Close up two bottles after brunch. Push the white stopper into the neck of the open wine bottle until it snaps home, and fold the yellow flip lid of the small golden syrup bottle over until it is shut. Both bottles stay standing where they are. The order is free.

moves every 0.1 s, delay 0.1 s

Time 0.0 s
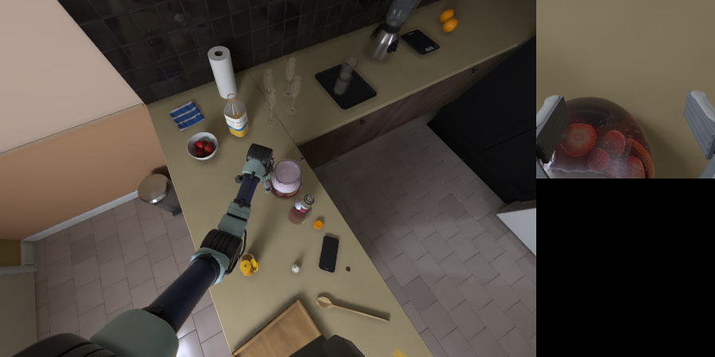C569 R494691322500600500455500589096e469635250

hold
B498498503
B494492509
B487484518
B480475528
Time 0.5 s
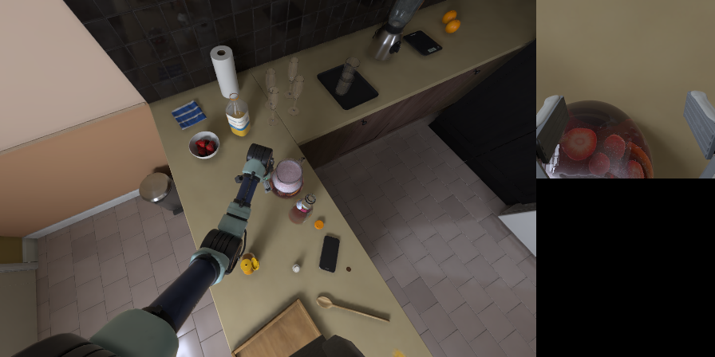C569 R494691322500600500455500589096e469635250

B475467537
B470460545
B466453551
B463449556
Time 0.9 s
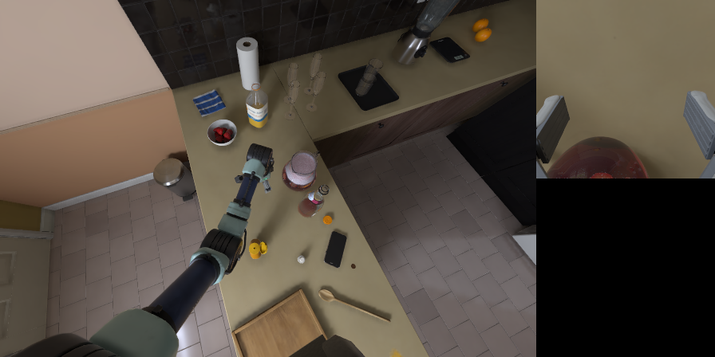C569 R490695313500600500453500588096e467638244

B461446560
B459444563
B459444562
B459443563
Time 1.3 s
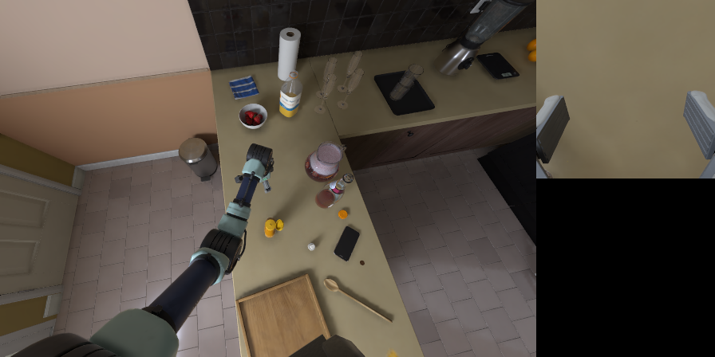C569 R490690318500600500452500588096e468633249

B461446560
B462448558
B466454551
B470459546
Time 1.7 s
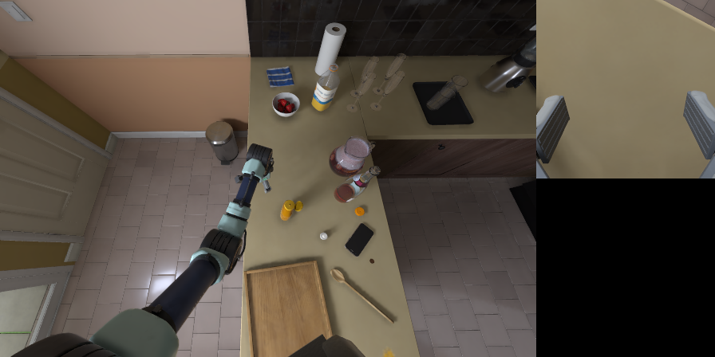C568 R490688322500600500453500588096e467631252

B474466539
B480474529
B486482521
B493490511
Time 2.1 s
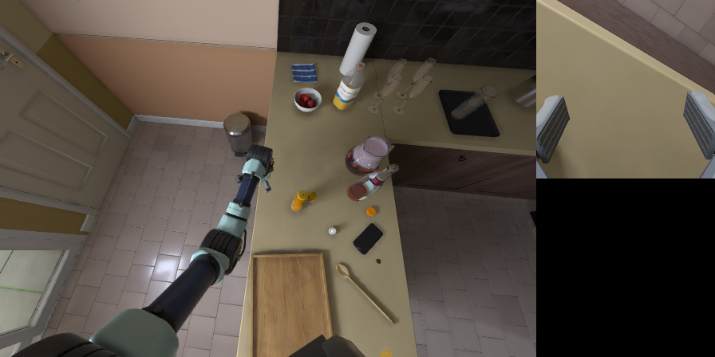C569 R493690321500600500454500589096e469633250

hold
hold
hold
hold
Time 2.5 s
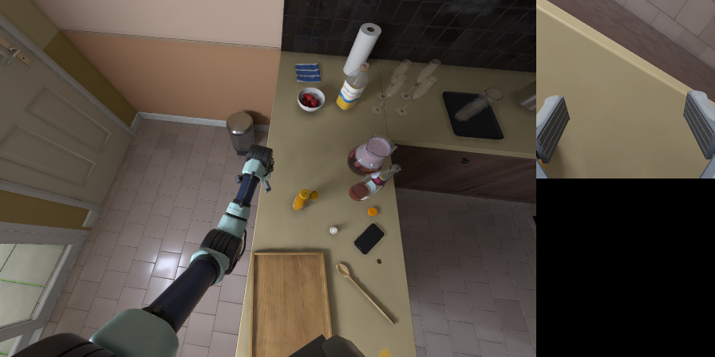C569 R496691323500600500454500589096e471634250

hold
R502496496500498499500
R504491490500495497500
R508483482501490494500
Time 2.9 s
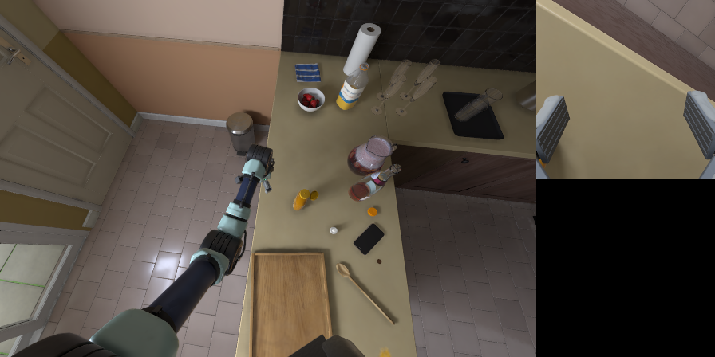C569 R496690322501600500453500588096e471634250

R512477475501487491500
R515472471501485490500
R517470469500483489500
R519468468498483488500
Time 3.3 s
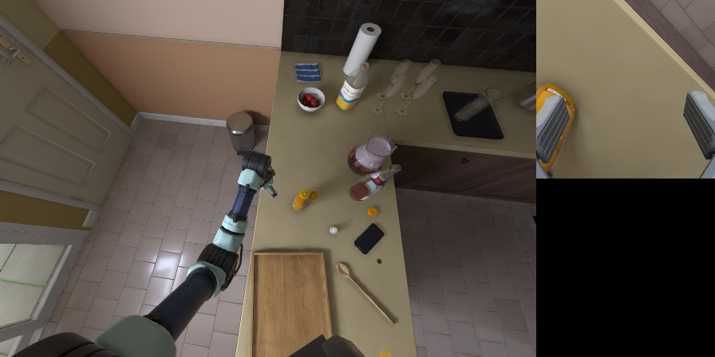C569 R501679311513599504437505577096e468638240

R521467468497484487500
R524467470496484487500
R528466471495484487500
R533466477493485487500
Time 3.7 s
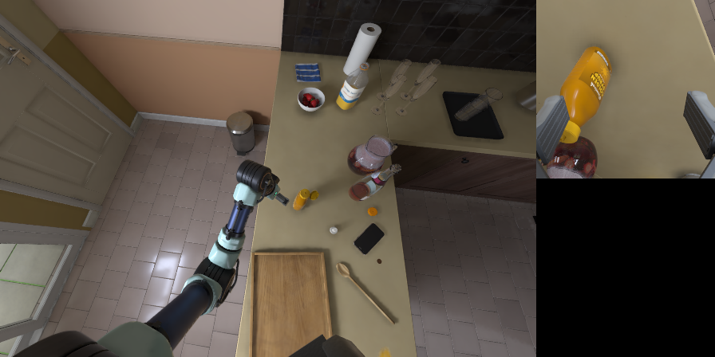C569 R510666298529596506422520560096e466640231

R538467483492486486500
R541473497492487487500
R540481509492489489500
R532488515493492491500
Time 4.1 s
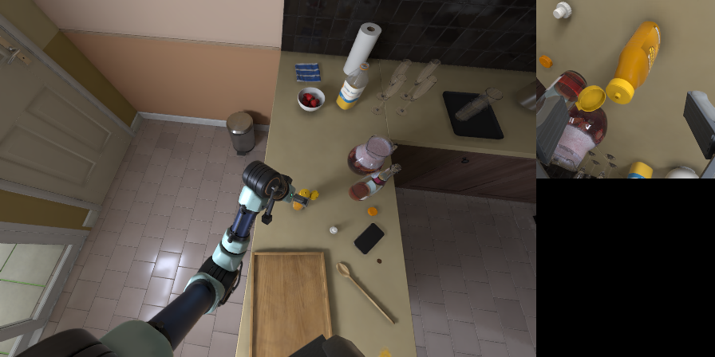C569 R526654294544590504417539541096e468640232

R520495513495495494500
R508499507
R503499503500499498500
hold
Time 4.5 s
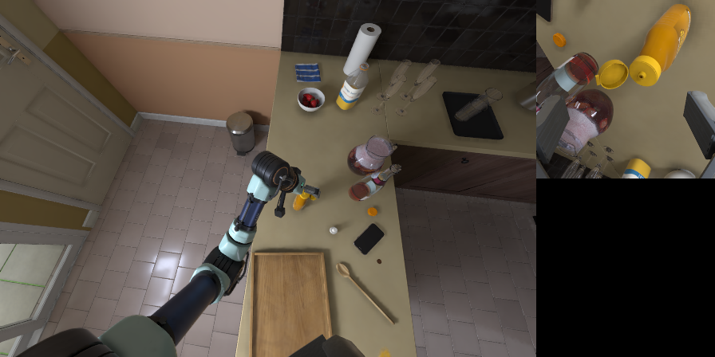C569 R533651298550587502418546533096e472638238

hold
R500500500500500500500
hold
R501502501500500501500
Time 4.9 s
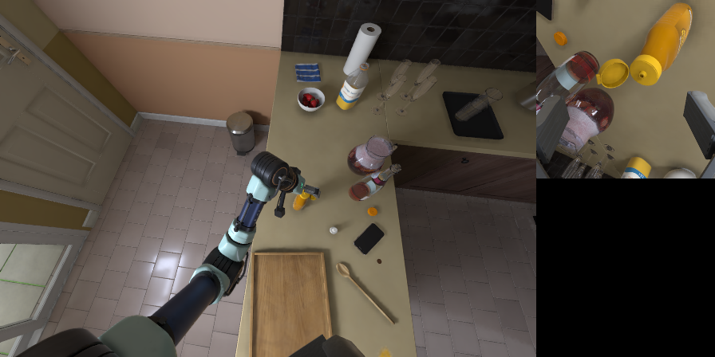C569 R533651298550586502418547533096e472638238

R502504501499501503500
R505508502498502507500
R509514503497503511500
R512518504497504514500
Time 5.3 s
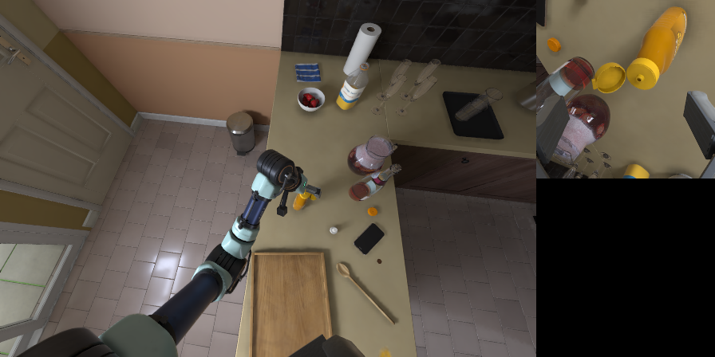C569 R534654299544590500416542534096e473637240

R513520504496504516500
R512522503497504515494
R510524502498503512500
R508523501498502508492
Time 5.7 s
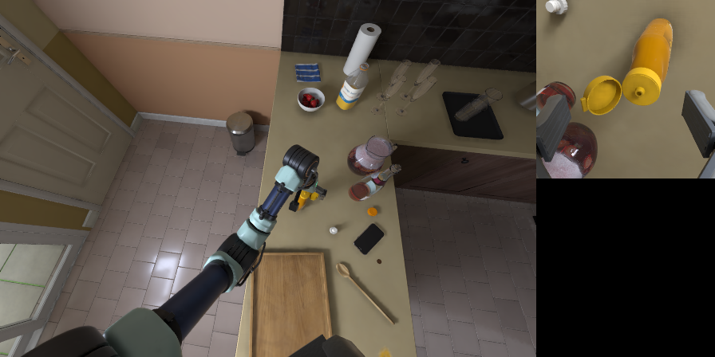C569 R540663300524597493411525537090e482633246

R506517500
R502510500500500500489
R497502500500500497500
R495496502498500493489
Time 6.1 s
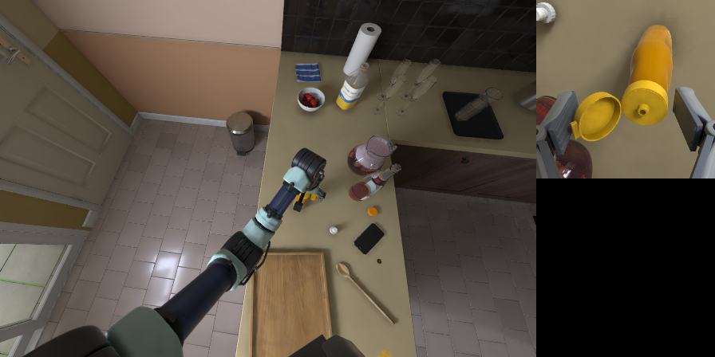C569 R541669300520598491410522538076e485632247

R494494503495500487500
R494494503493500484491
R493494503492500483500
R492495503492500482486
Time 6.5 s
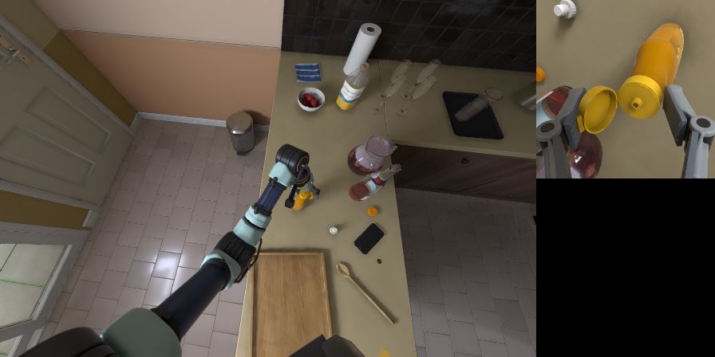C569 R539667301538591484416541536062e480633247

R490497504492500482500
R490498504492500483490
R492499504493500483489
R493501503494500486490
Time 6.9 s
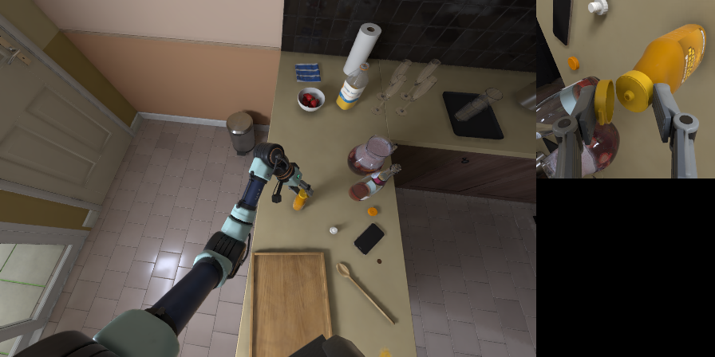C569 R535665303559577474429564530045e473634248

R494502502497499493490
R496502502499499498490
R497502501500500500500
R499501501
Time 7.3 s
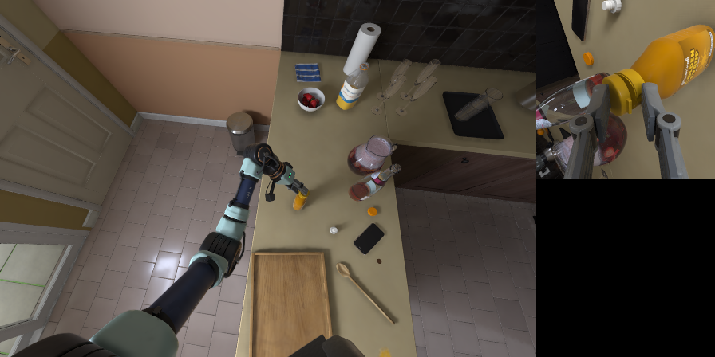C569 R533666304567569472436572526028e470635248

hold
hold
hold
hold
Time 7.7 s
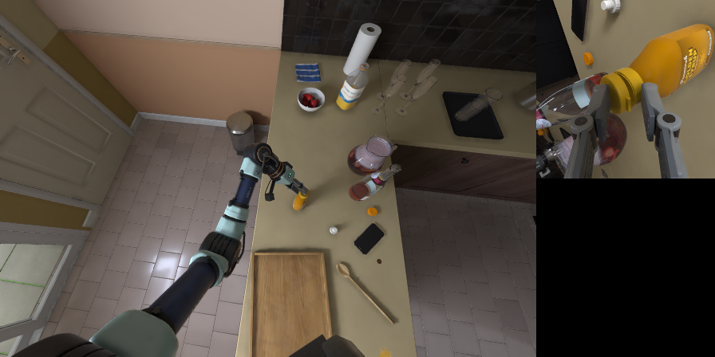C569 R533666304566569472436572527028e470634248

hold
hold
hold
hold
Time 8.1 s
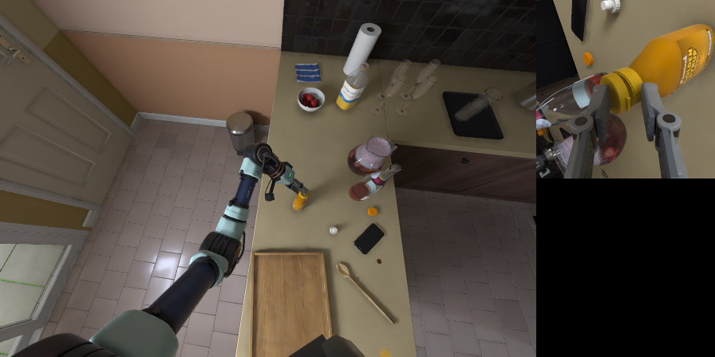C569 R533666304566569472436572527028e470635248

hold
hold
hold
R500505498
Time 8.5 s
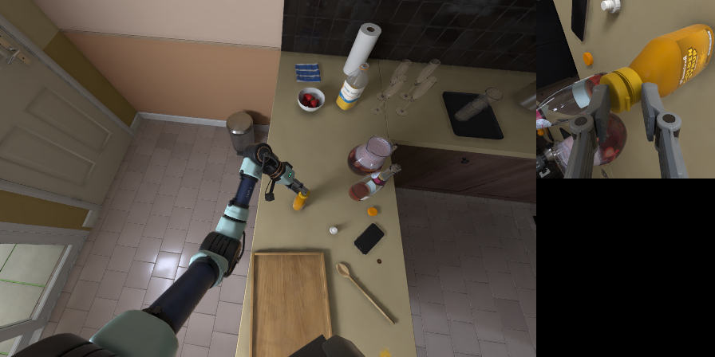C569 R533666304566569472436572527028e470635248

R501509496
R501510495
R501511495
hold
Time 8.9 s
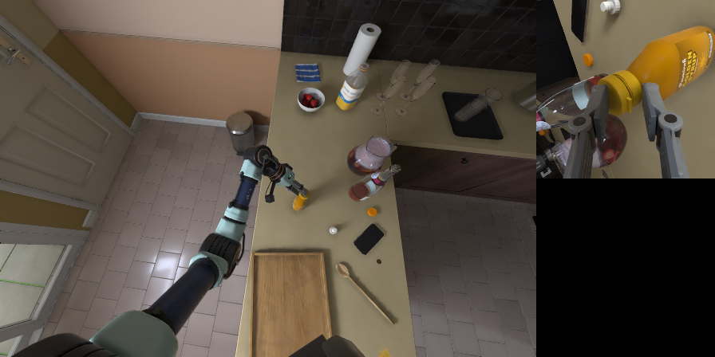C569 R533668303567569472437573527030e470635247

R500507497500500502506
R498498501
R496490504500500502520
R493486502
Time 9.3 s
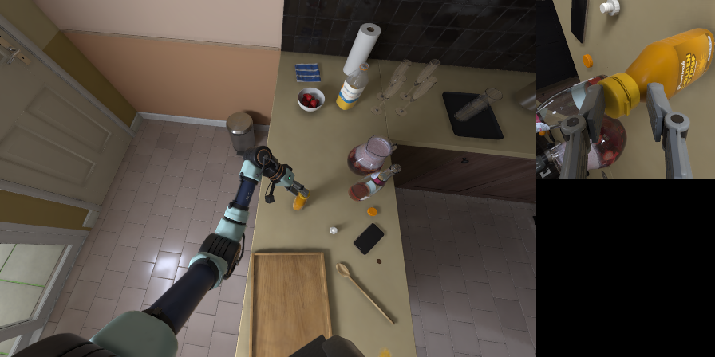C569 R533668303567569472436572526039e470635247

R490485497500500501521
R488488492
R489488493
R493493495
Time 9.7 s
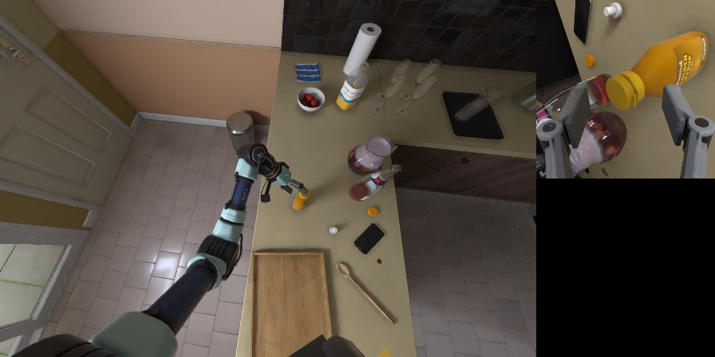C569 R529662302566570472435572526064e469636246

hold
hold
hold
hold
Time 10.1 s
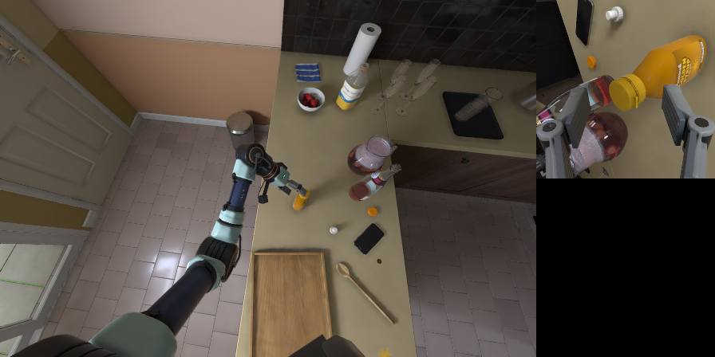C569 R527661301566570472436572526064e468636245

hold
hold
hold
hold
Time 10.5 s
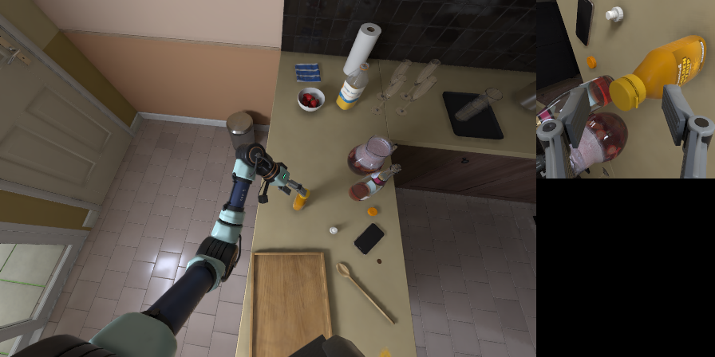C569 R527661301566570472436572526064e468636245

hold
hold
hold
hold
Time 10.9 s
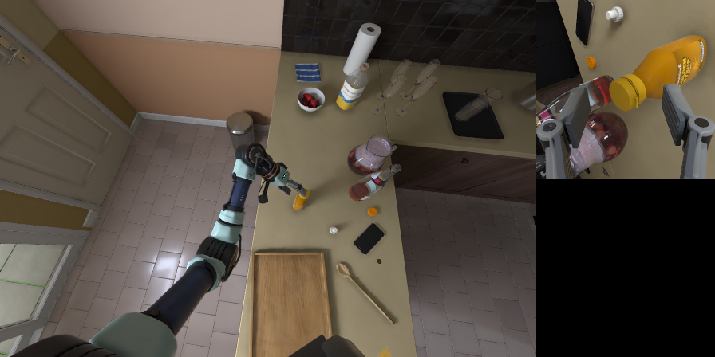C569 R527661301566570472436572526064e468636245

hold
hold
hold
hold
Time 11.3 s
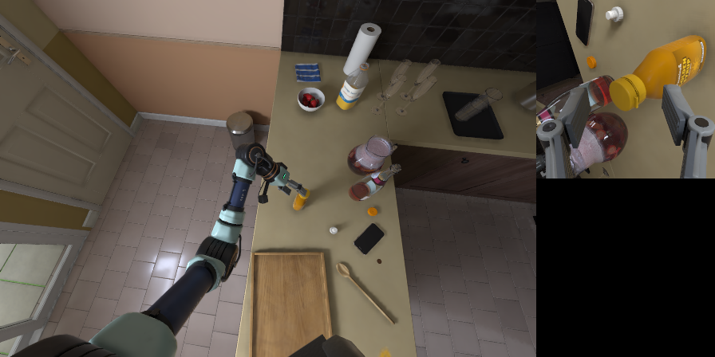C569 R527661301566570472436572526064e468636245

hold
hold
hold
hold
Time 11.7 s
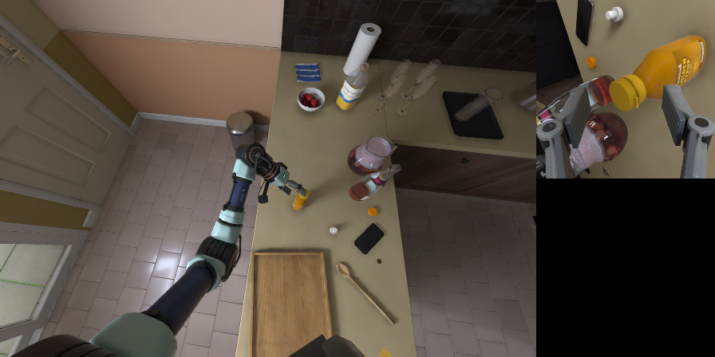C569 R527661301566570472436572526064e468636245

hold
hold
hold
hold
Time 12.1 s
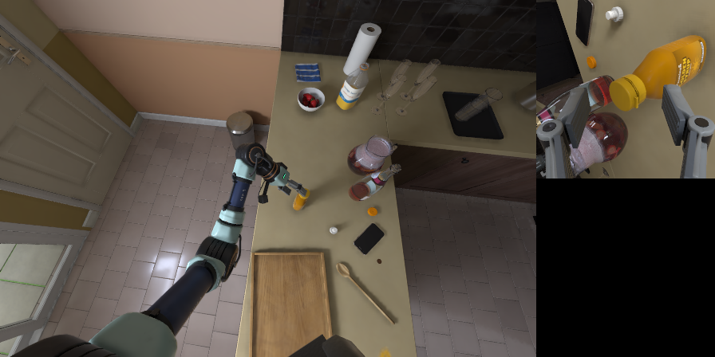C569 R527661301566570472436572526064e468636245

hold
hold
hold
hold
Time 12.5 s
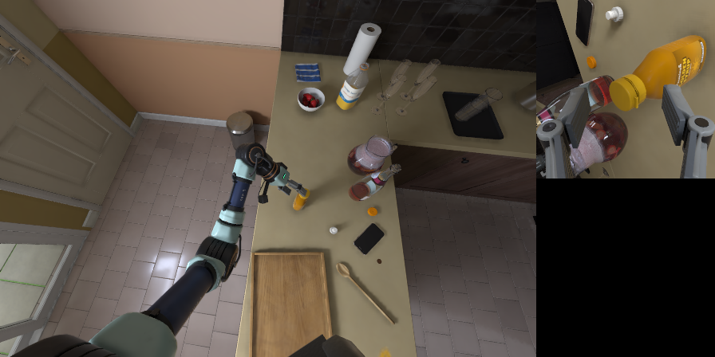C569 R527661301566570472436572526064e468636245

hold
hold
hold
hold
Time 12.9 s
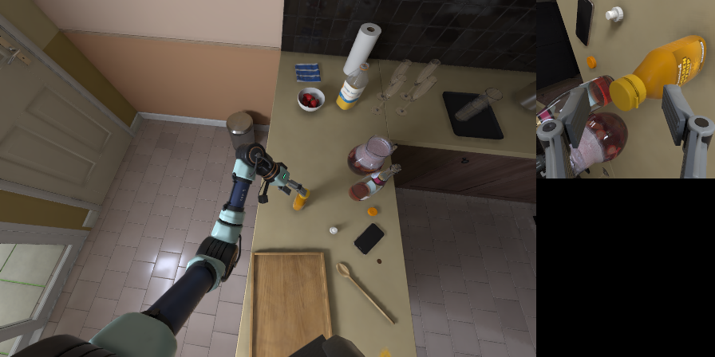C569 R527661301566570472436572526064e468636245

hold
hold
hold
hold
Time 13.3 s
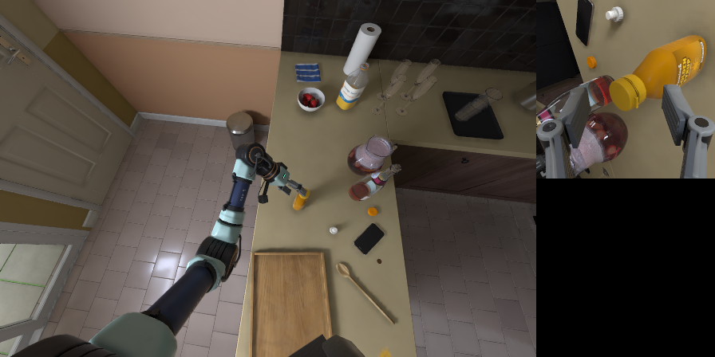C569 R527661301566570472436572526064e468636245

hold
hold
hold
hold
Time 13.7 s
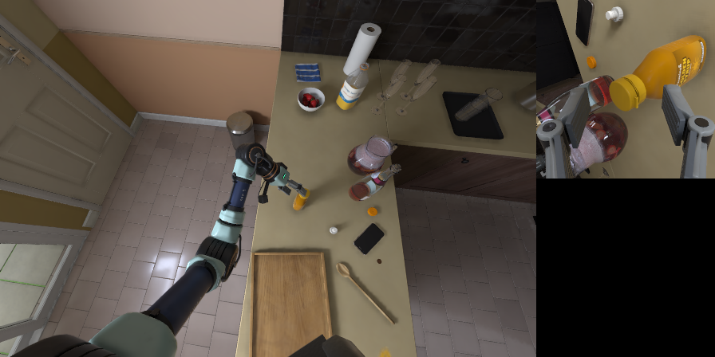C569 R527661301566570472436572526064e468636245

hold
hold
hold
hold
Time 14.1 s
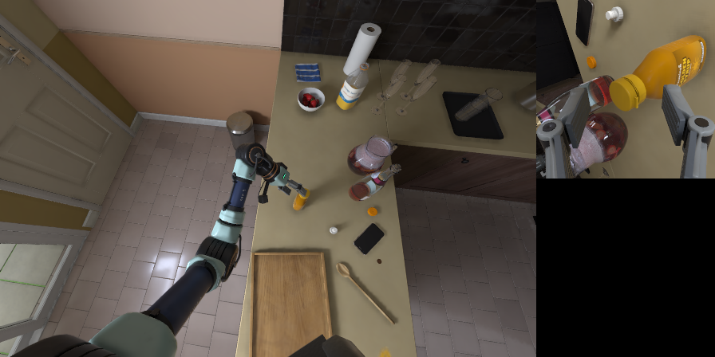C569 R527661301566570472436572526064e468636245

hold
hold
hold
hold
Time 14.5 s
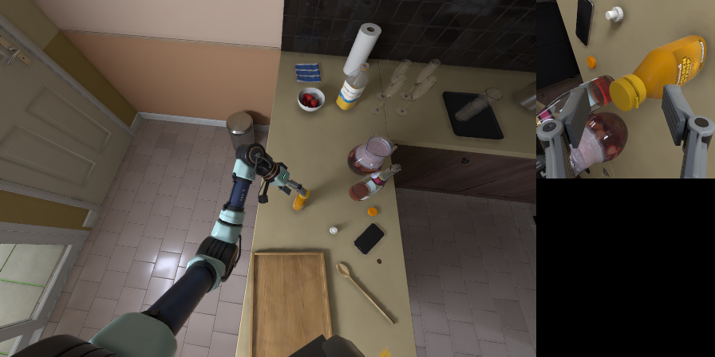C569 R527661301566570472436572526064e468636245

hold
hold
hold
hold
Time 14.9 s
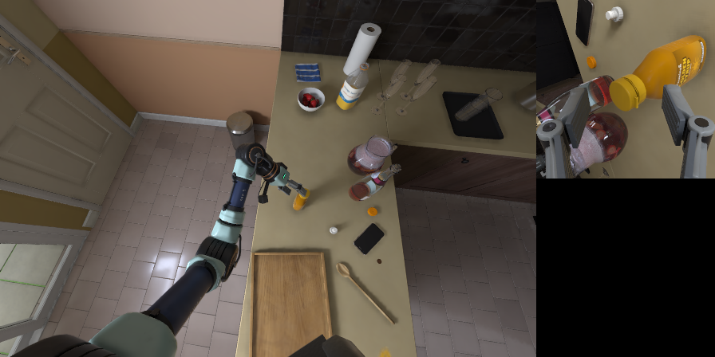C569 R527661301566570472436572526064e468636245

hold
hold
hold
hold
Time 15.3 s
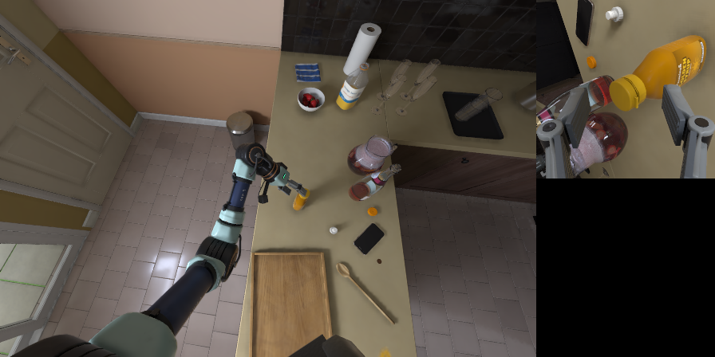C569 R527661301566570472436572526064e468636245

hold
hold
hold
hold
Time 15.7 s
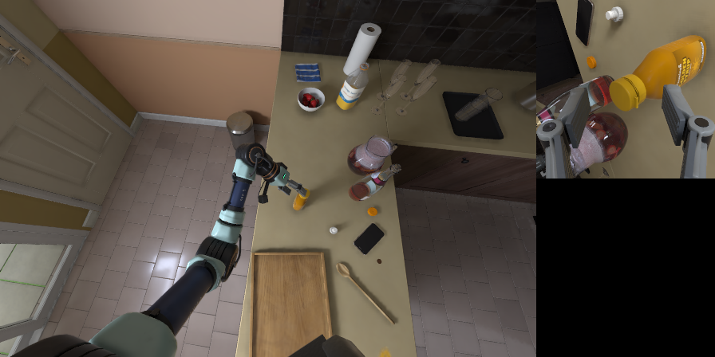C569 R527661301566570472436572526064e468636245

hold
hold
hold
hold
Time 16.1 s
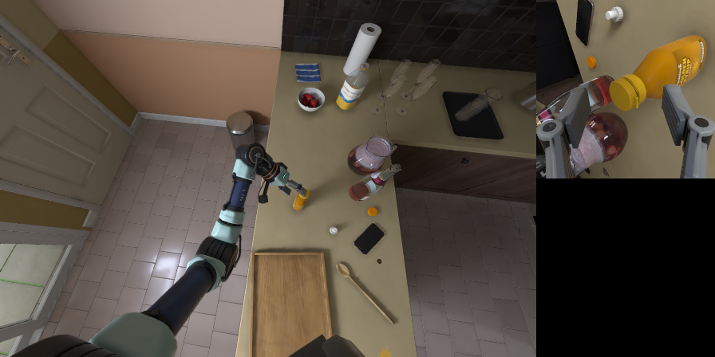C569 R527661301566570472436572526064e468636245

hold
hold
hold
hold
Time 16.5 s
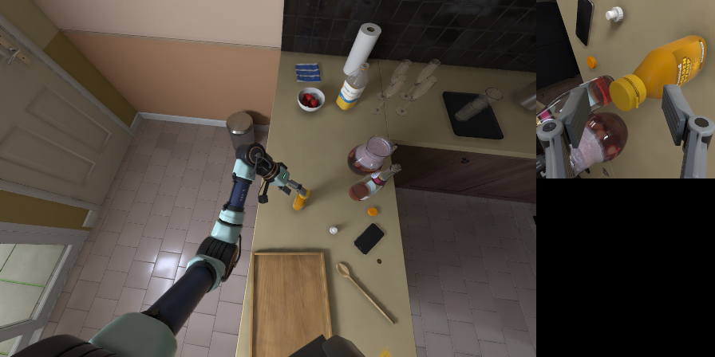C569 R527661301566570472436572526064e468636245

hold
hold
hold
hold
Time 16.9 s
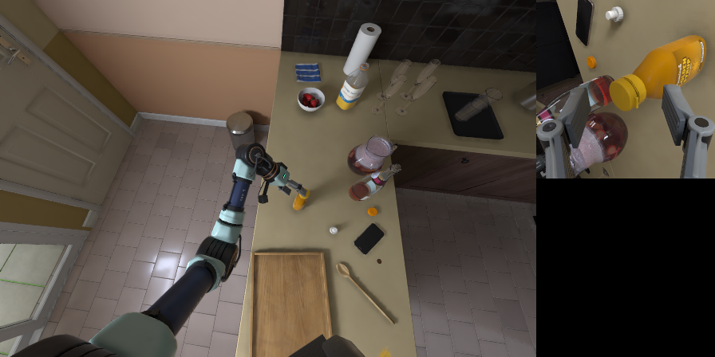C569 R527661301566570472436572526064e468636245

hold
hold
hold
hold
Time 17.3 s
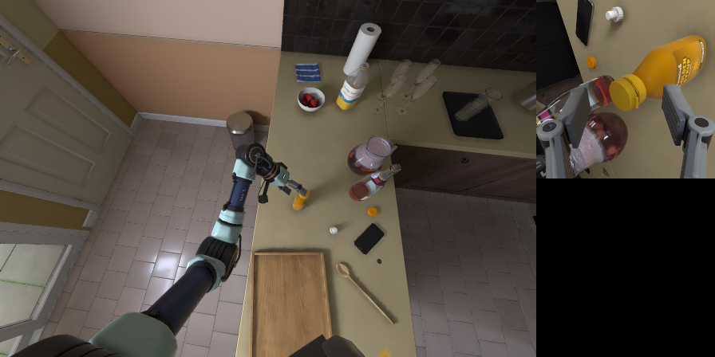C569 R527661301566570472436572526064e468636245

hold
hold
hold
hold
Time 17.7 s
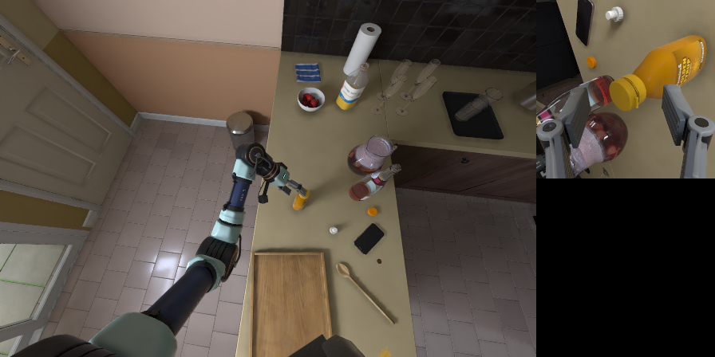C569 R527661301566570472436572526064e468636245

hold
hold
hold
hold
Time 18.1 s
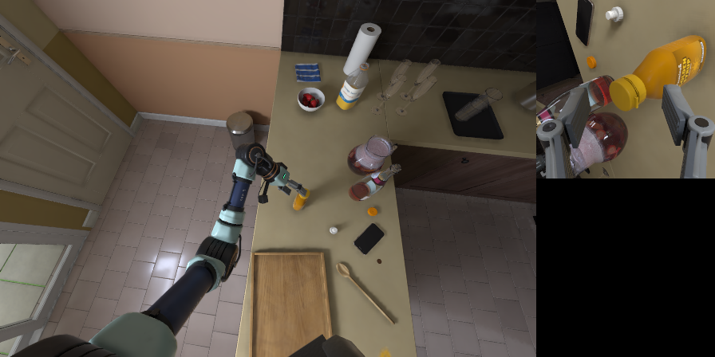C569 R527661301566570472436572526064e468636245

hold
hold
hold
hold
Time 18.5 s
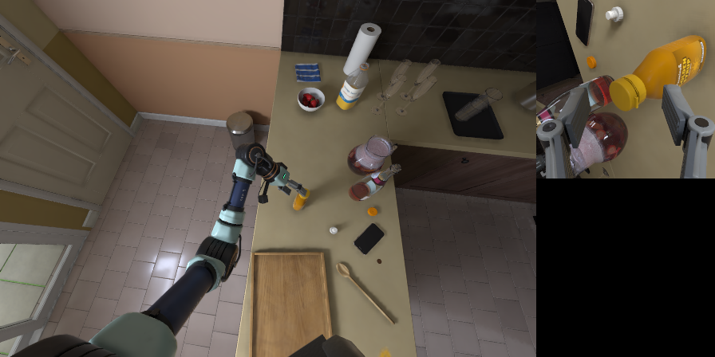C569 R527661301566570472436572526064e468636245

hold
hold
hold
hold
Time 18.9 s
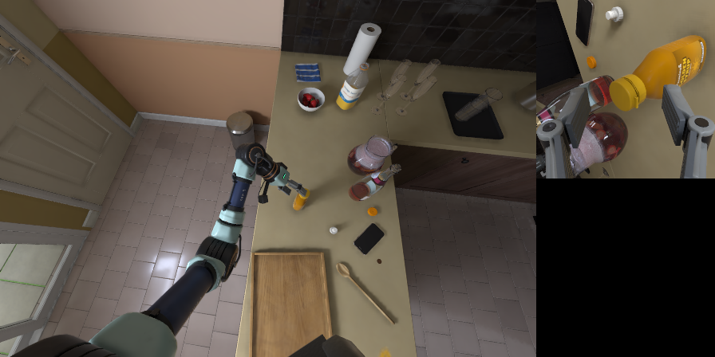C569 R527661301566570472436572526064e468636245

hold
hold
hold
hold
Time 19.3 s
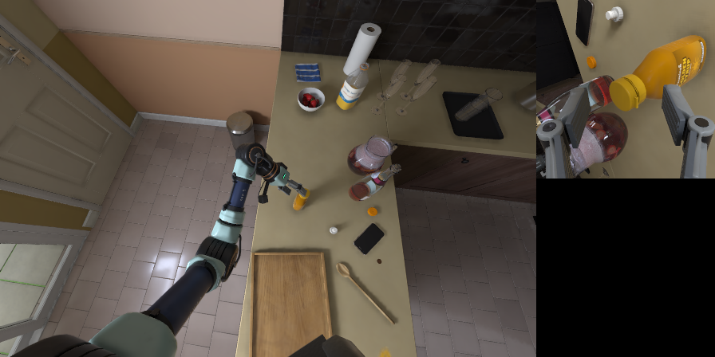C569 R527661301566570472436572526064e468636245

hold
hold
hold
hold
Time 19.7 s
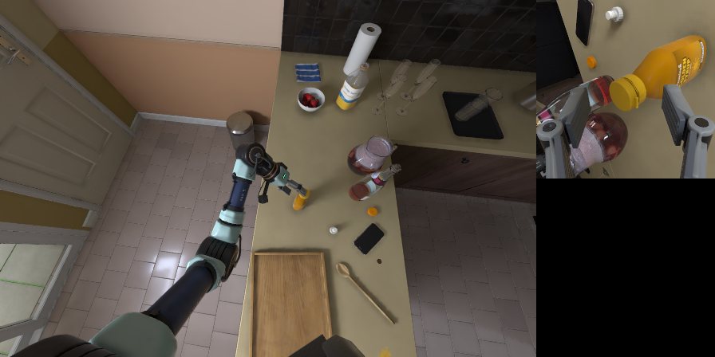C569 R527661301566570472436572526064e468636245

hold
hold
hold
hold
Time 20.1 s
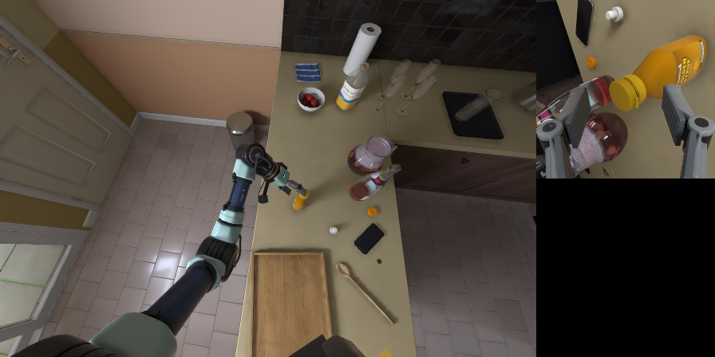C569 R527661301566570472436572526064e468636245

hold
hold
hold
hold
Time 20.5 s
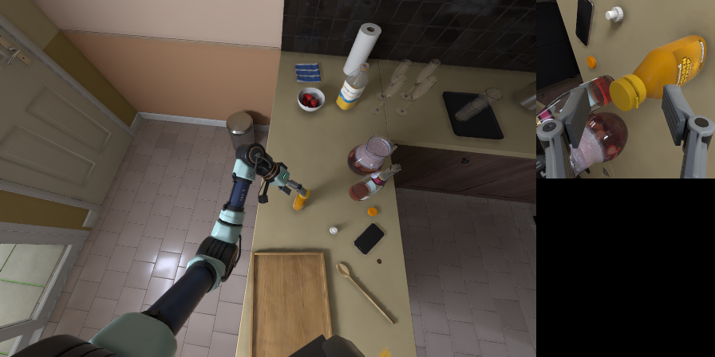C569 R527661301566570472436572526064e468636245

hold
hold
hold
hold
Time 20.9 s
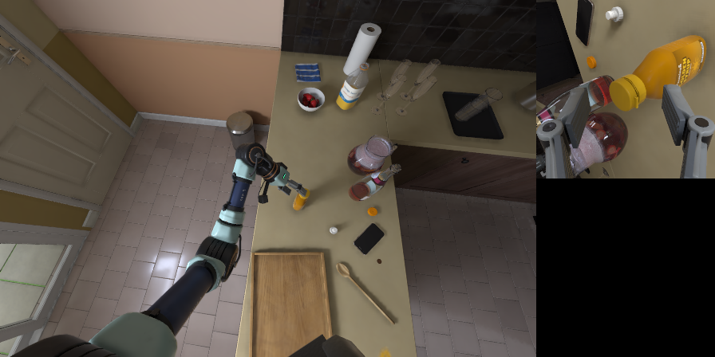C569 R527661301566570472436572526064e468636245

hold
hold
hold
hold
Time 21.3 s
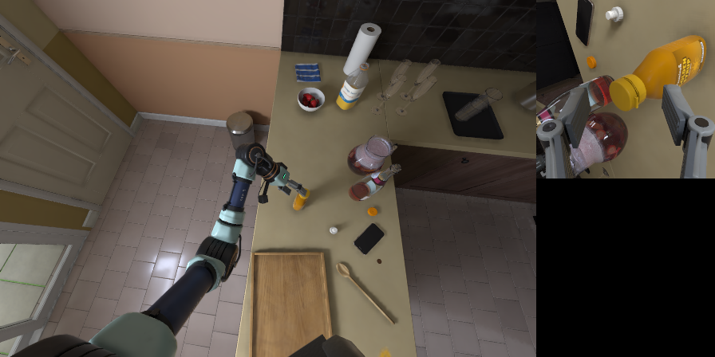C569 R527661301566570472436572526064e468636245

R503503504500500500481
R505506508501500499462
R506507510
R506508508
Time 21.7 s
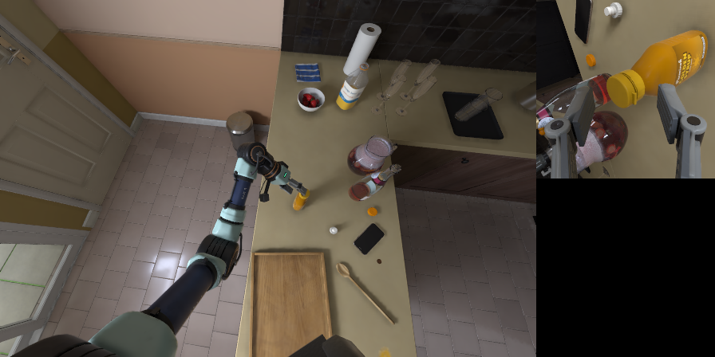C569 R529662303567569472436572527050e468635247

R506508506
R505509502
R503511498
R501512496
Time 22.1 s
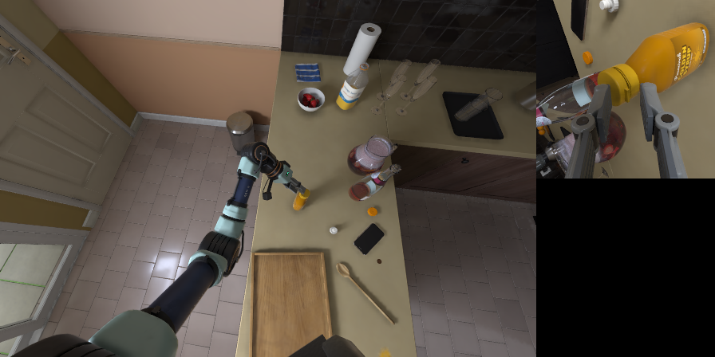C569 R531666305567569472436572527026e469634249

R500511496
R500512495500500501500
R500511495
R500507497500500502508
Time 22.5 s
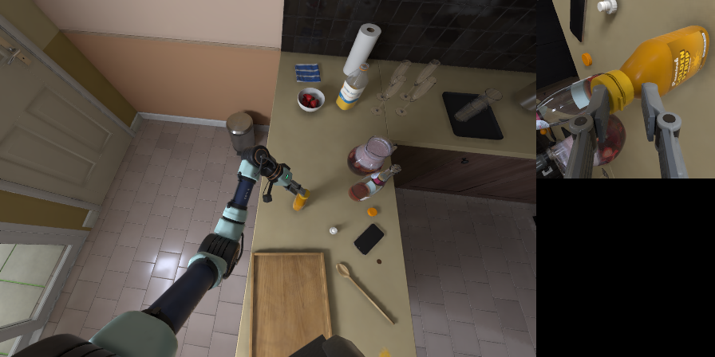C569 R531669304567568472437573527028e469635247

R498497501
R497488504500500502522
R494485502
R492485496500500501521
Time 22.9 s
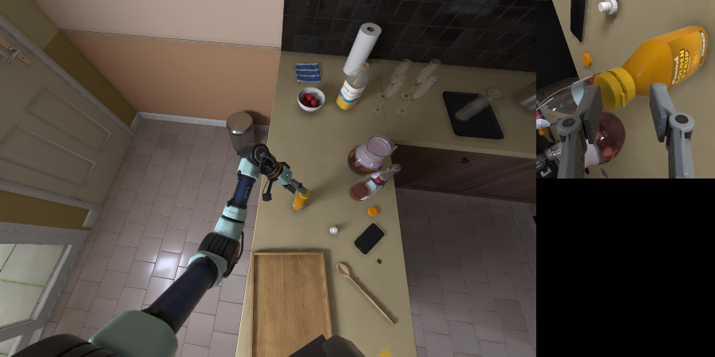C569 R531666305567569472436572527048e469635248

R490489491500500500500
R490490492
R494494495
hold
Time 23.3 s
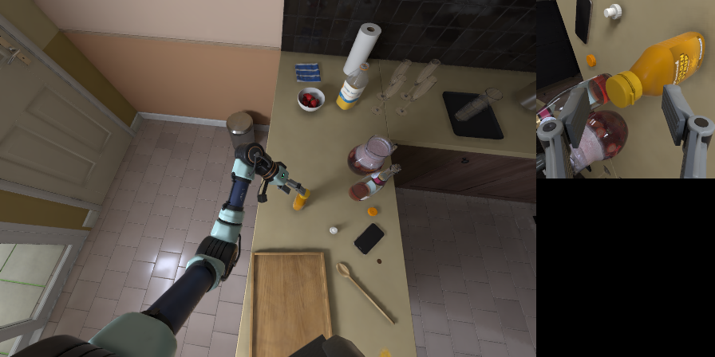C569 R527661302567569473436572527063e468636246

R500500500
hold
hold
hold
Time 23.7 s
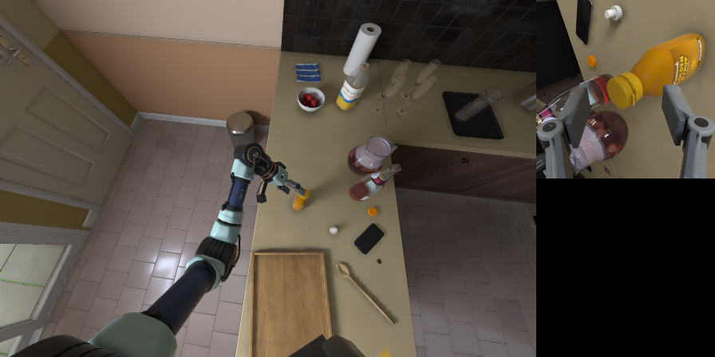C569 R526661301567569472436572527063e467636245

hold
hold
hold
hold
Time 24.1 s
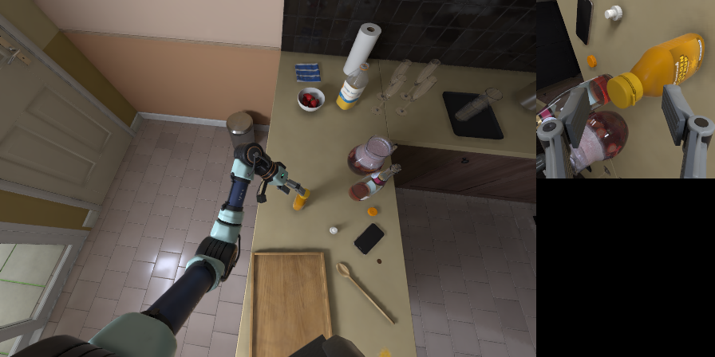C569 R526661301567569472436572527063e467636245

hold
R497501494502502501500
R493503486504504501505
R488507473508508501500
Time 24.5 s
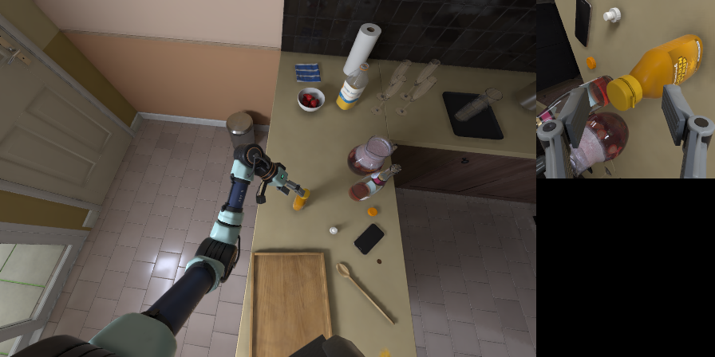C569 R526661300566570472436571530063e467636245

R485510462512511501507
R487511454514513502500
R494510451514514502504
R504510450514515502500
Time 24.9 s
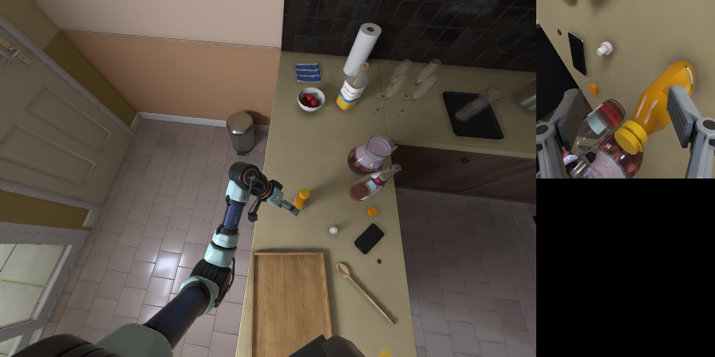C569 R521665284560576475441563551073e464640230

R512510452514514502504
R523510457514514501500
R531510464514514501504
R540512473515515502500
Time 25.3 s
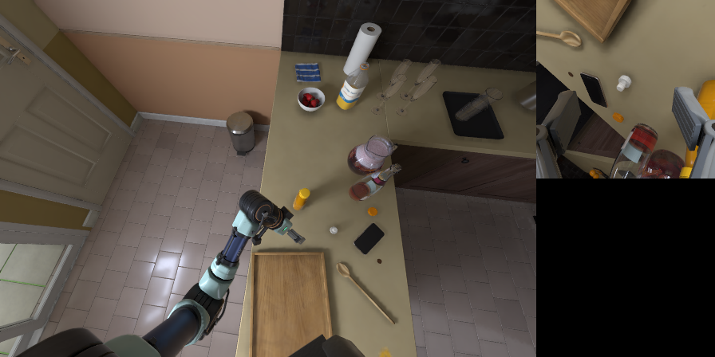C569 R527669265553583481452548574081e459642214

R544515482515514502504
R548518493515514501500
R547520502514514501504
R545522512514514501500
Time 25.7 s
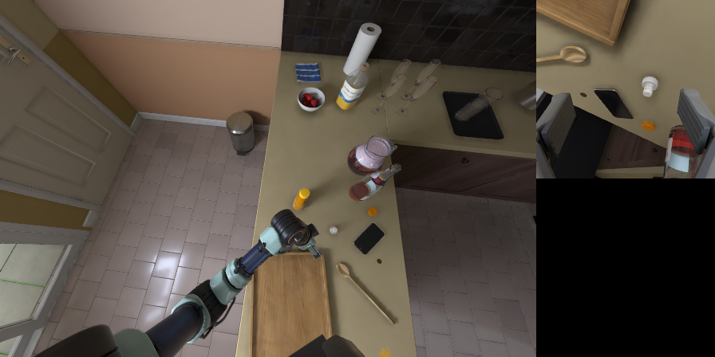C569 R546676259547588489469528591089e460642216

R542525519514513501504
R537525524514513501500
R532524525513512501500
R524519521511509501500
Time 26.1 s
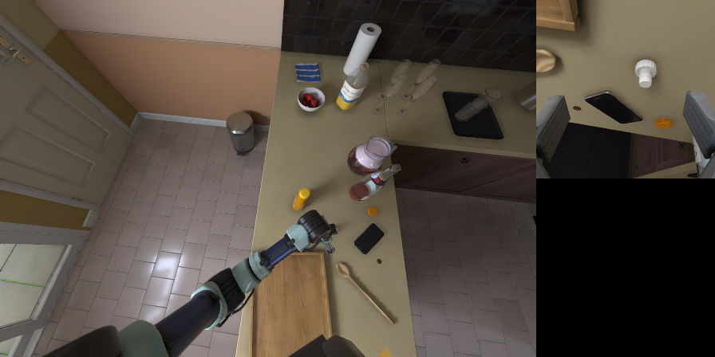C569 R562687266543590497488509599095e472641224

R514512514507505500500
R506505508503502500500
R502501504
hold
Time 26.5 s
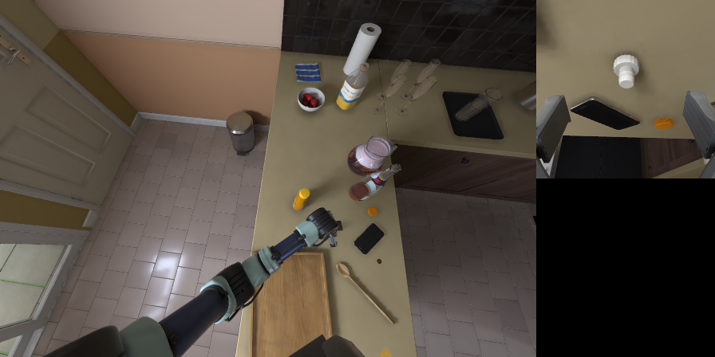C569 R567691271542591502495500600095e479639228

hold
hold
hold
hold
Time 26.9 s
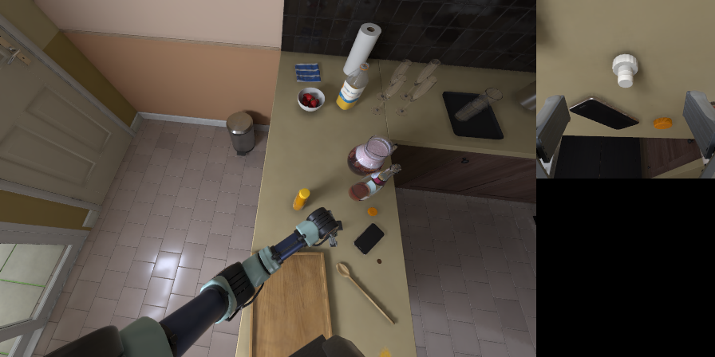C569 R567691271542591502495500600095e479639228

hold
hold
hold
hold
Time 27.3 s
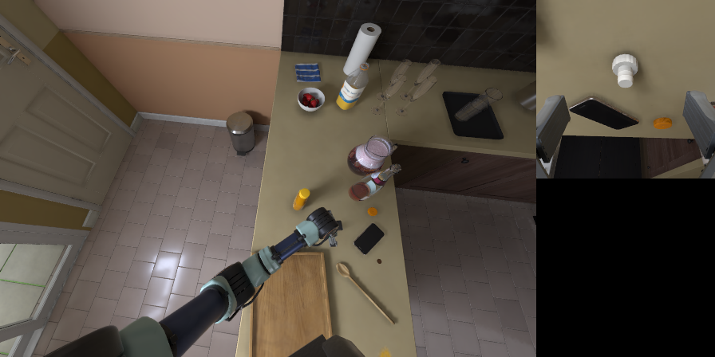C569 R567691271542591502494500600095e479639228

hold
hold
hold
R501502500501500497491
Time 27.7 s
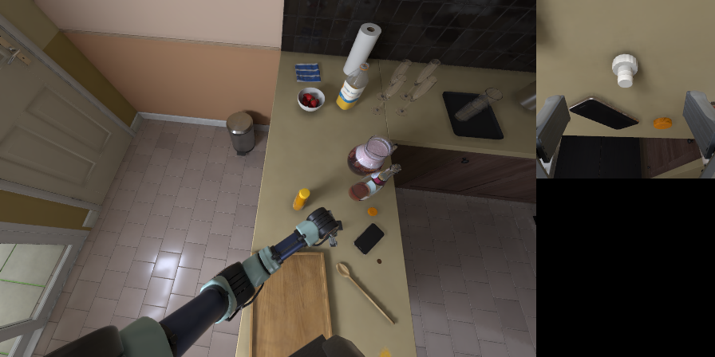C569 R567691271542591502494500600095e479639228

R501504500501500493464
R501507500501500488500
R504510500501500484460
R507515499501500482469
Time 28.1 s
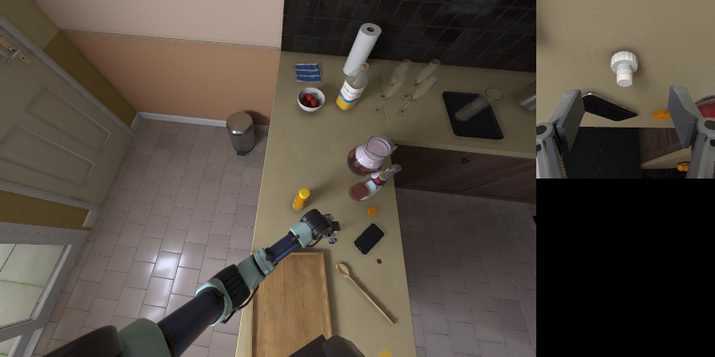C569 R568693271553585503495500600066e476640226

R509517500501500483500
R509516501501500487500
R508514501501500492460
R506509500500500496460
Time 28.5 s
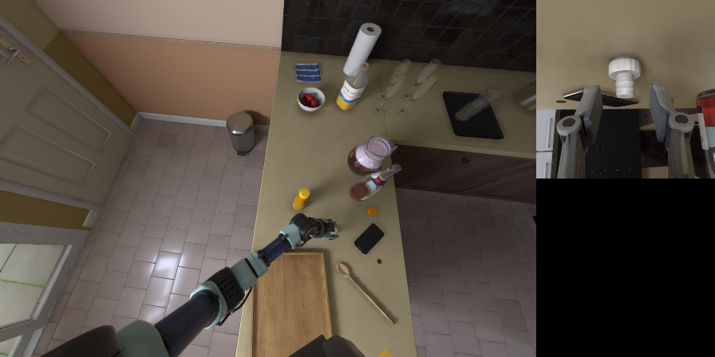C569 R572700271569572504495499600041e472641224

R503504500500500499463
hold
hold
hold
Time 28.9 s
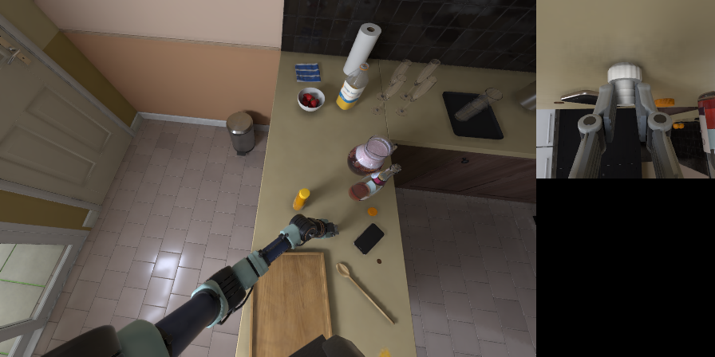C569 R573701271571571504495499600017e473640225

hold
hold
hold
R500499500498498500500
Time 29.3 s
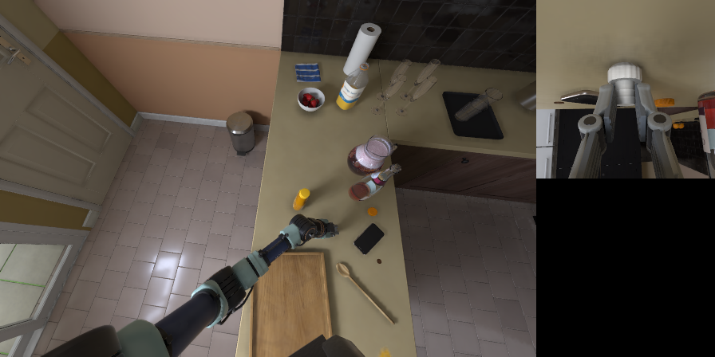C569 R573701271571571504495499600016e473640225

R500497500496496500500
R500496500492492500500
R500496500487487499500
R500497500479479498500
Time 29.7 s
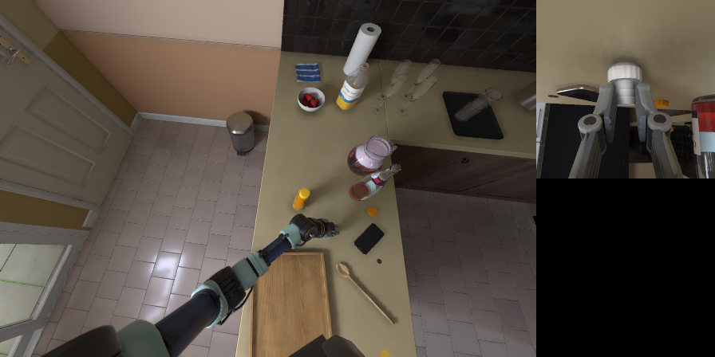C569 R573700271570571504486508599016e473640225

R500499500472472498500
R500500500466466498500
R500500500462463498500
R500500500460460498500
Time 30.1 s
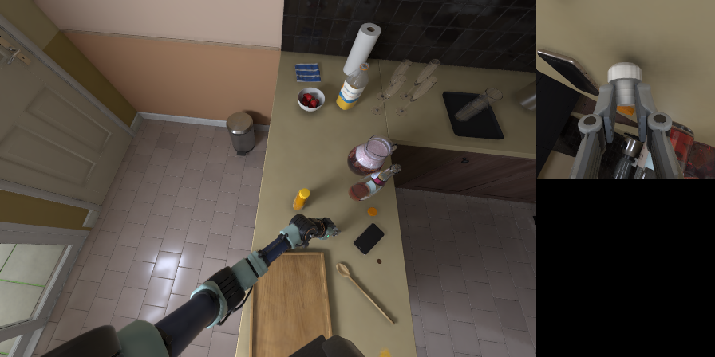C569 R573700271571570504449546573016e472640225

R500500500460460498500
R500500499459460498500
R500500500460461498500
R500500500460460498500
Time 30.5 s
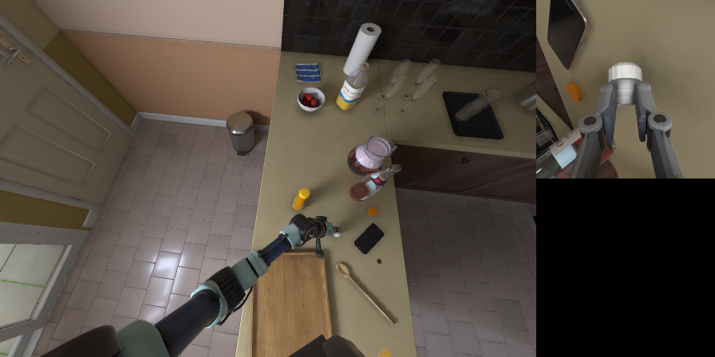C569 R573700271571571504429571500016e472640225

R500500500460459498500
R500500500459459498500
R500500500460461498500
R500500500462462498500
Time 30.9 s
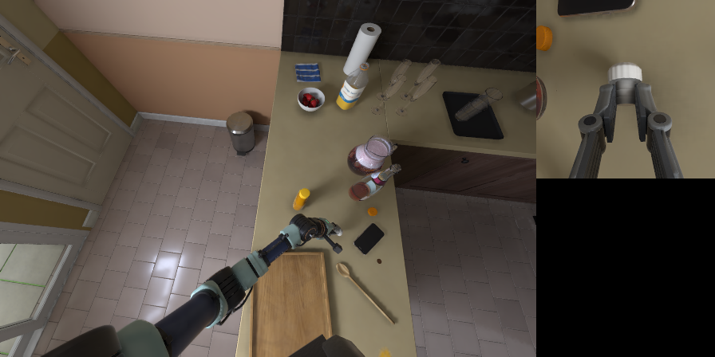C569 R573700271571571504454550427016e472640225

R500501500464464498500
R500505500472472498500
R500510500482481499500
R500511500489488500500
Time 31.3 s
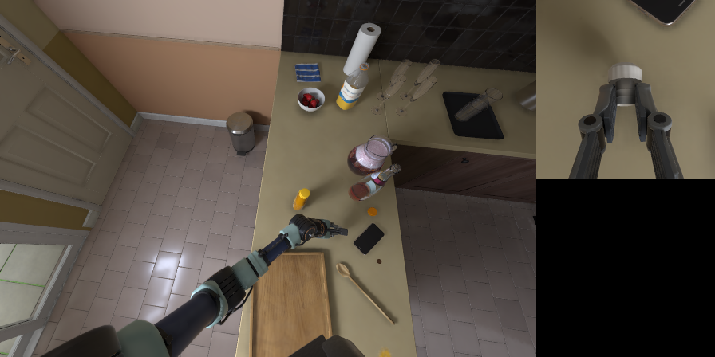C569 R573701271571570504496510401016e473640225

R500508500493492500500
R500505501496497500500
R500503500498499500533
hold
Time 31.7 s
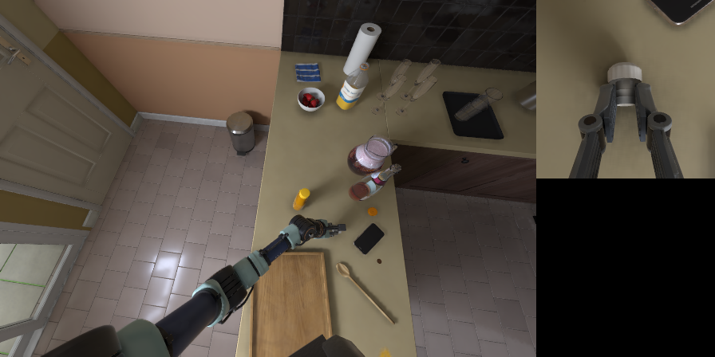C569 R573704272571571504505500400016e474640225

R500499499
R501498500500500502500
R502499500500500506500
R505498500500500511500
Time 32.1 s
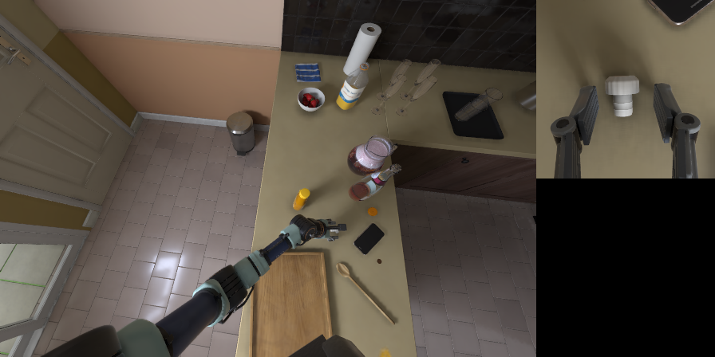C569 R573704271569572504506500400050e474640226

R507498500500500515500
R508497501499500518500
R507497501499500519500
R507496501499500519500
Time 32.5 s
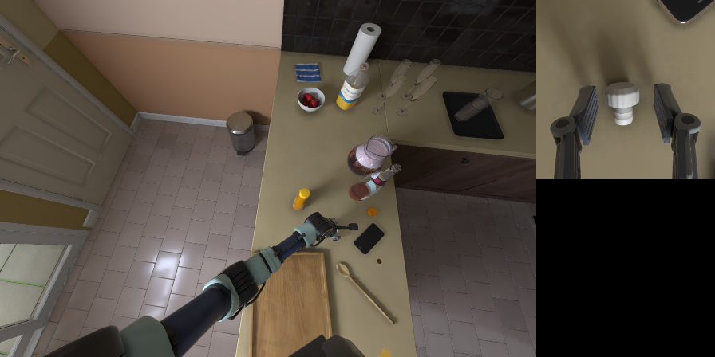C569 R576703272552585503506500400050e481638229

R506497500499500518500
R505497500499500513500
R503498500500500509500
R501499500500500505500
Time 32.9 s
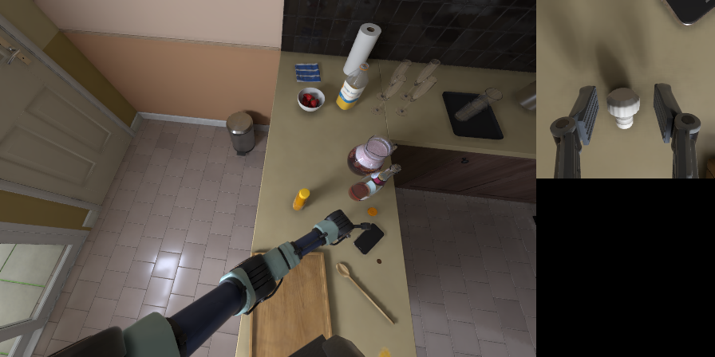C569 R578702272532595502506500400050e493633234

hold
hold
hold
hold
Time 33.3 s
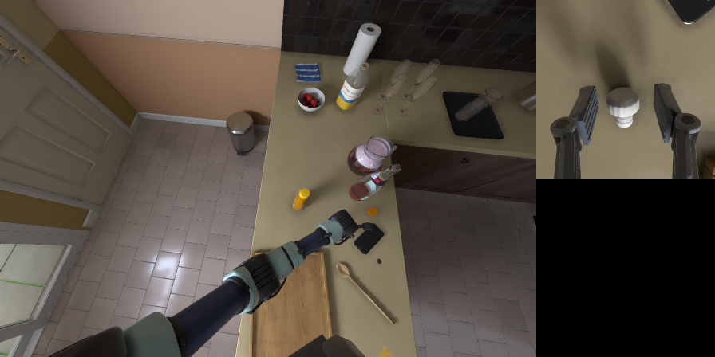C569 R578702272529596502506500400050e496632234

hold
hold
hold
hold
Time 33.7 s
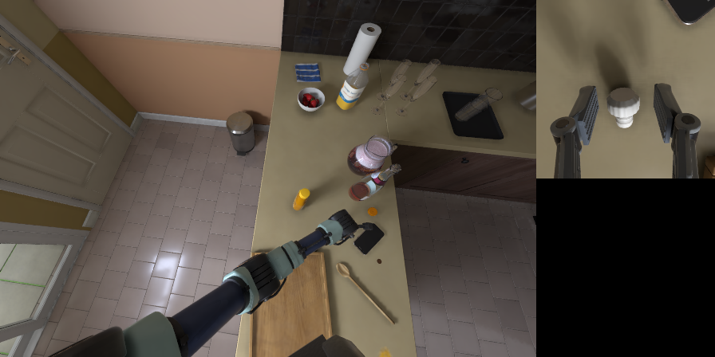C569 R579702272530596502506500400050e495632234

hold
hold
hold
hold
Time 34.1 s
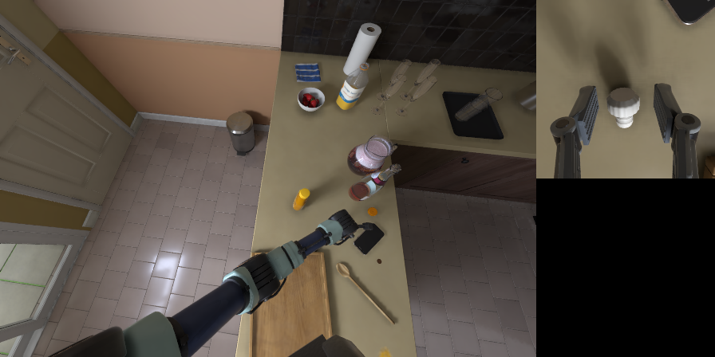C569 R579702272530596502506500400050e495632234

hold
hold
hold
R500502501500500499500
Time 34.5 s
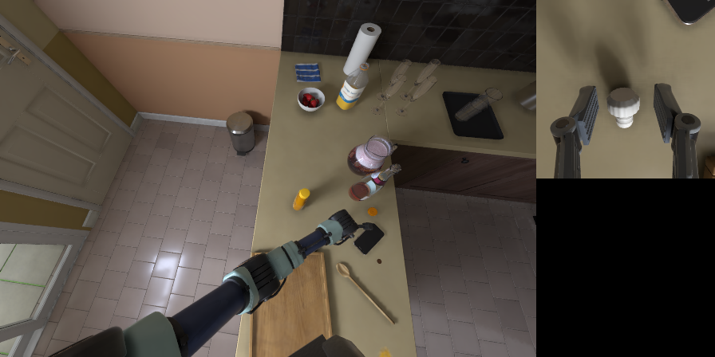C569 R579702272530596502506500400050e495632234

R500505502500500498500
R500507502
R501506501500500498460
R501504501500500499460
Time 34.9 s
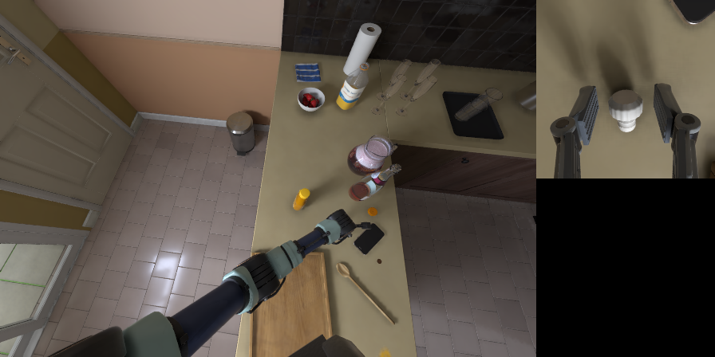C569 R579704272531595502506500400050e495632235

R500503500500500499460
R501501500500500500460
R499500500500500500468
hold
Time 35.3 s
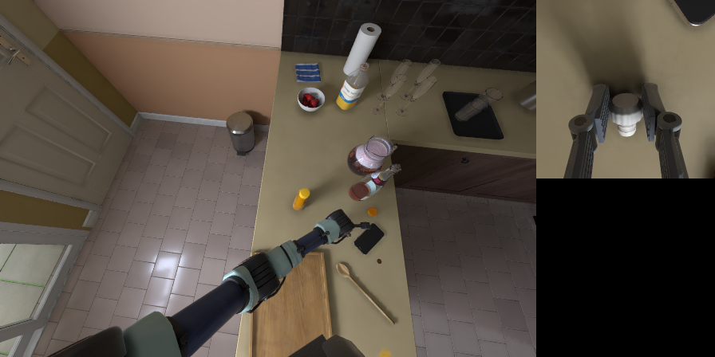C569 R579705272532595502506500400028e495632235

hold
hold
hold
hold
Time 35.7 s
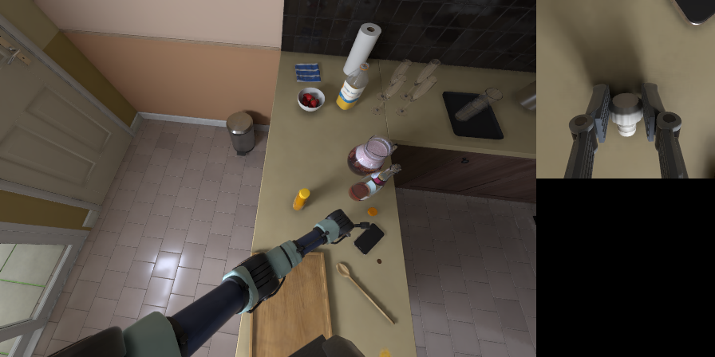C569 R579705273533595502506500400028e495632235

hold
hold
R501494501499500498500
R503485503499501495500
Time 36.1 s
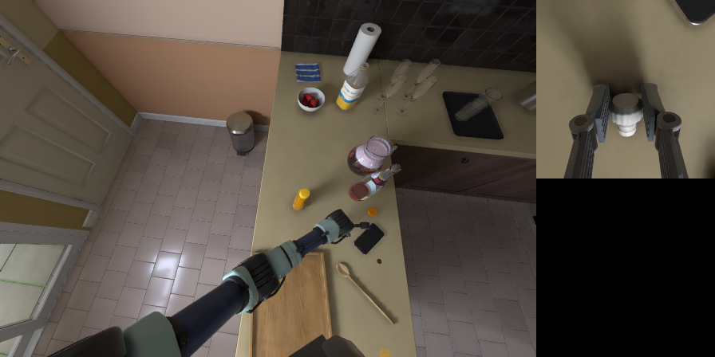C569 R579705273533594502506500400028e495632235

R505472506499501490500
R506461507499501486500
R508451510498501483500
R509446511498501481500
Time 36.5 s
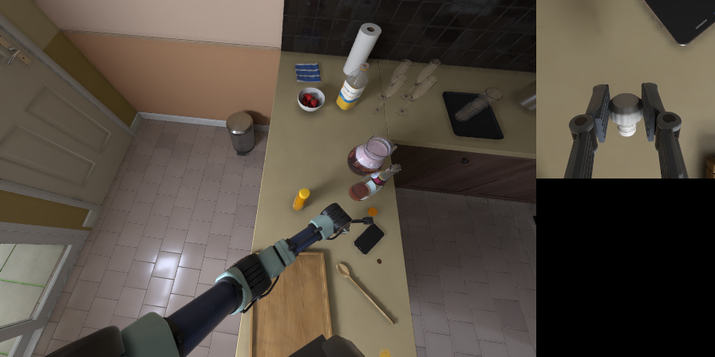C569 R581691275547588500504498400028e490634234

R510445513499500480500
R510444513500500480500
R511443514501499480500
R511444515501498480500
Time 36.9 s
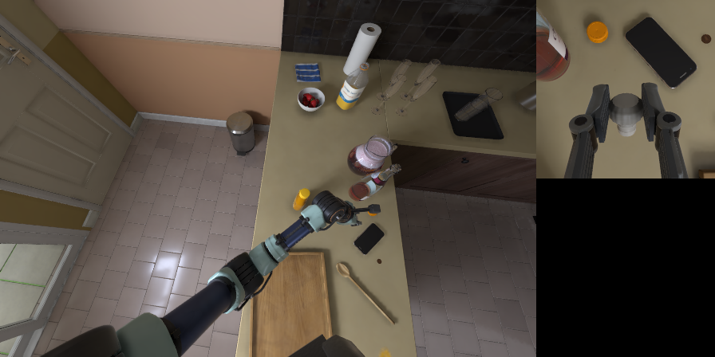C569 R585668280569572500503497400028e485636234

R512444516501498480500
R513445517502498480500
R514445519502497480500
R514447520502496481500
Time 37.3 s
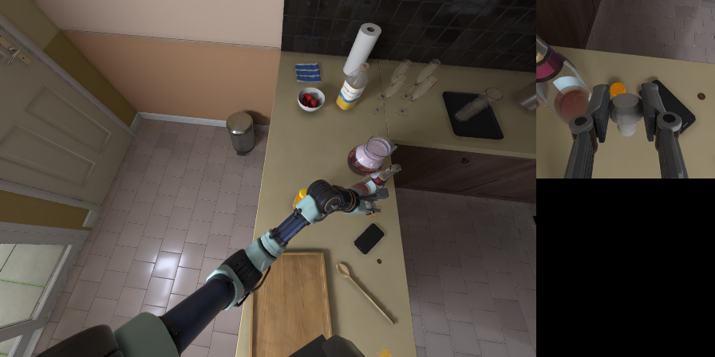C569 R590645287586550504506498400028e484636236

R515447523503495481500
R517448526504494481500
R520454530503494482500
R523461535503494482500
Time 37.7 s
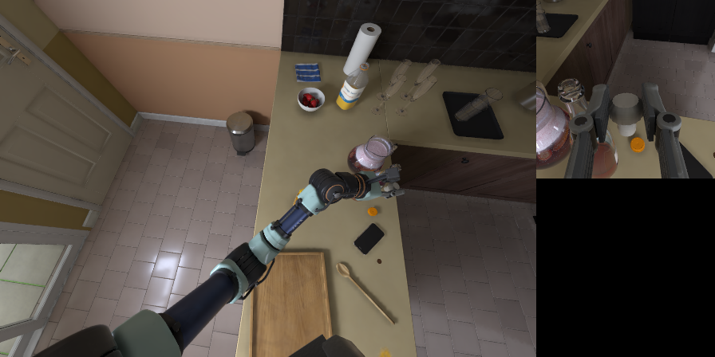C569 R596624297596526512512500401028e487634240

R524477537503493484500
R523492536503493486500
R517503528502494490500
R510507519501496493500
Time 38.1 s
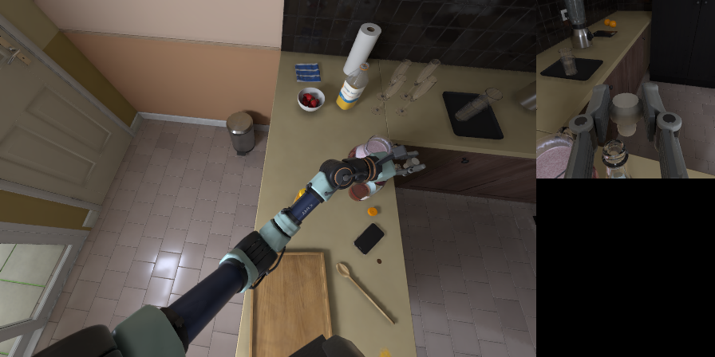C569 R606615312598504520520500402028e494628247

R504506508
hold
hold
R500501500
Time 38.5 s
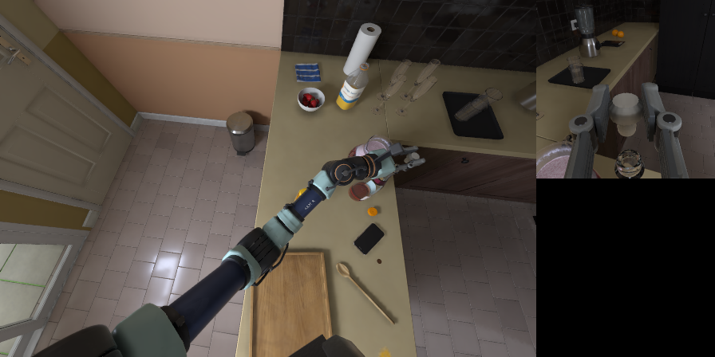C569 R607617315597500523523500403028e496626249

hold
hold
hold
hold
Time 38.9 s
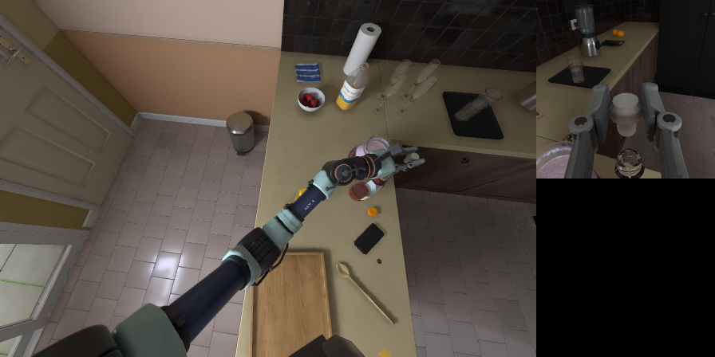C569 R607617315597500523523500403028e496626249

hold
hold
hold
hold
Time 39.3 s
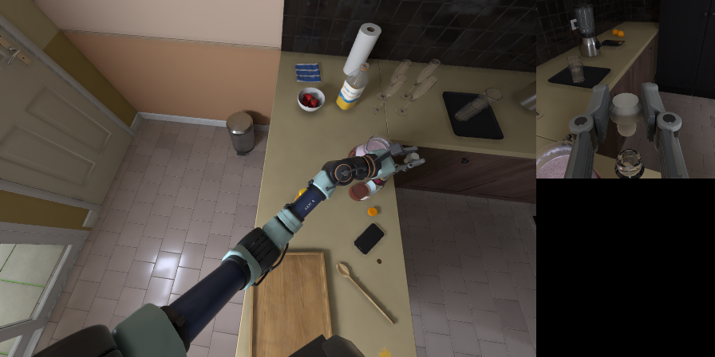C569 R607617315597500523523500403028e496626249

hold
hold
hold
hold
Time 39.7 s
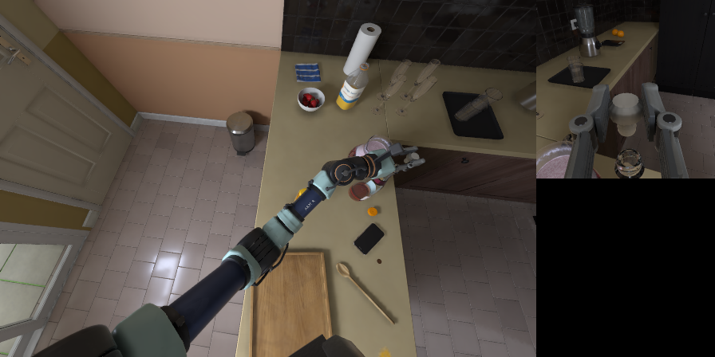C569 R607617315597500523523500403028e496626249

hold
R500506500
R500513500
R499520499500499499500
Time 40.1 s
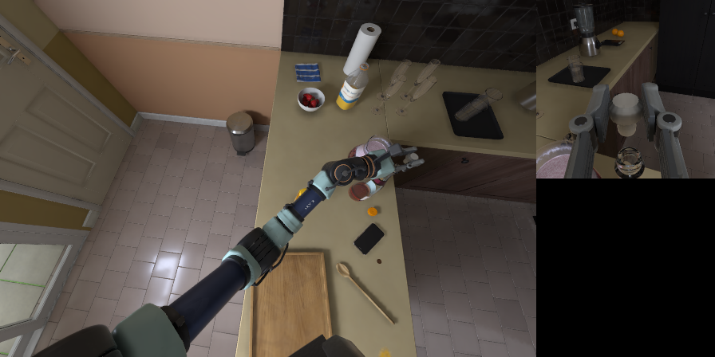C569 R607619315597500522522500403028e496626249

R499523499
R500524499
R500520500
R500517500
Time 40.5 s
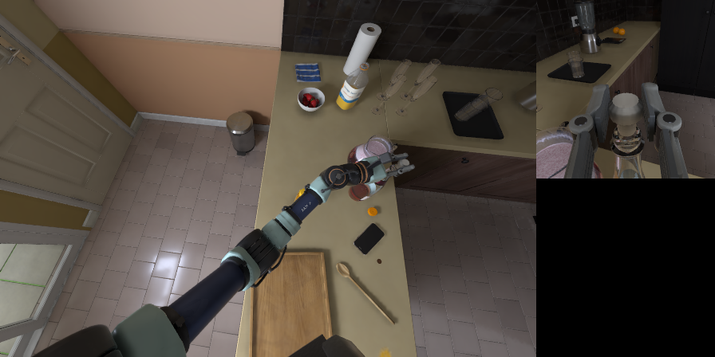C569 R607628315597499523523500403028e495627249

R500514500
R500508501
hold
hold
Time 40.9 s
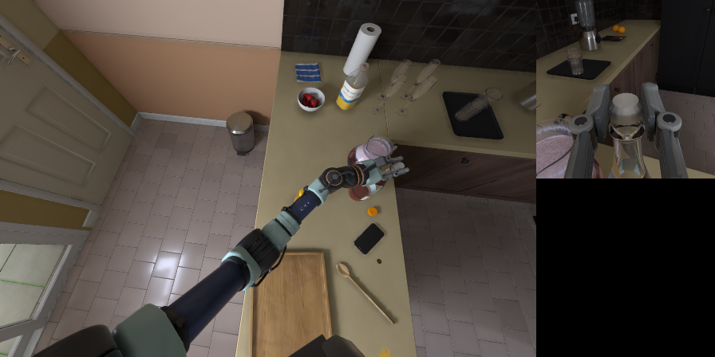C569 R607632315597499523523500403028e495627249

hold
hold
hold
hold
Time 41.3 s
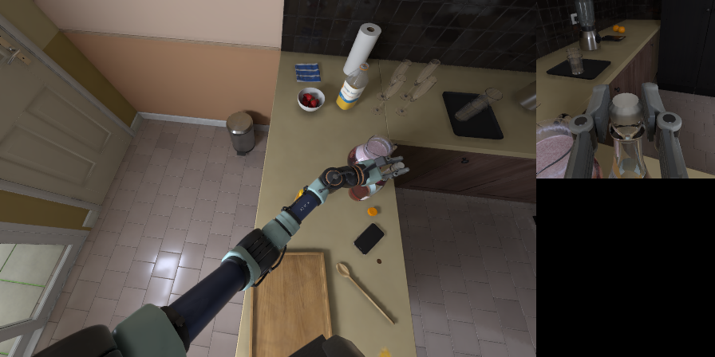C569 R607632315597499523523500403028e495626249

R500501500500500500512
R500500500
R500499499
R500496499500501502500
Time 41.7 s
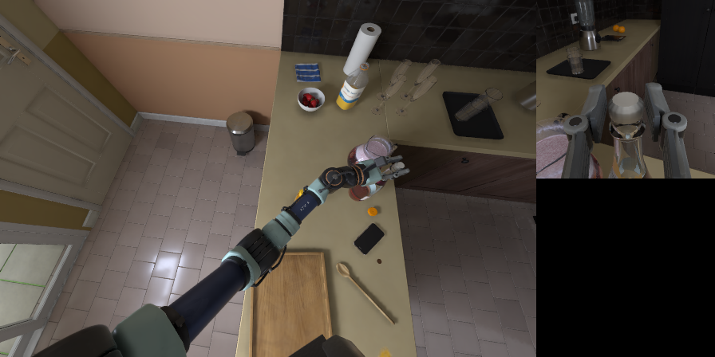C569 R607632315597499523523500403039e495626249

R499495499499501504500
R498491500498500507500
R498489500498500509500
R498487500498500510500
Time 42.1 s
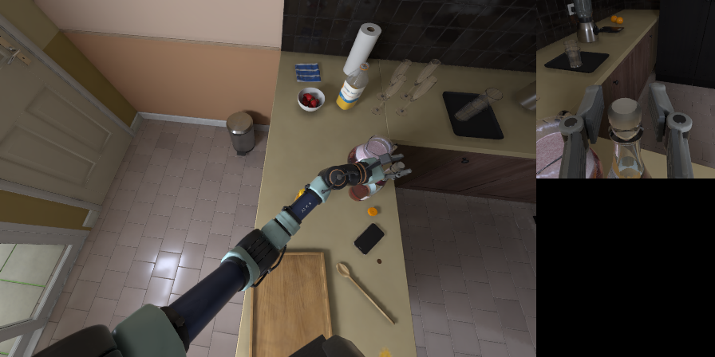C569 R607629314597506523523500403040e495627249

R498488500498500509460
R498494500499499506500
hold
R500503500
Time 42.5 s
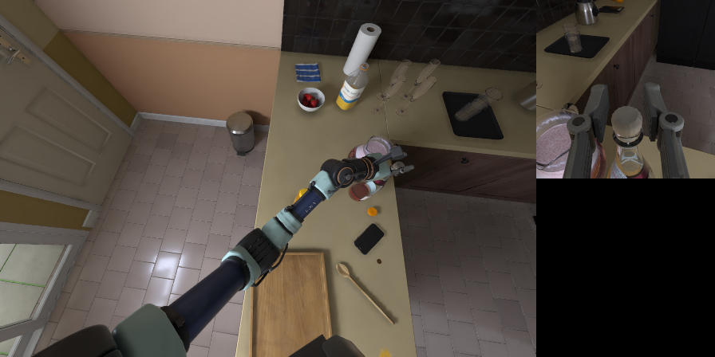C569 R606626314596517523523500403025e495626249

R500504500
R500506500
R500507500
R499510499
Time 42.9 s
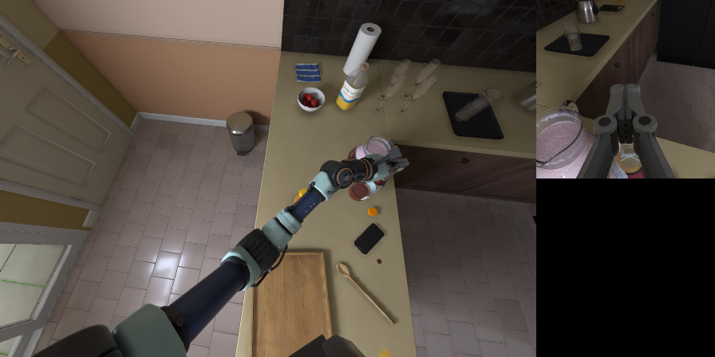C569 R606628314596517523523500403000e495627249

R498513499
R497516498
R497518498
R497515498
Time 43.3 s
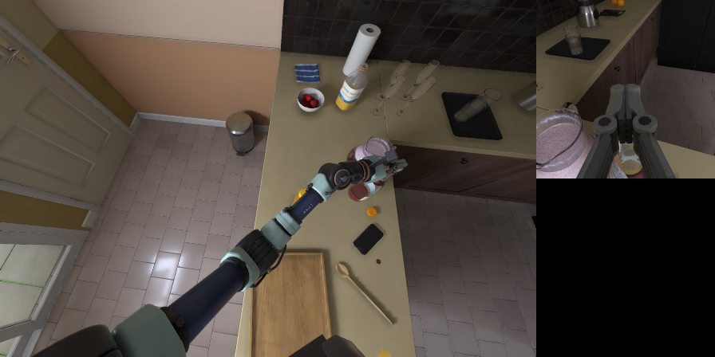C569 R606629314596514523524501403000e494627248

R498510498
R499501499
R500494500
R495492499
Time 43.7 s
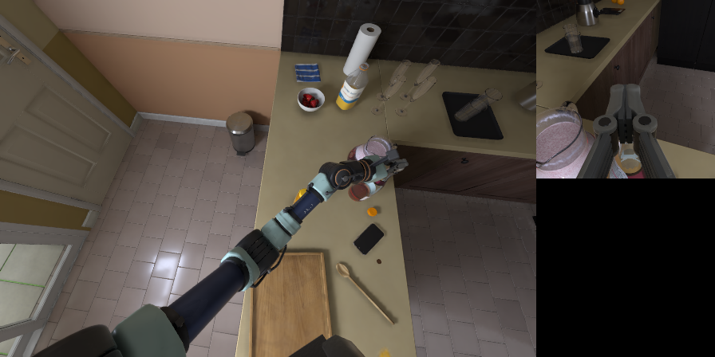C569 R606628314596516523523500403000e495627248

R487493498500500500528
R473500494500500498500
R462504491501500495540
R456509489502501493540
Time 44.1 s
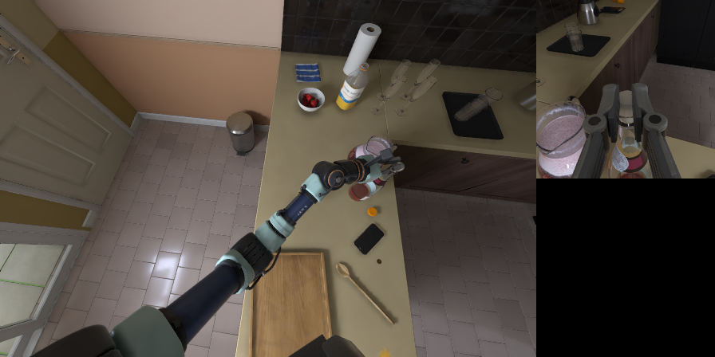C569 R598626313596515523524500403017e491630246

R458512490502501492540
R469510493501500492540
R480507495501500494540
R491503498501500497530
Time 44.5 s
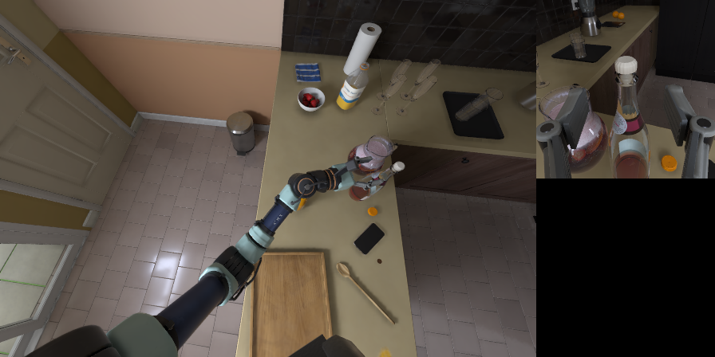C569 R583630309597505523523500403073e478637238

hold
R500500500
hold
hold
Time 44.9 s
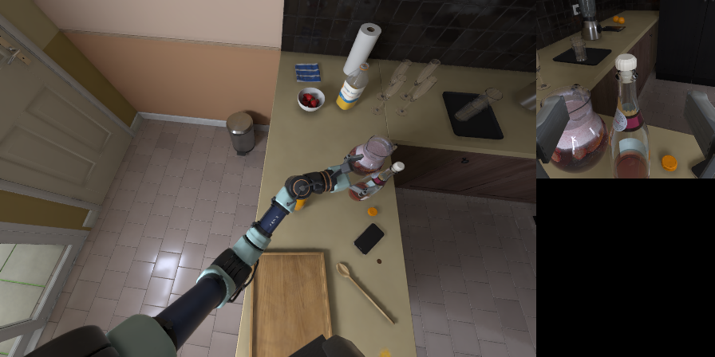C569 R581631309597503523523500403096e477637236

hold
hold
hold
hold
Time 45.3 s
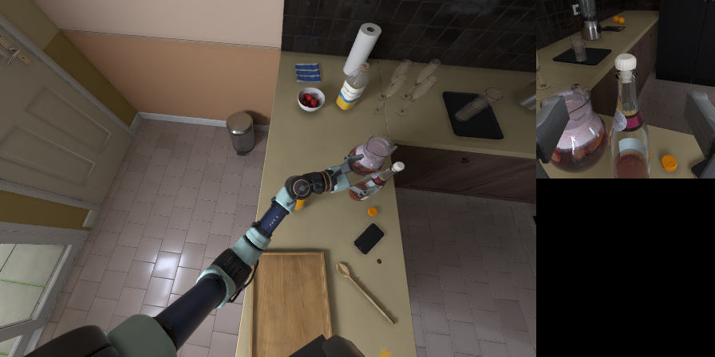C569 R581631308597503523523500403096e477638236

hold
hold
hold
hold
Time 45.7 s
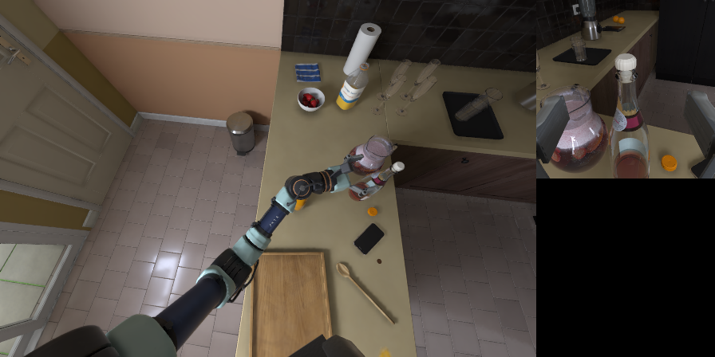C569 R581631308597503523523500403096e477638236

hold
hold
hold
hold
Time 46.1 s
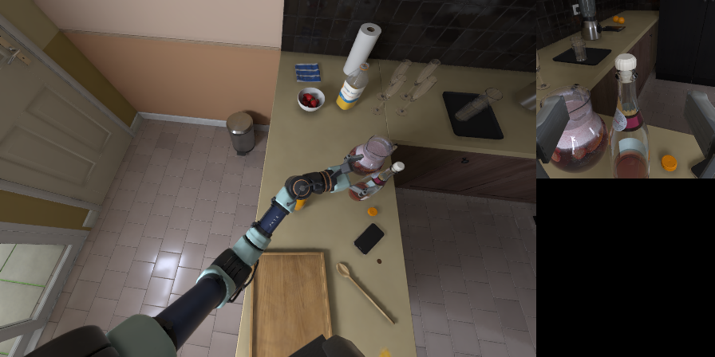C569 R581631308597503523523500403096e477638236

hold
hold
hold
hold
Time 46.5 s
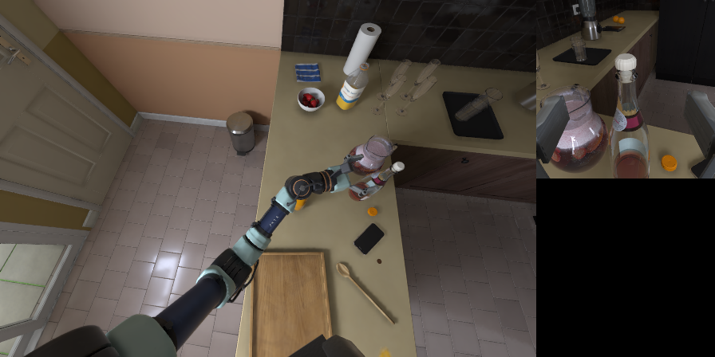C569 R581631308597503523523500403096e477638236

hold
hold
hold
hold
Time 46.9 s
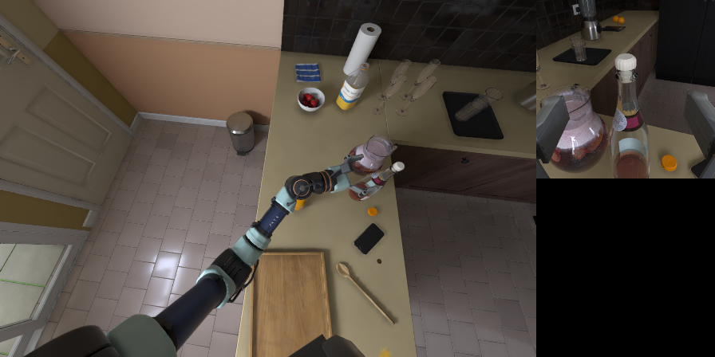C569 R581631308597503523523500403096e477638236

hold
hold
hold
hold
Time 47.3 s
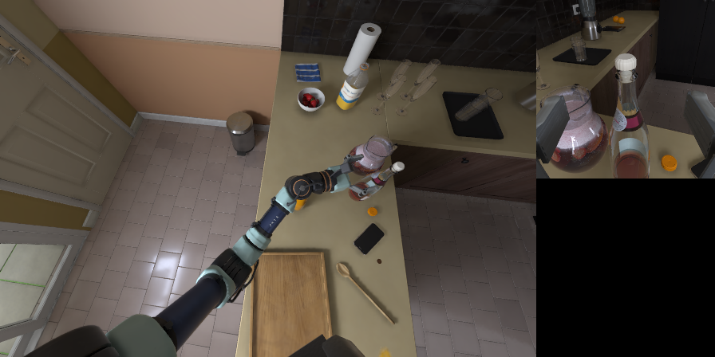C569 R581631308597503523523500403096e477638236

hold
hold
hold
hold
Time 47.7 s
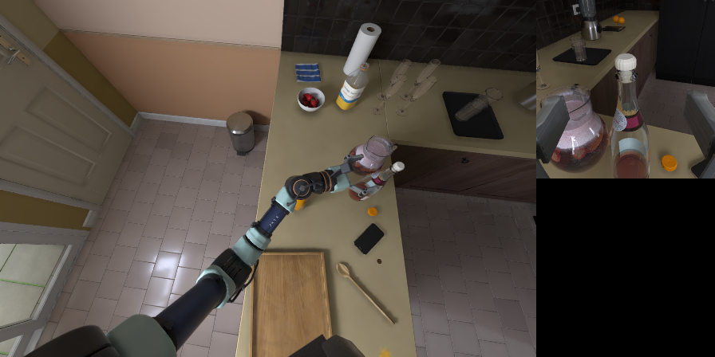C569 R581631308597503523523500403096e477638236

hold
hold
hold
hold
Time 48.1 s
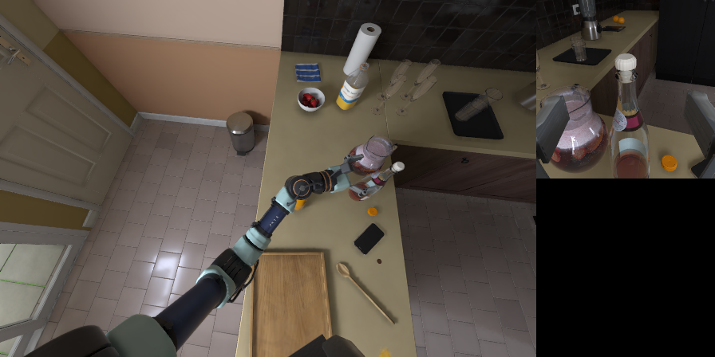C569 R581631308597503523523500403096e477638236

hold
hold
hold
R504498501500500501485
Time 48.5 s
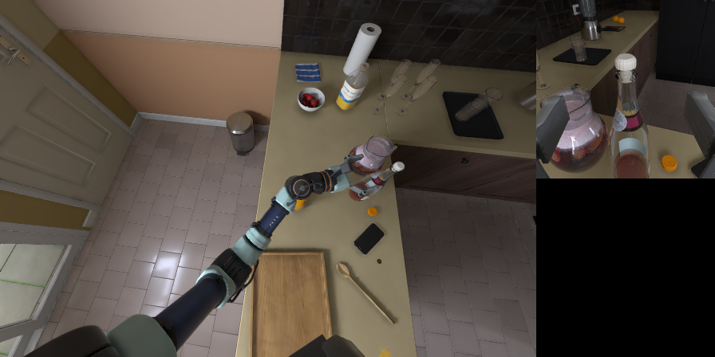C569 R581631308597503523523500403096e477638236

R510495503499500503460
R520490505499500505460
R528487506498500507460
R533488507498500508460
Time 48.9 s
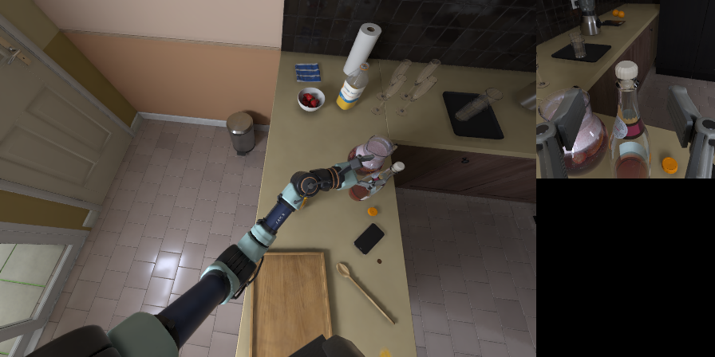C569 R587628310597508523523500403064e480636239

R533491508499500507460
R531496507499500505460
R529501506499500502472
R521503505
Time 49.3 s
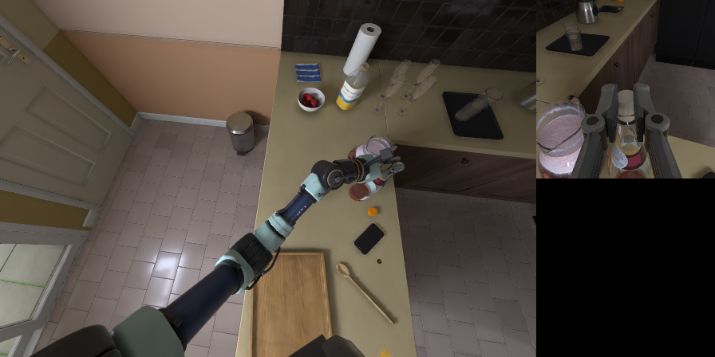C569 R601625313596517523523500403006e490630246

R515503503
R507506501
R502510500
R498515500
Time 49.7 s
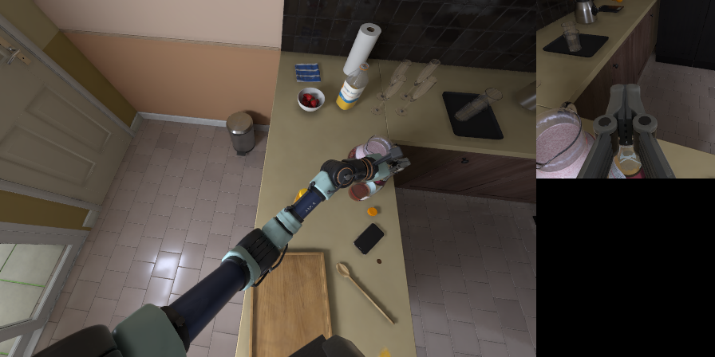C569 R606627314596517523523500403000e495626249

R497517499
R495521498
R495523497
R495519498499500504500
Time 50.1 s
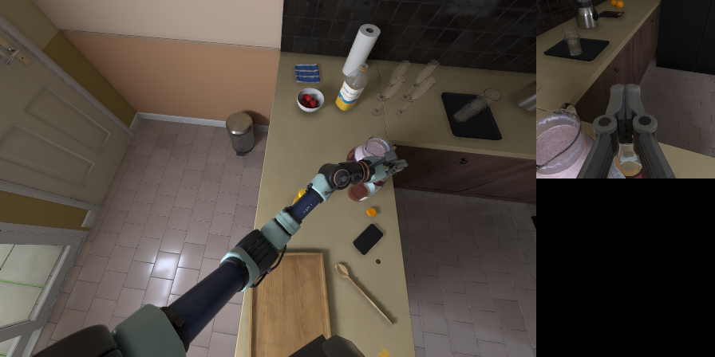C569 R606629314596513523523500403000e494627248

R497512499
R499502500
R499493501
R494490500
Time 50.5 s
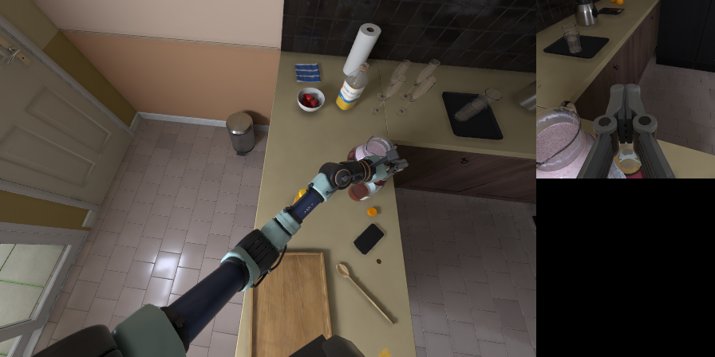C569 R606628314596516523523500403000e495627248

R487492498500500500528
R473501493501500498500
R461504491501500495540
R455510489502500493540
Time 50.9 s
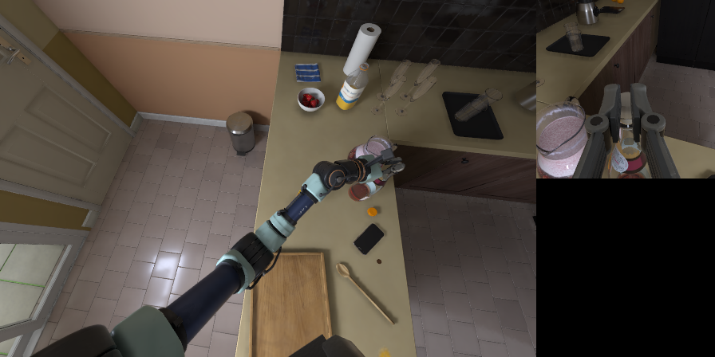C569 R598626313596515523523500403015e491629247

R458511490502500491540
R467510492502500492540
R479507496501501495540
R491503498501501497533
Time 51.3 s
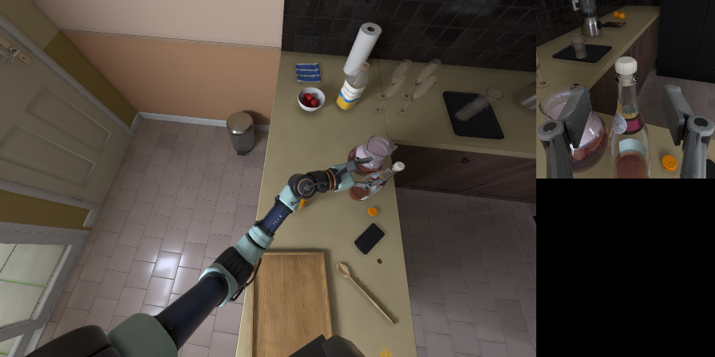C569 R583630309597505523524500403070e478637237

hold
R500500500
hold
hold
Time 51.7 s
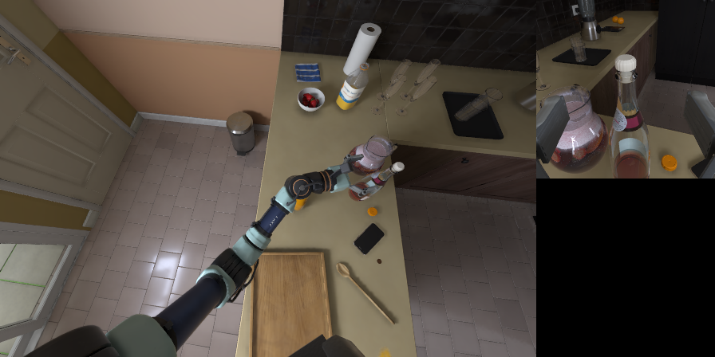C569 R581631309597503523523500403096e477637236

hold
hold
hold
hold
hold
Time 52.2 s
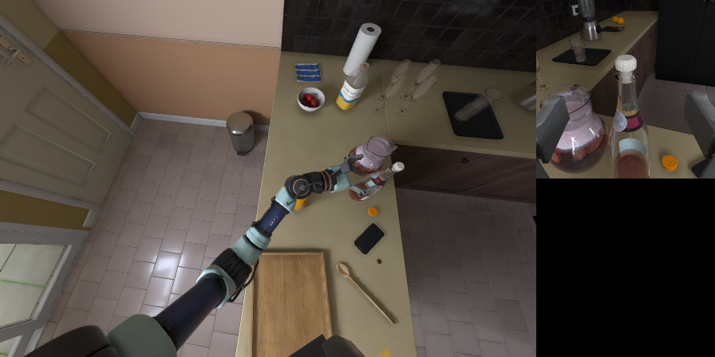C569 R581631309597503523523500403096e477637236

hold
hold
hold
hold
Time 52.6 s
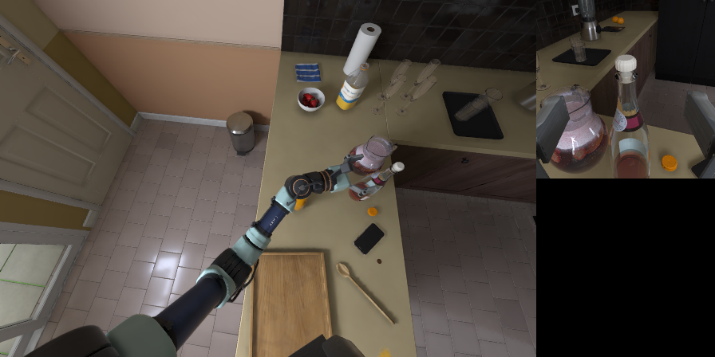C569 R581631309597503523523500403096e477637236

hold
hold
hold
hold
hold
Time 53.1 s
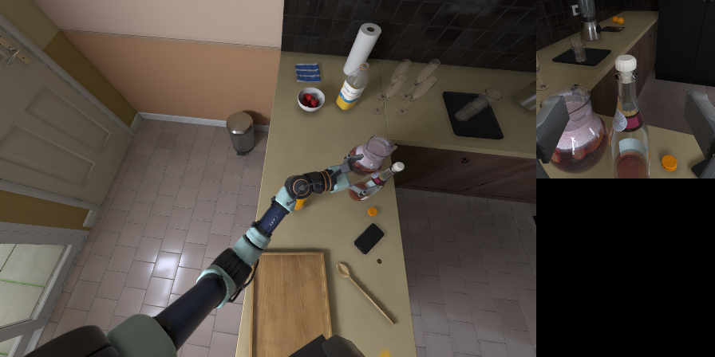C569 R581631309597503523523500403096e477637236

hold
hold
hold
hold
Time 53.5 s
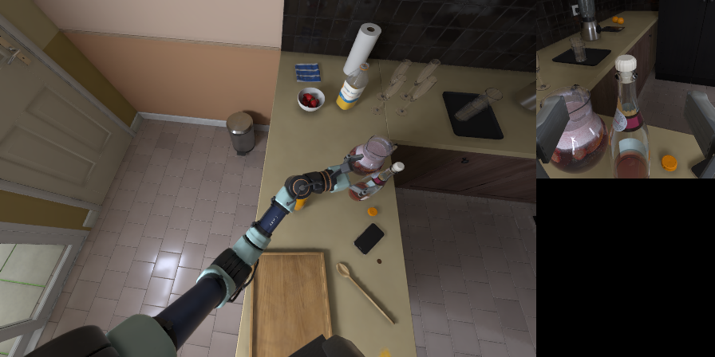C569 R581631309597503523523500403096e477637236

hold
hold
hold
hold
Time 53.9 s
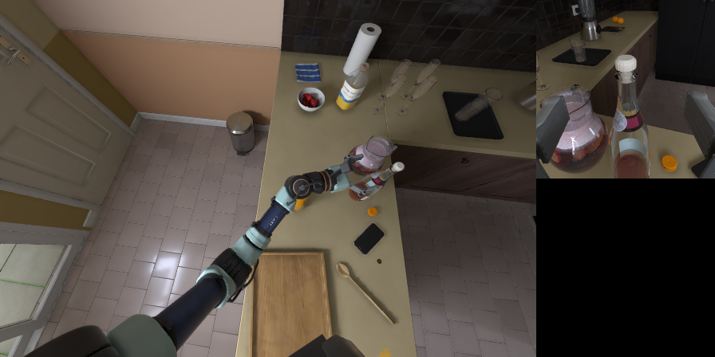C569 R581631309597503523523500403096e477637236

hold
hold
hold
hold
hold
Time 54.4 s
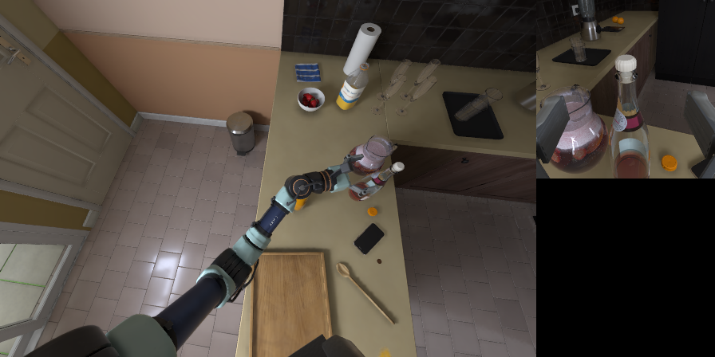C569 R581631309597503523523500403096e477637236

hold
hold
hold
hold
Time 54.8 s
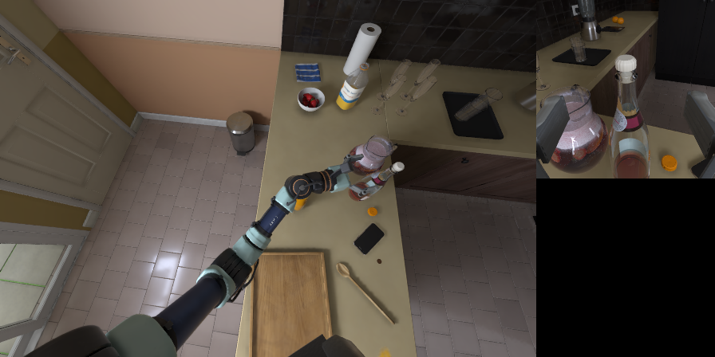C569 R581631309597503523523500403096e477637236

hold
hold
hold
hold
hold
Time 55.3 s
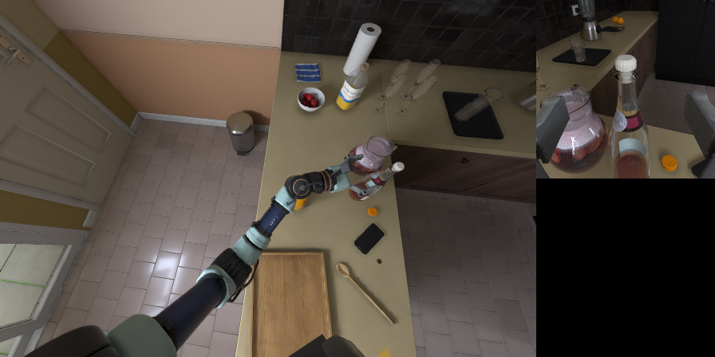C569 R581631309597503523523500403096e477637236

hold
hold
hold
hold
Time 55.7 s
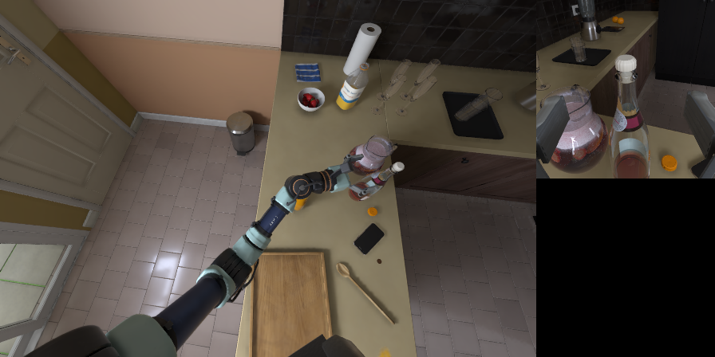C569 R581631309597503523523500403096e477637236

hold
hold
hold
hold
hold
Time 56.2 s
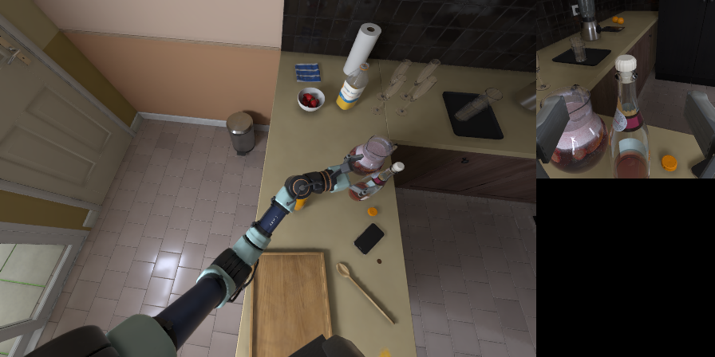C569 R581631309597503523523500403096e477637236

hold
hold
hold
hold
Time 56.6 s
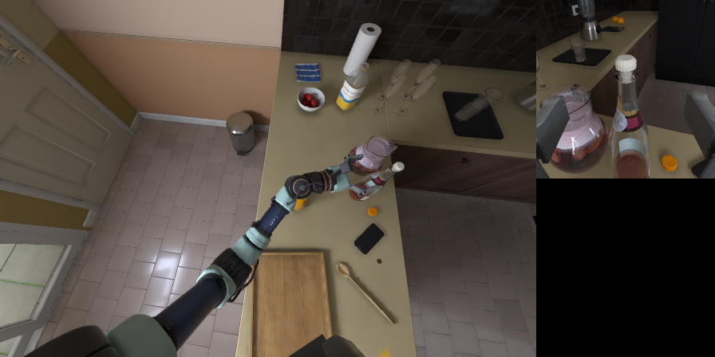C569 R581631309597503523523500403096e477637236

hold
hold
hold
hold
hold
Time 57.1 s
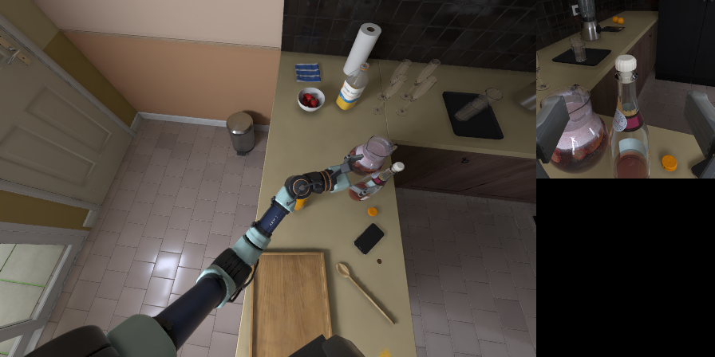C569 R581631309597503523523500403096e477637236

hold
hold
hold
hold
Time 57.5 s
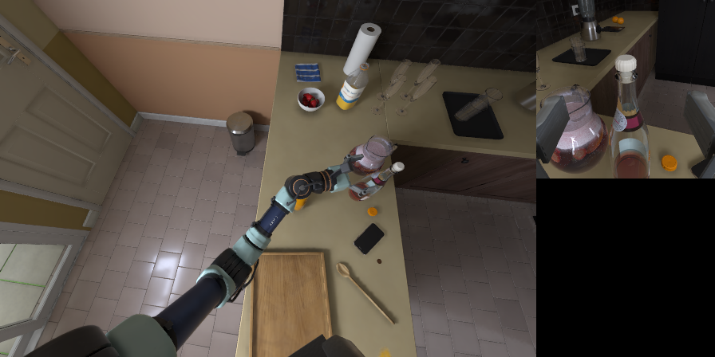C569 R581631309597503523523500403096e477637236

done
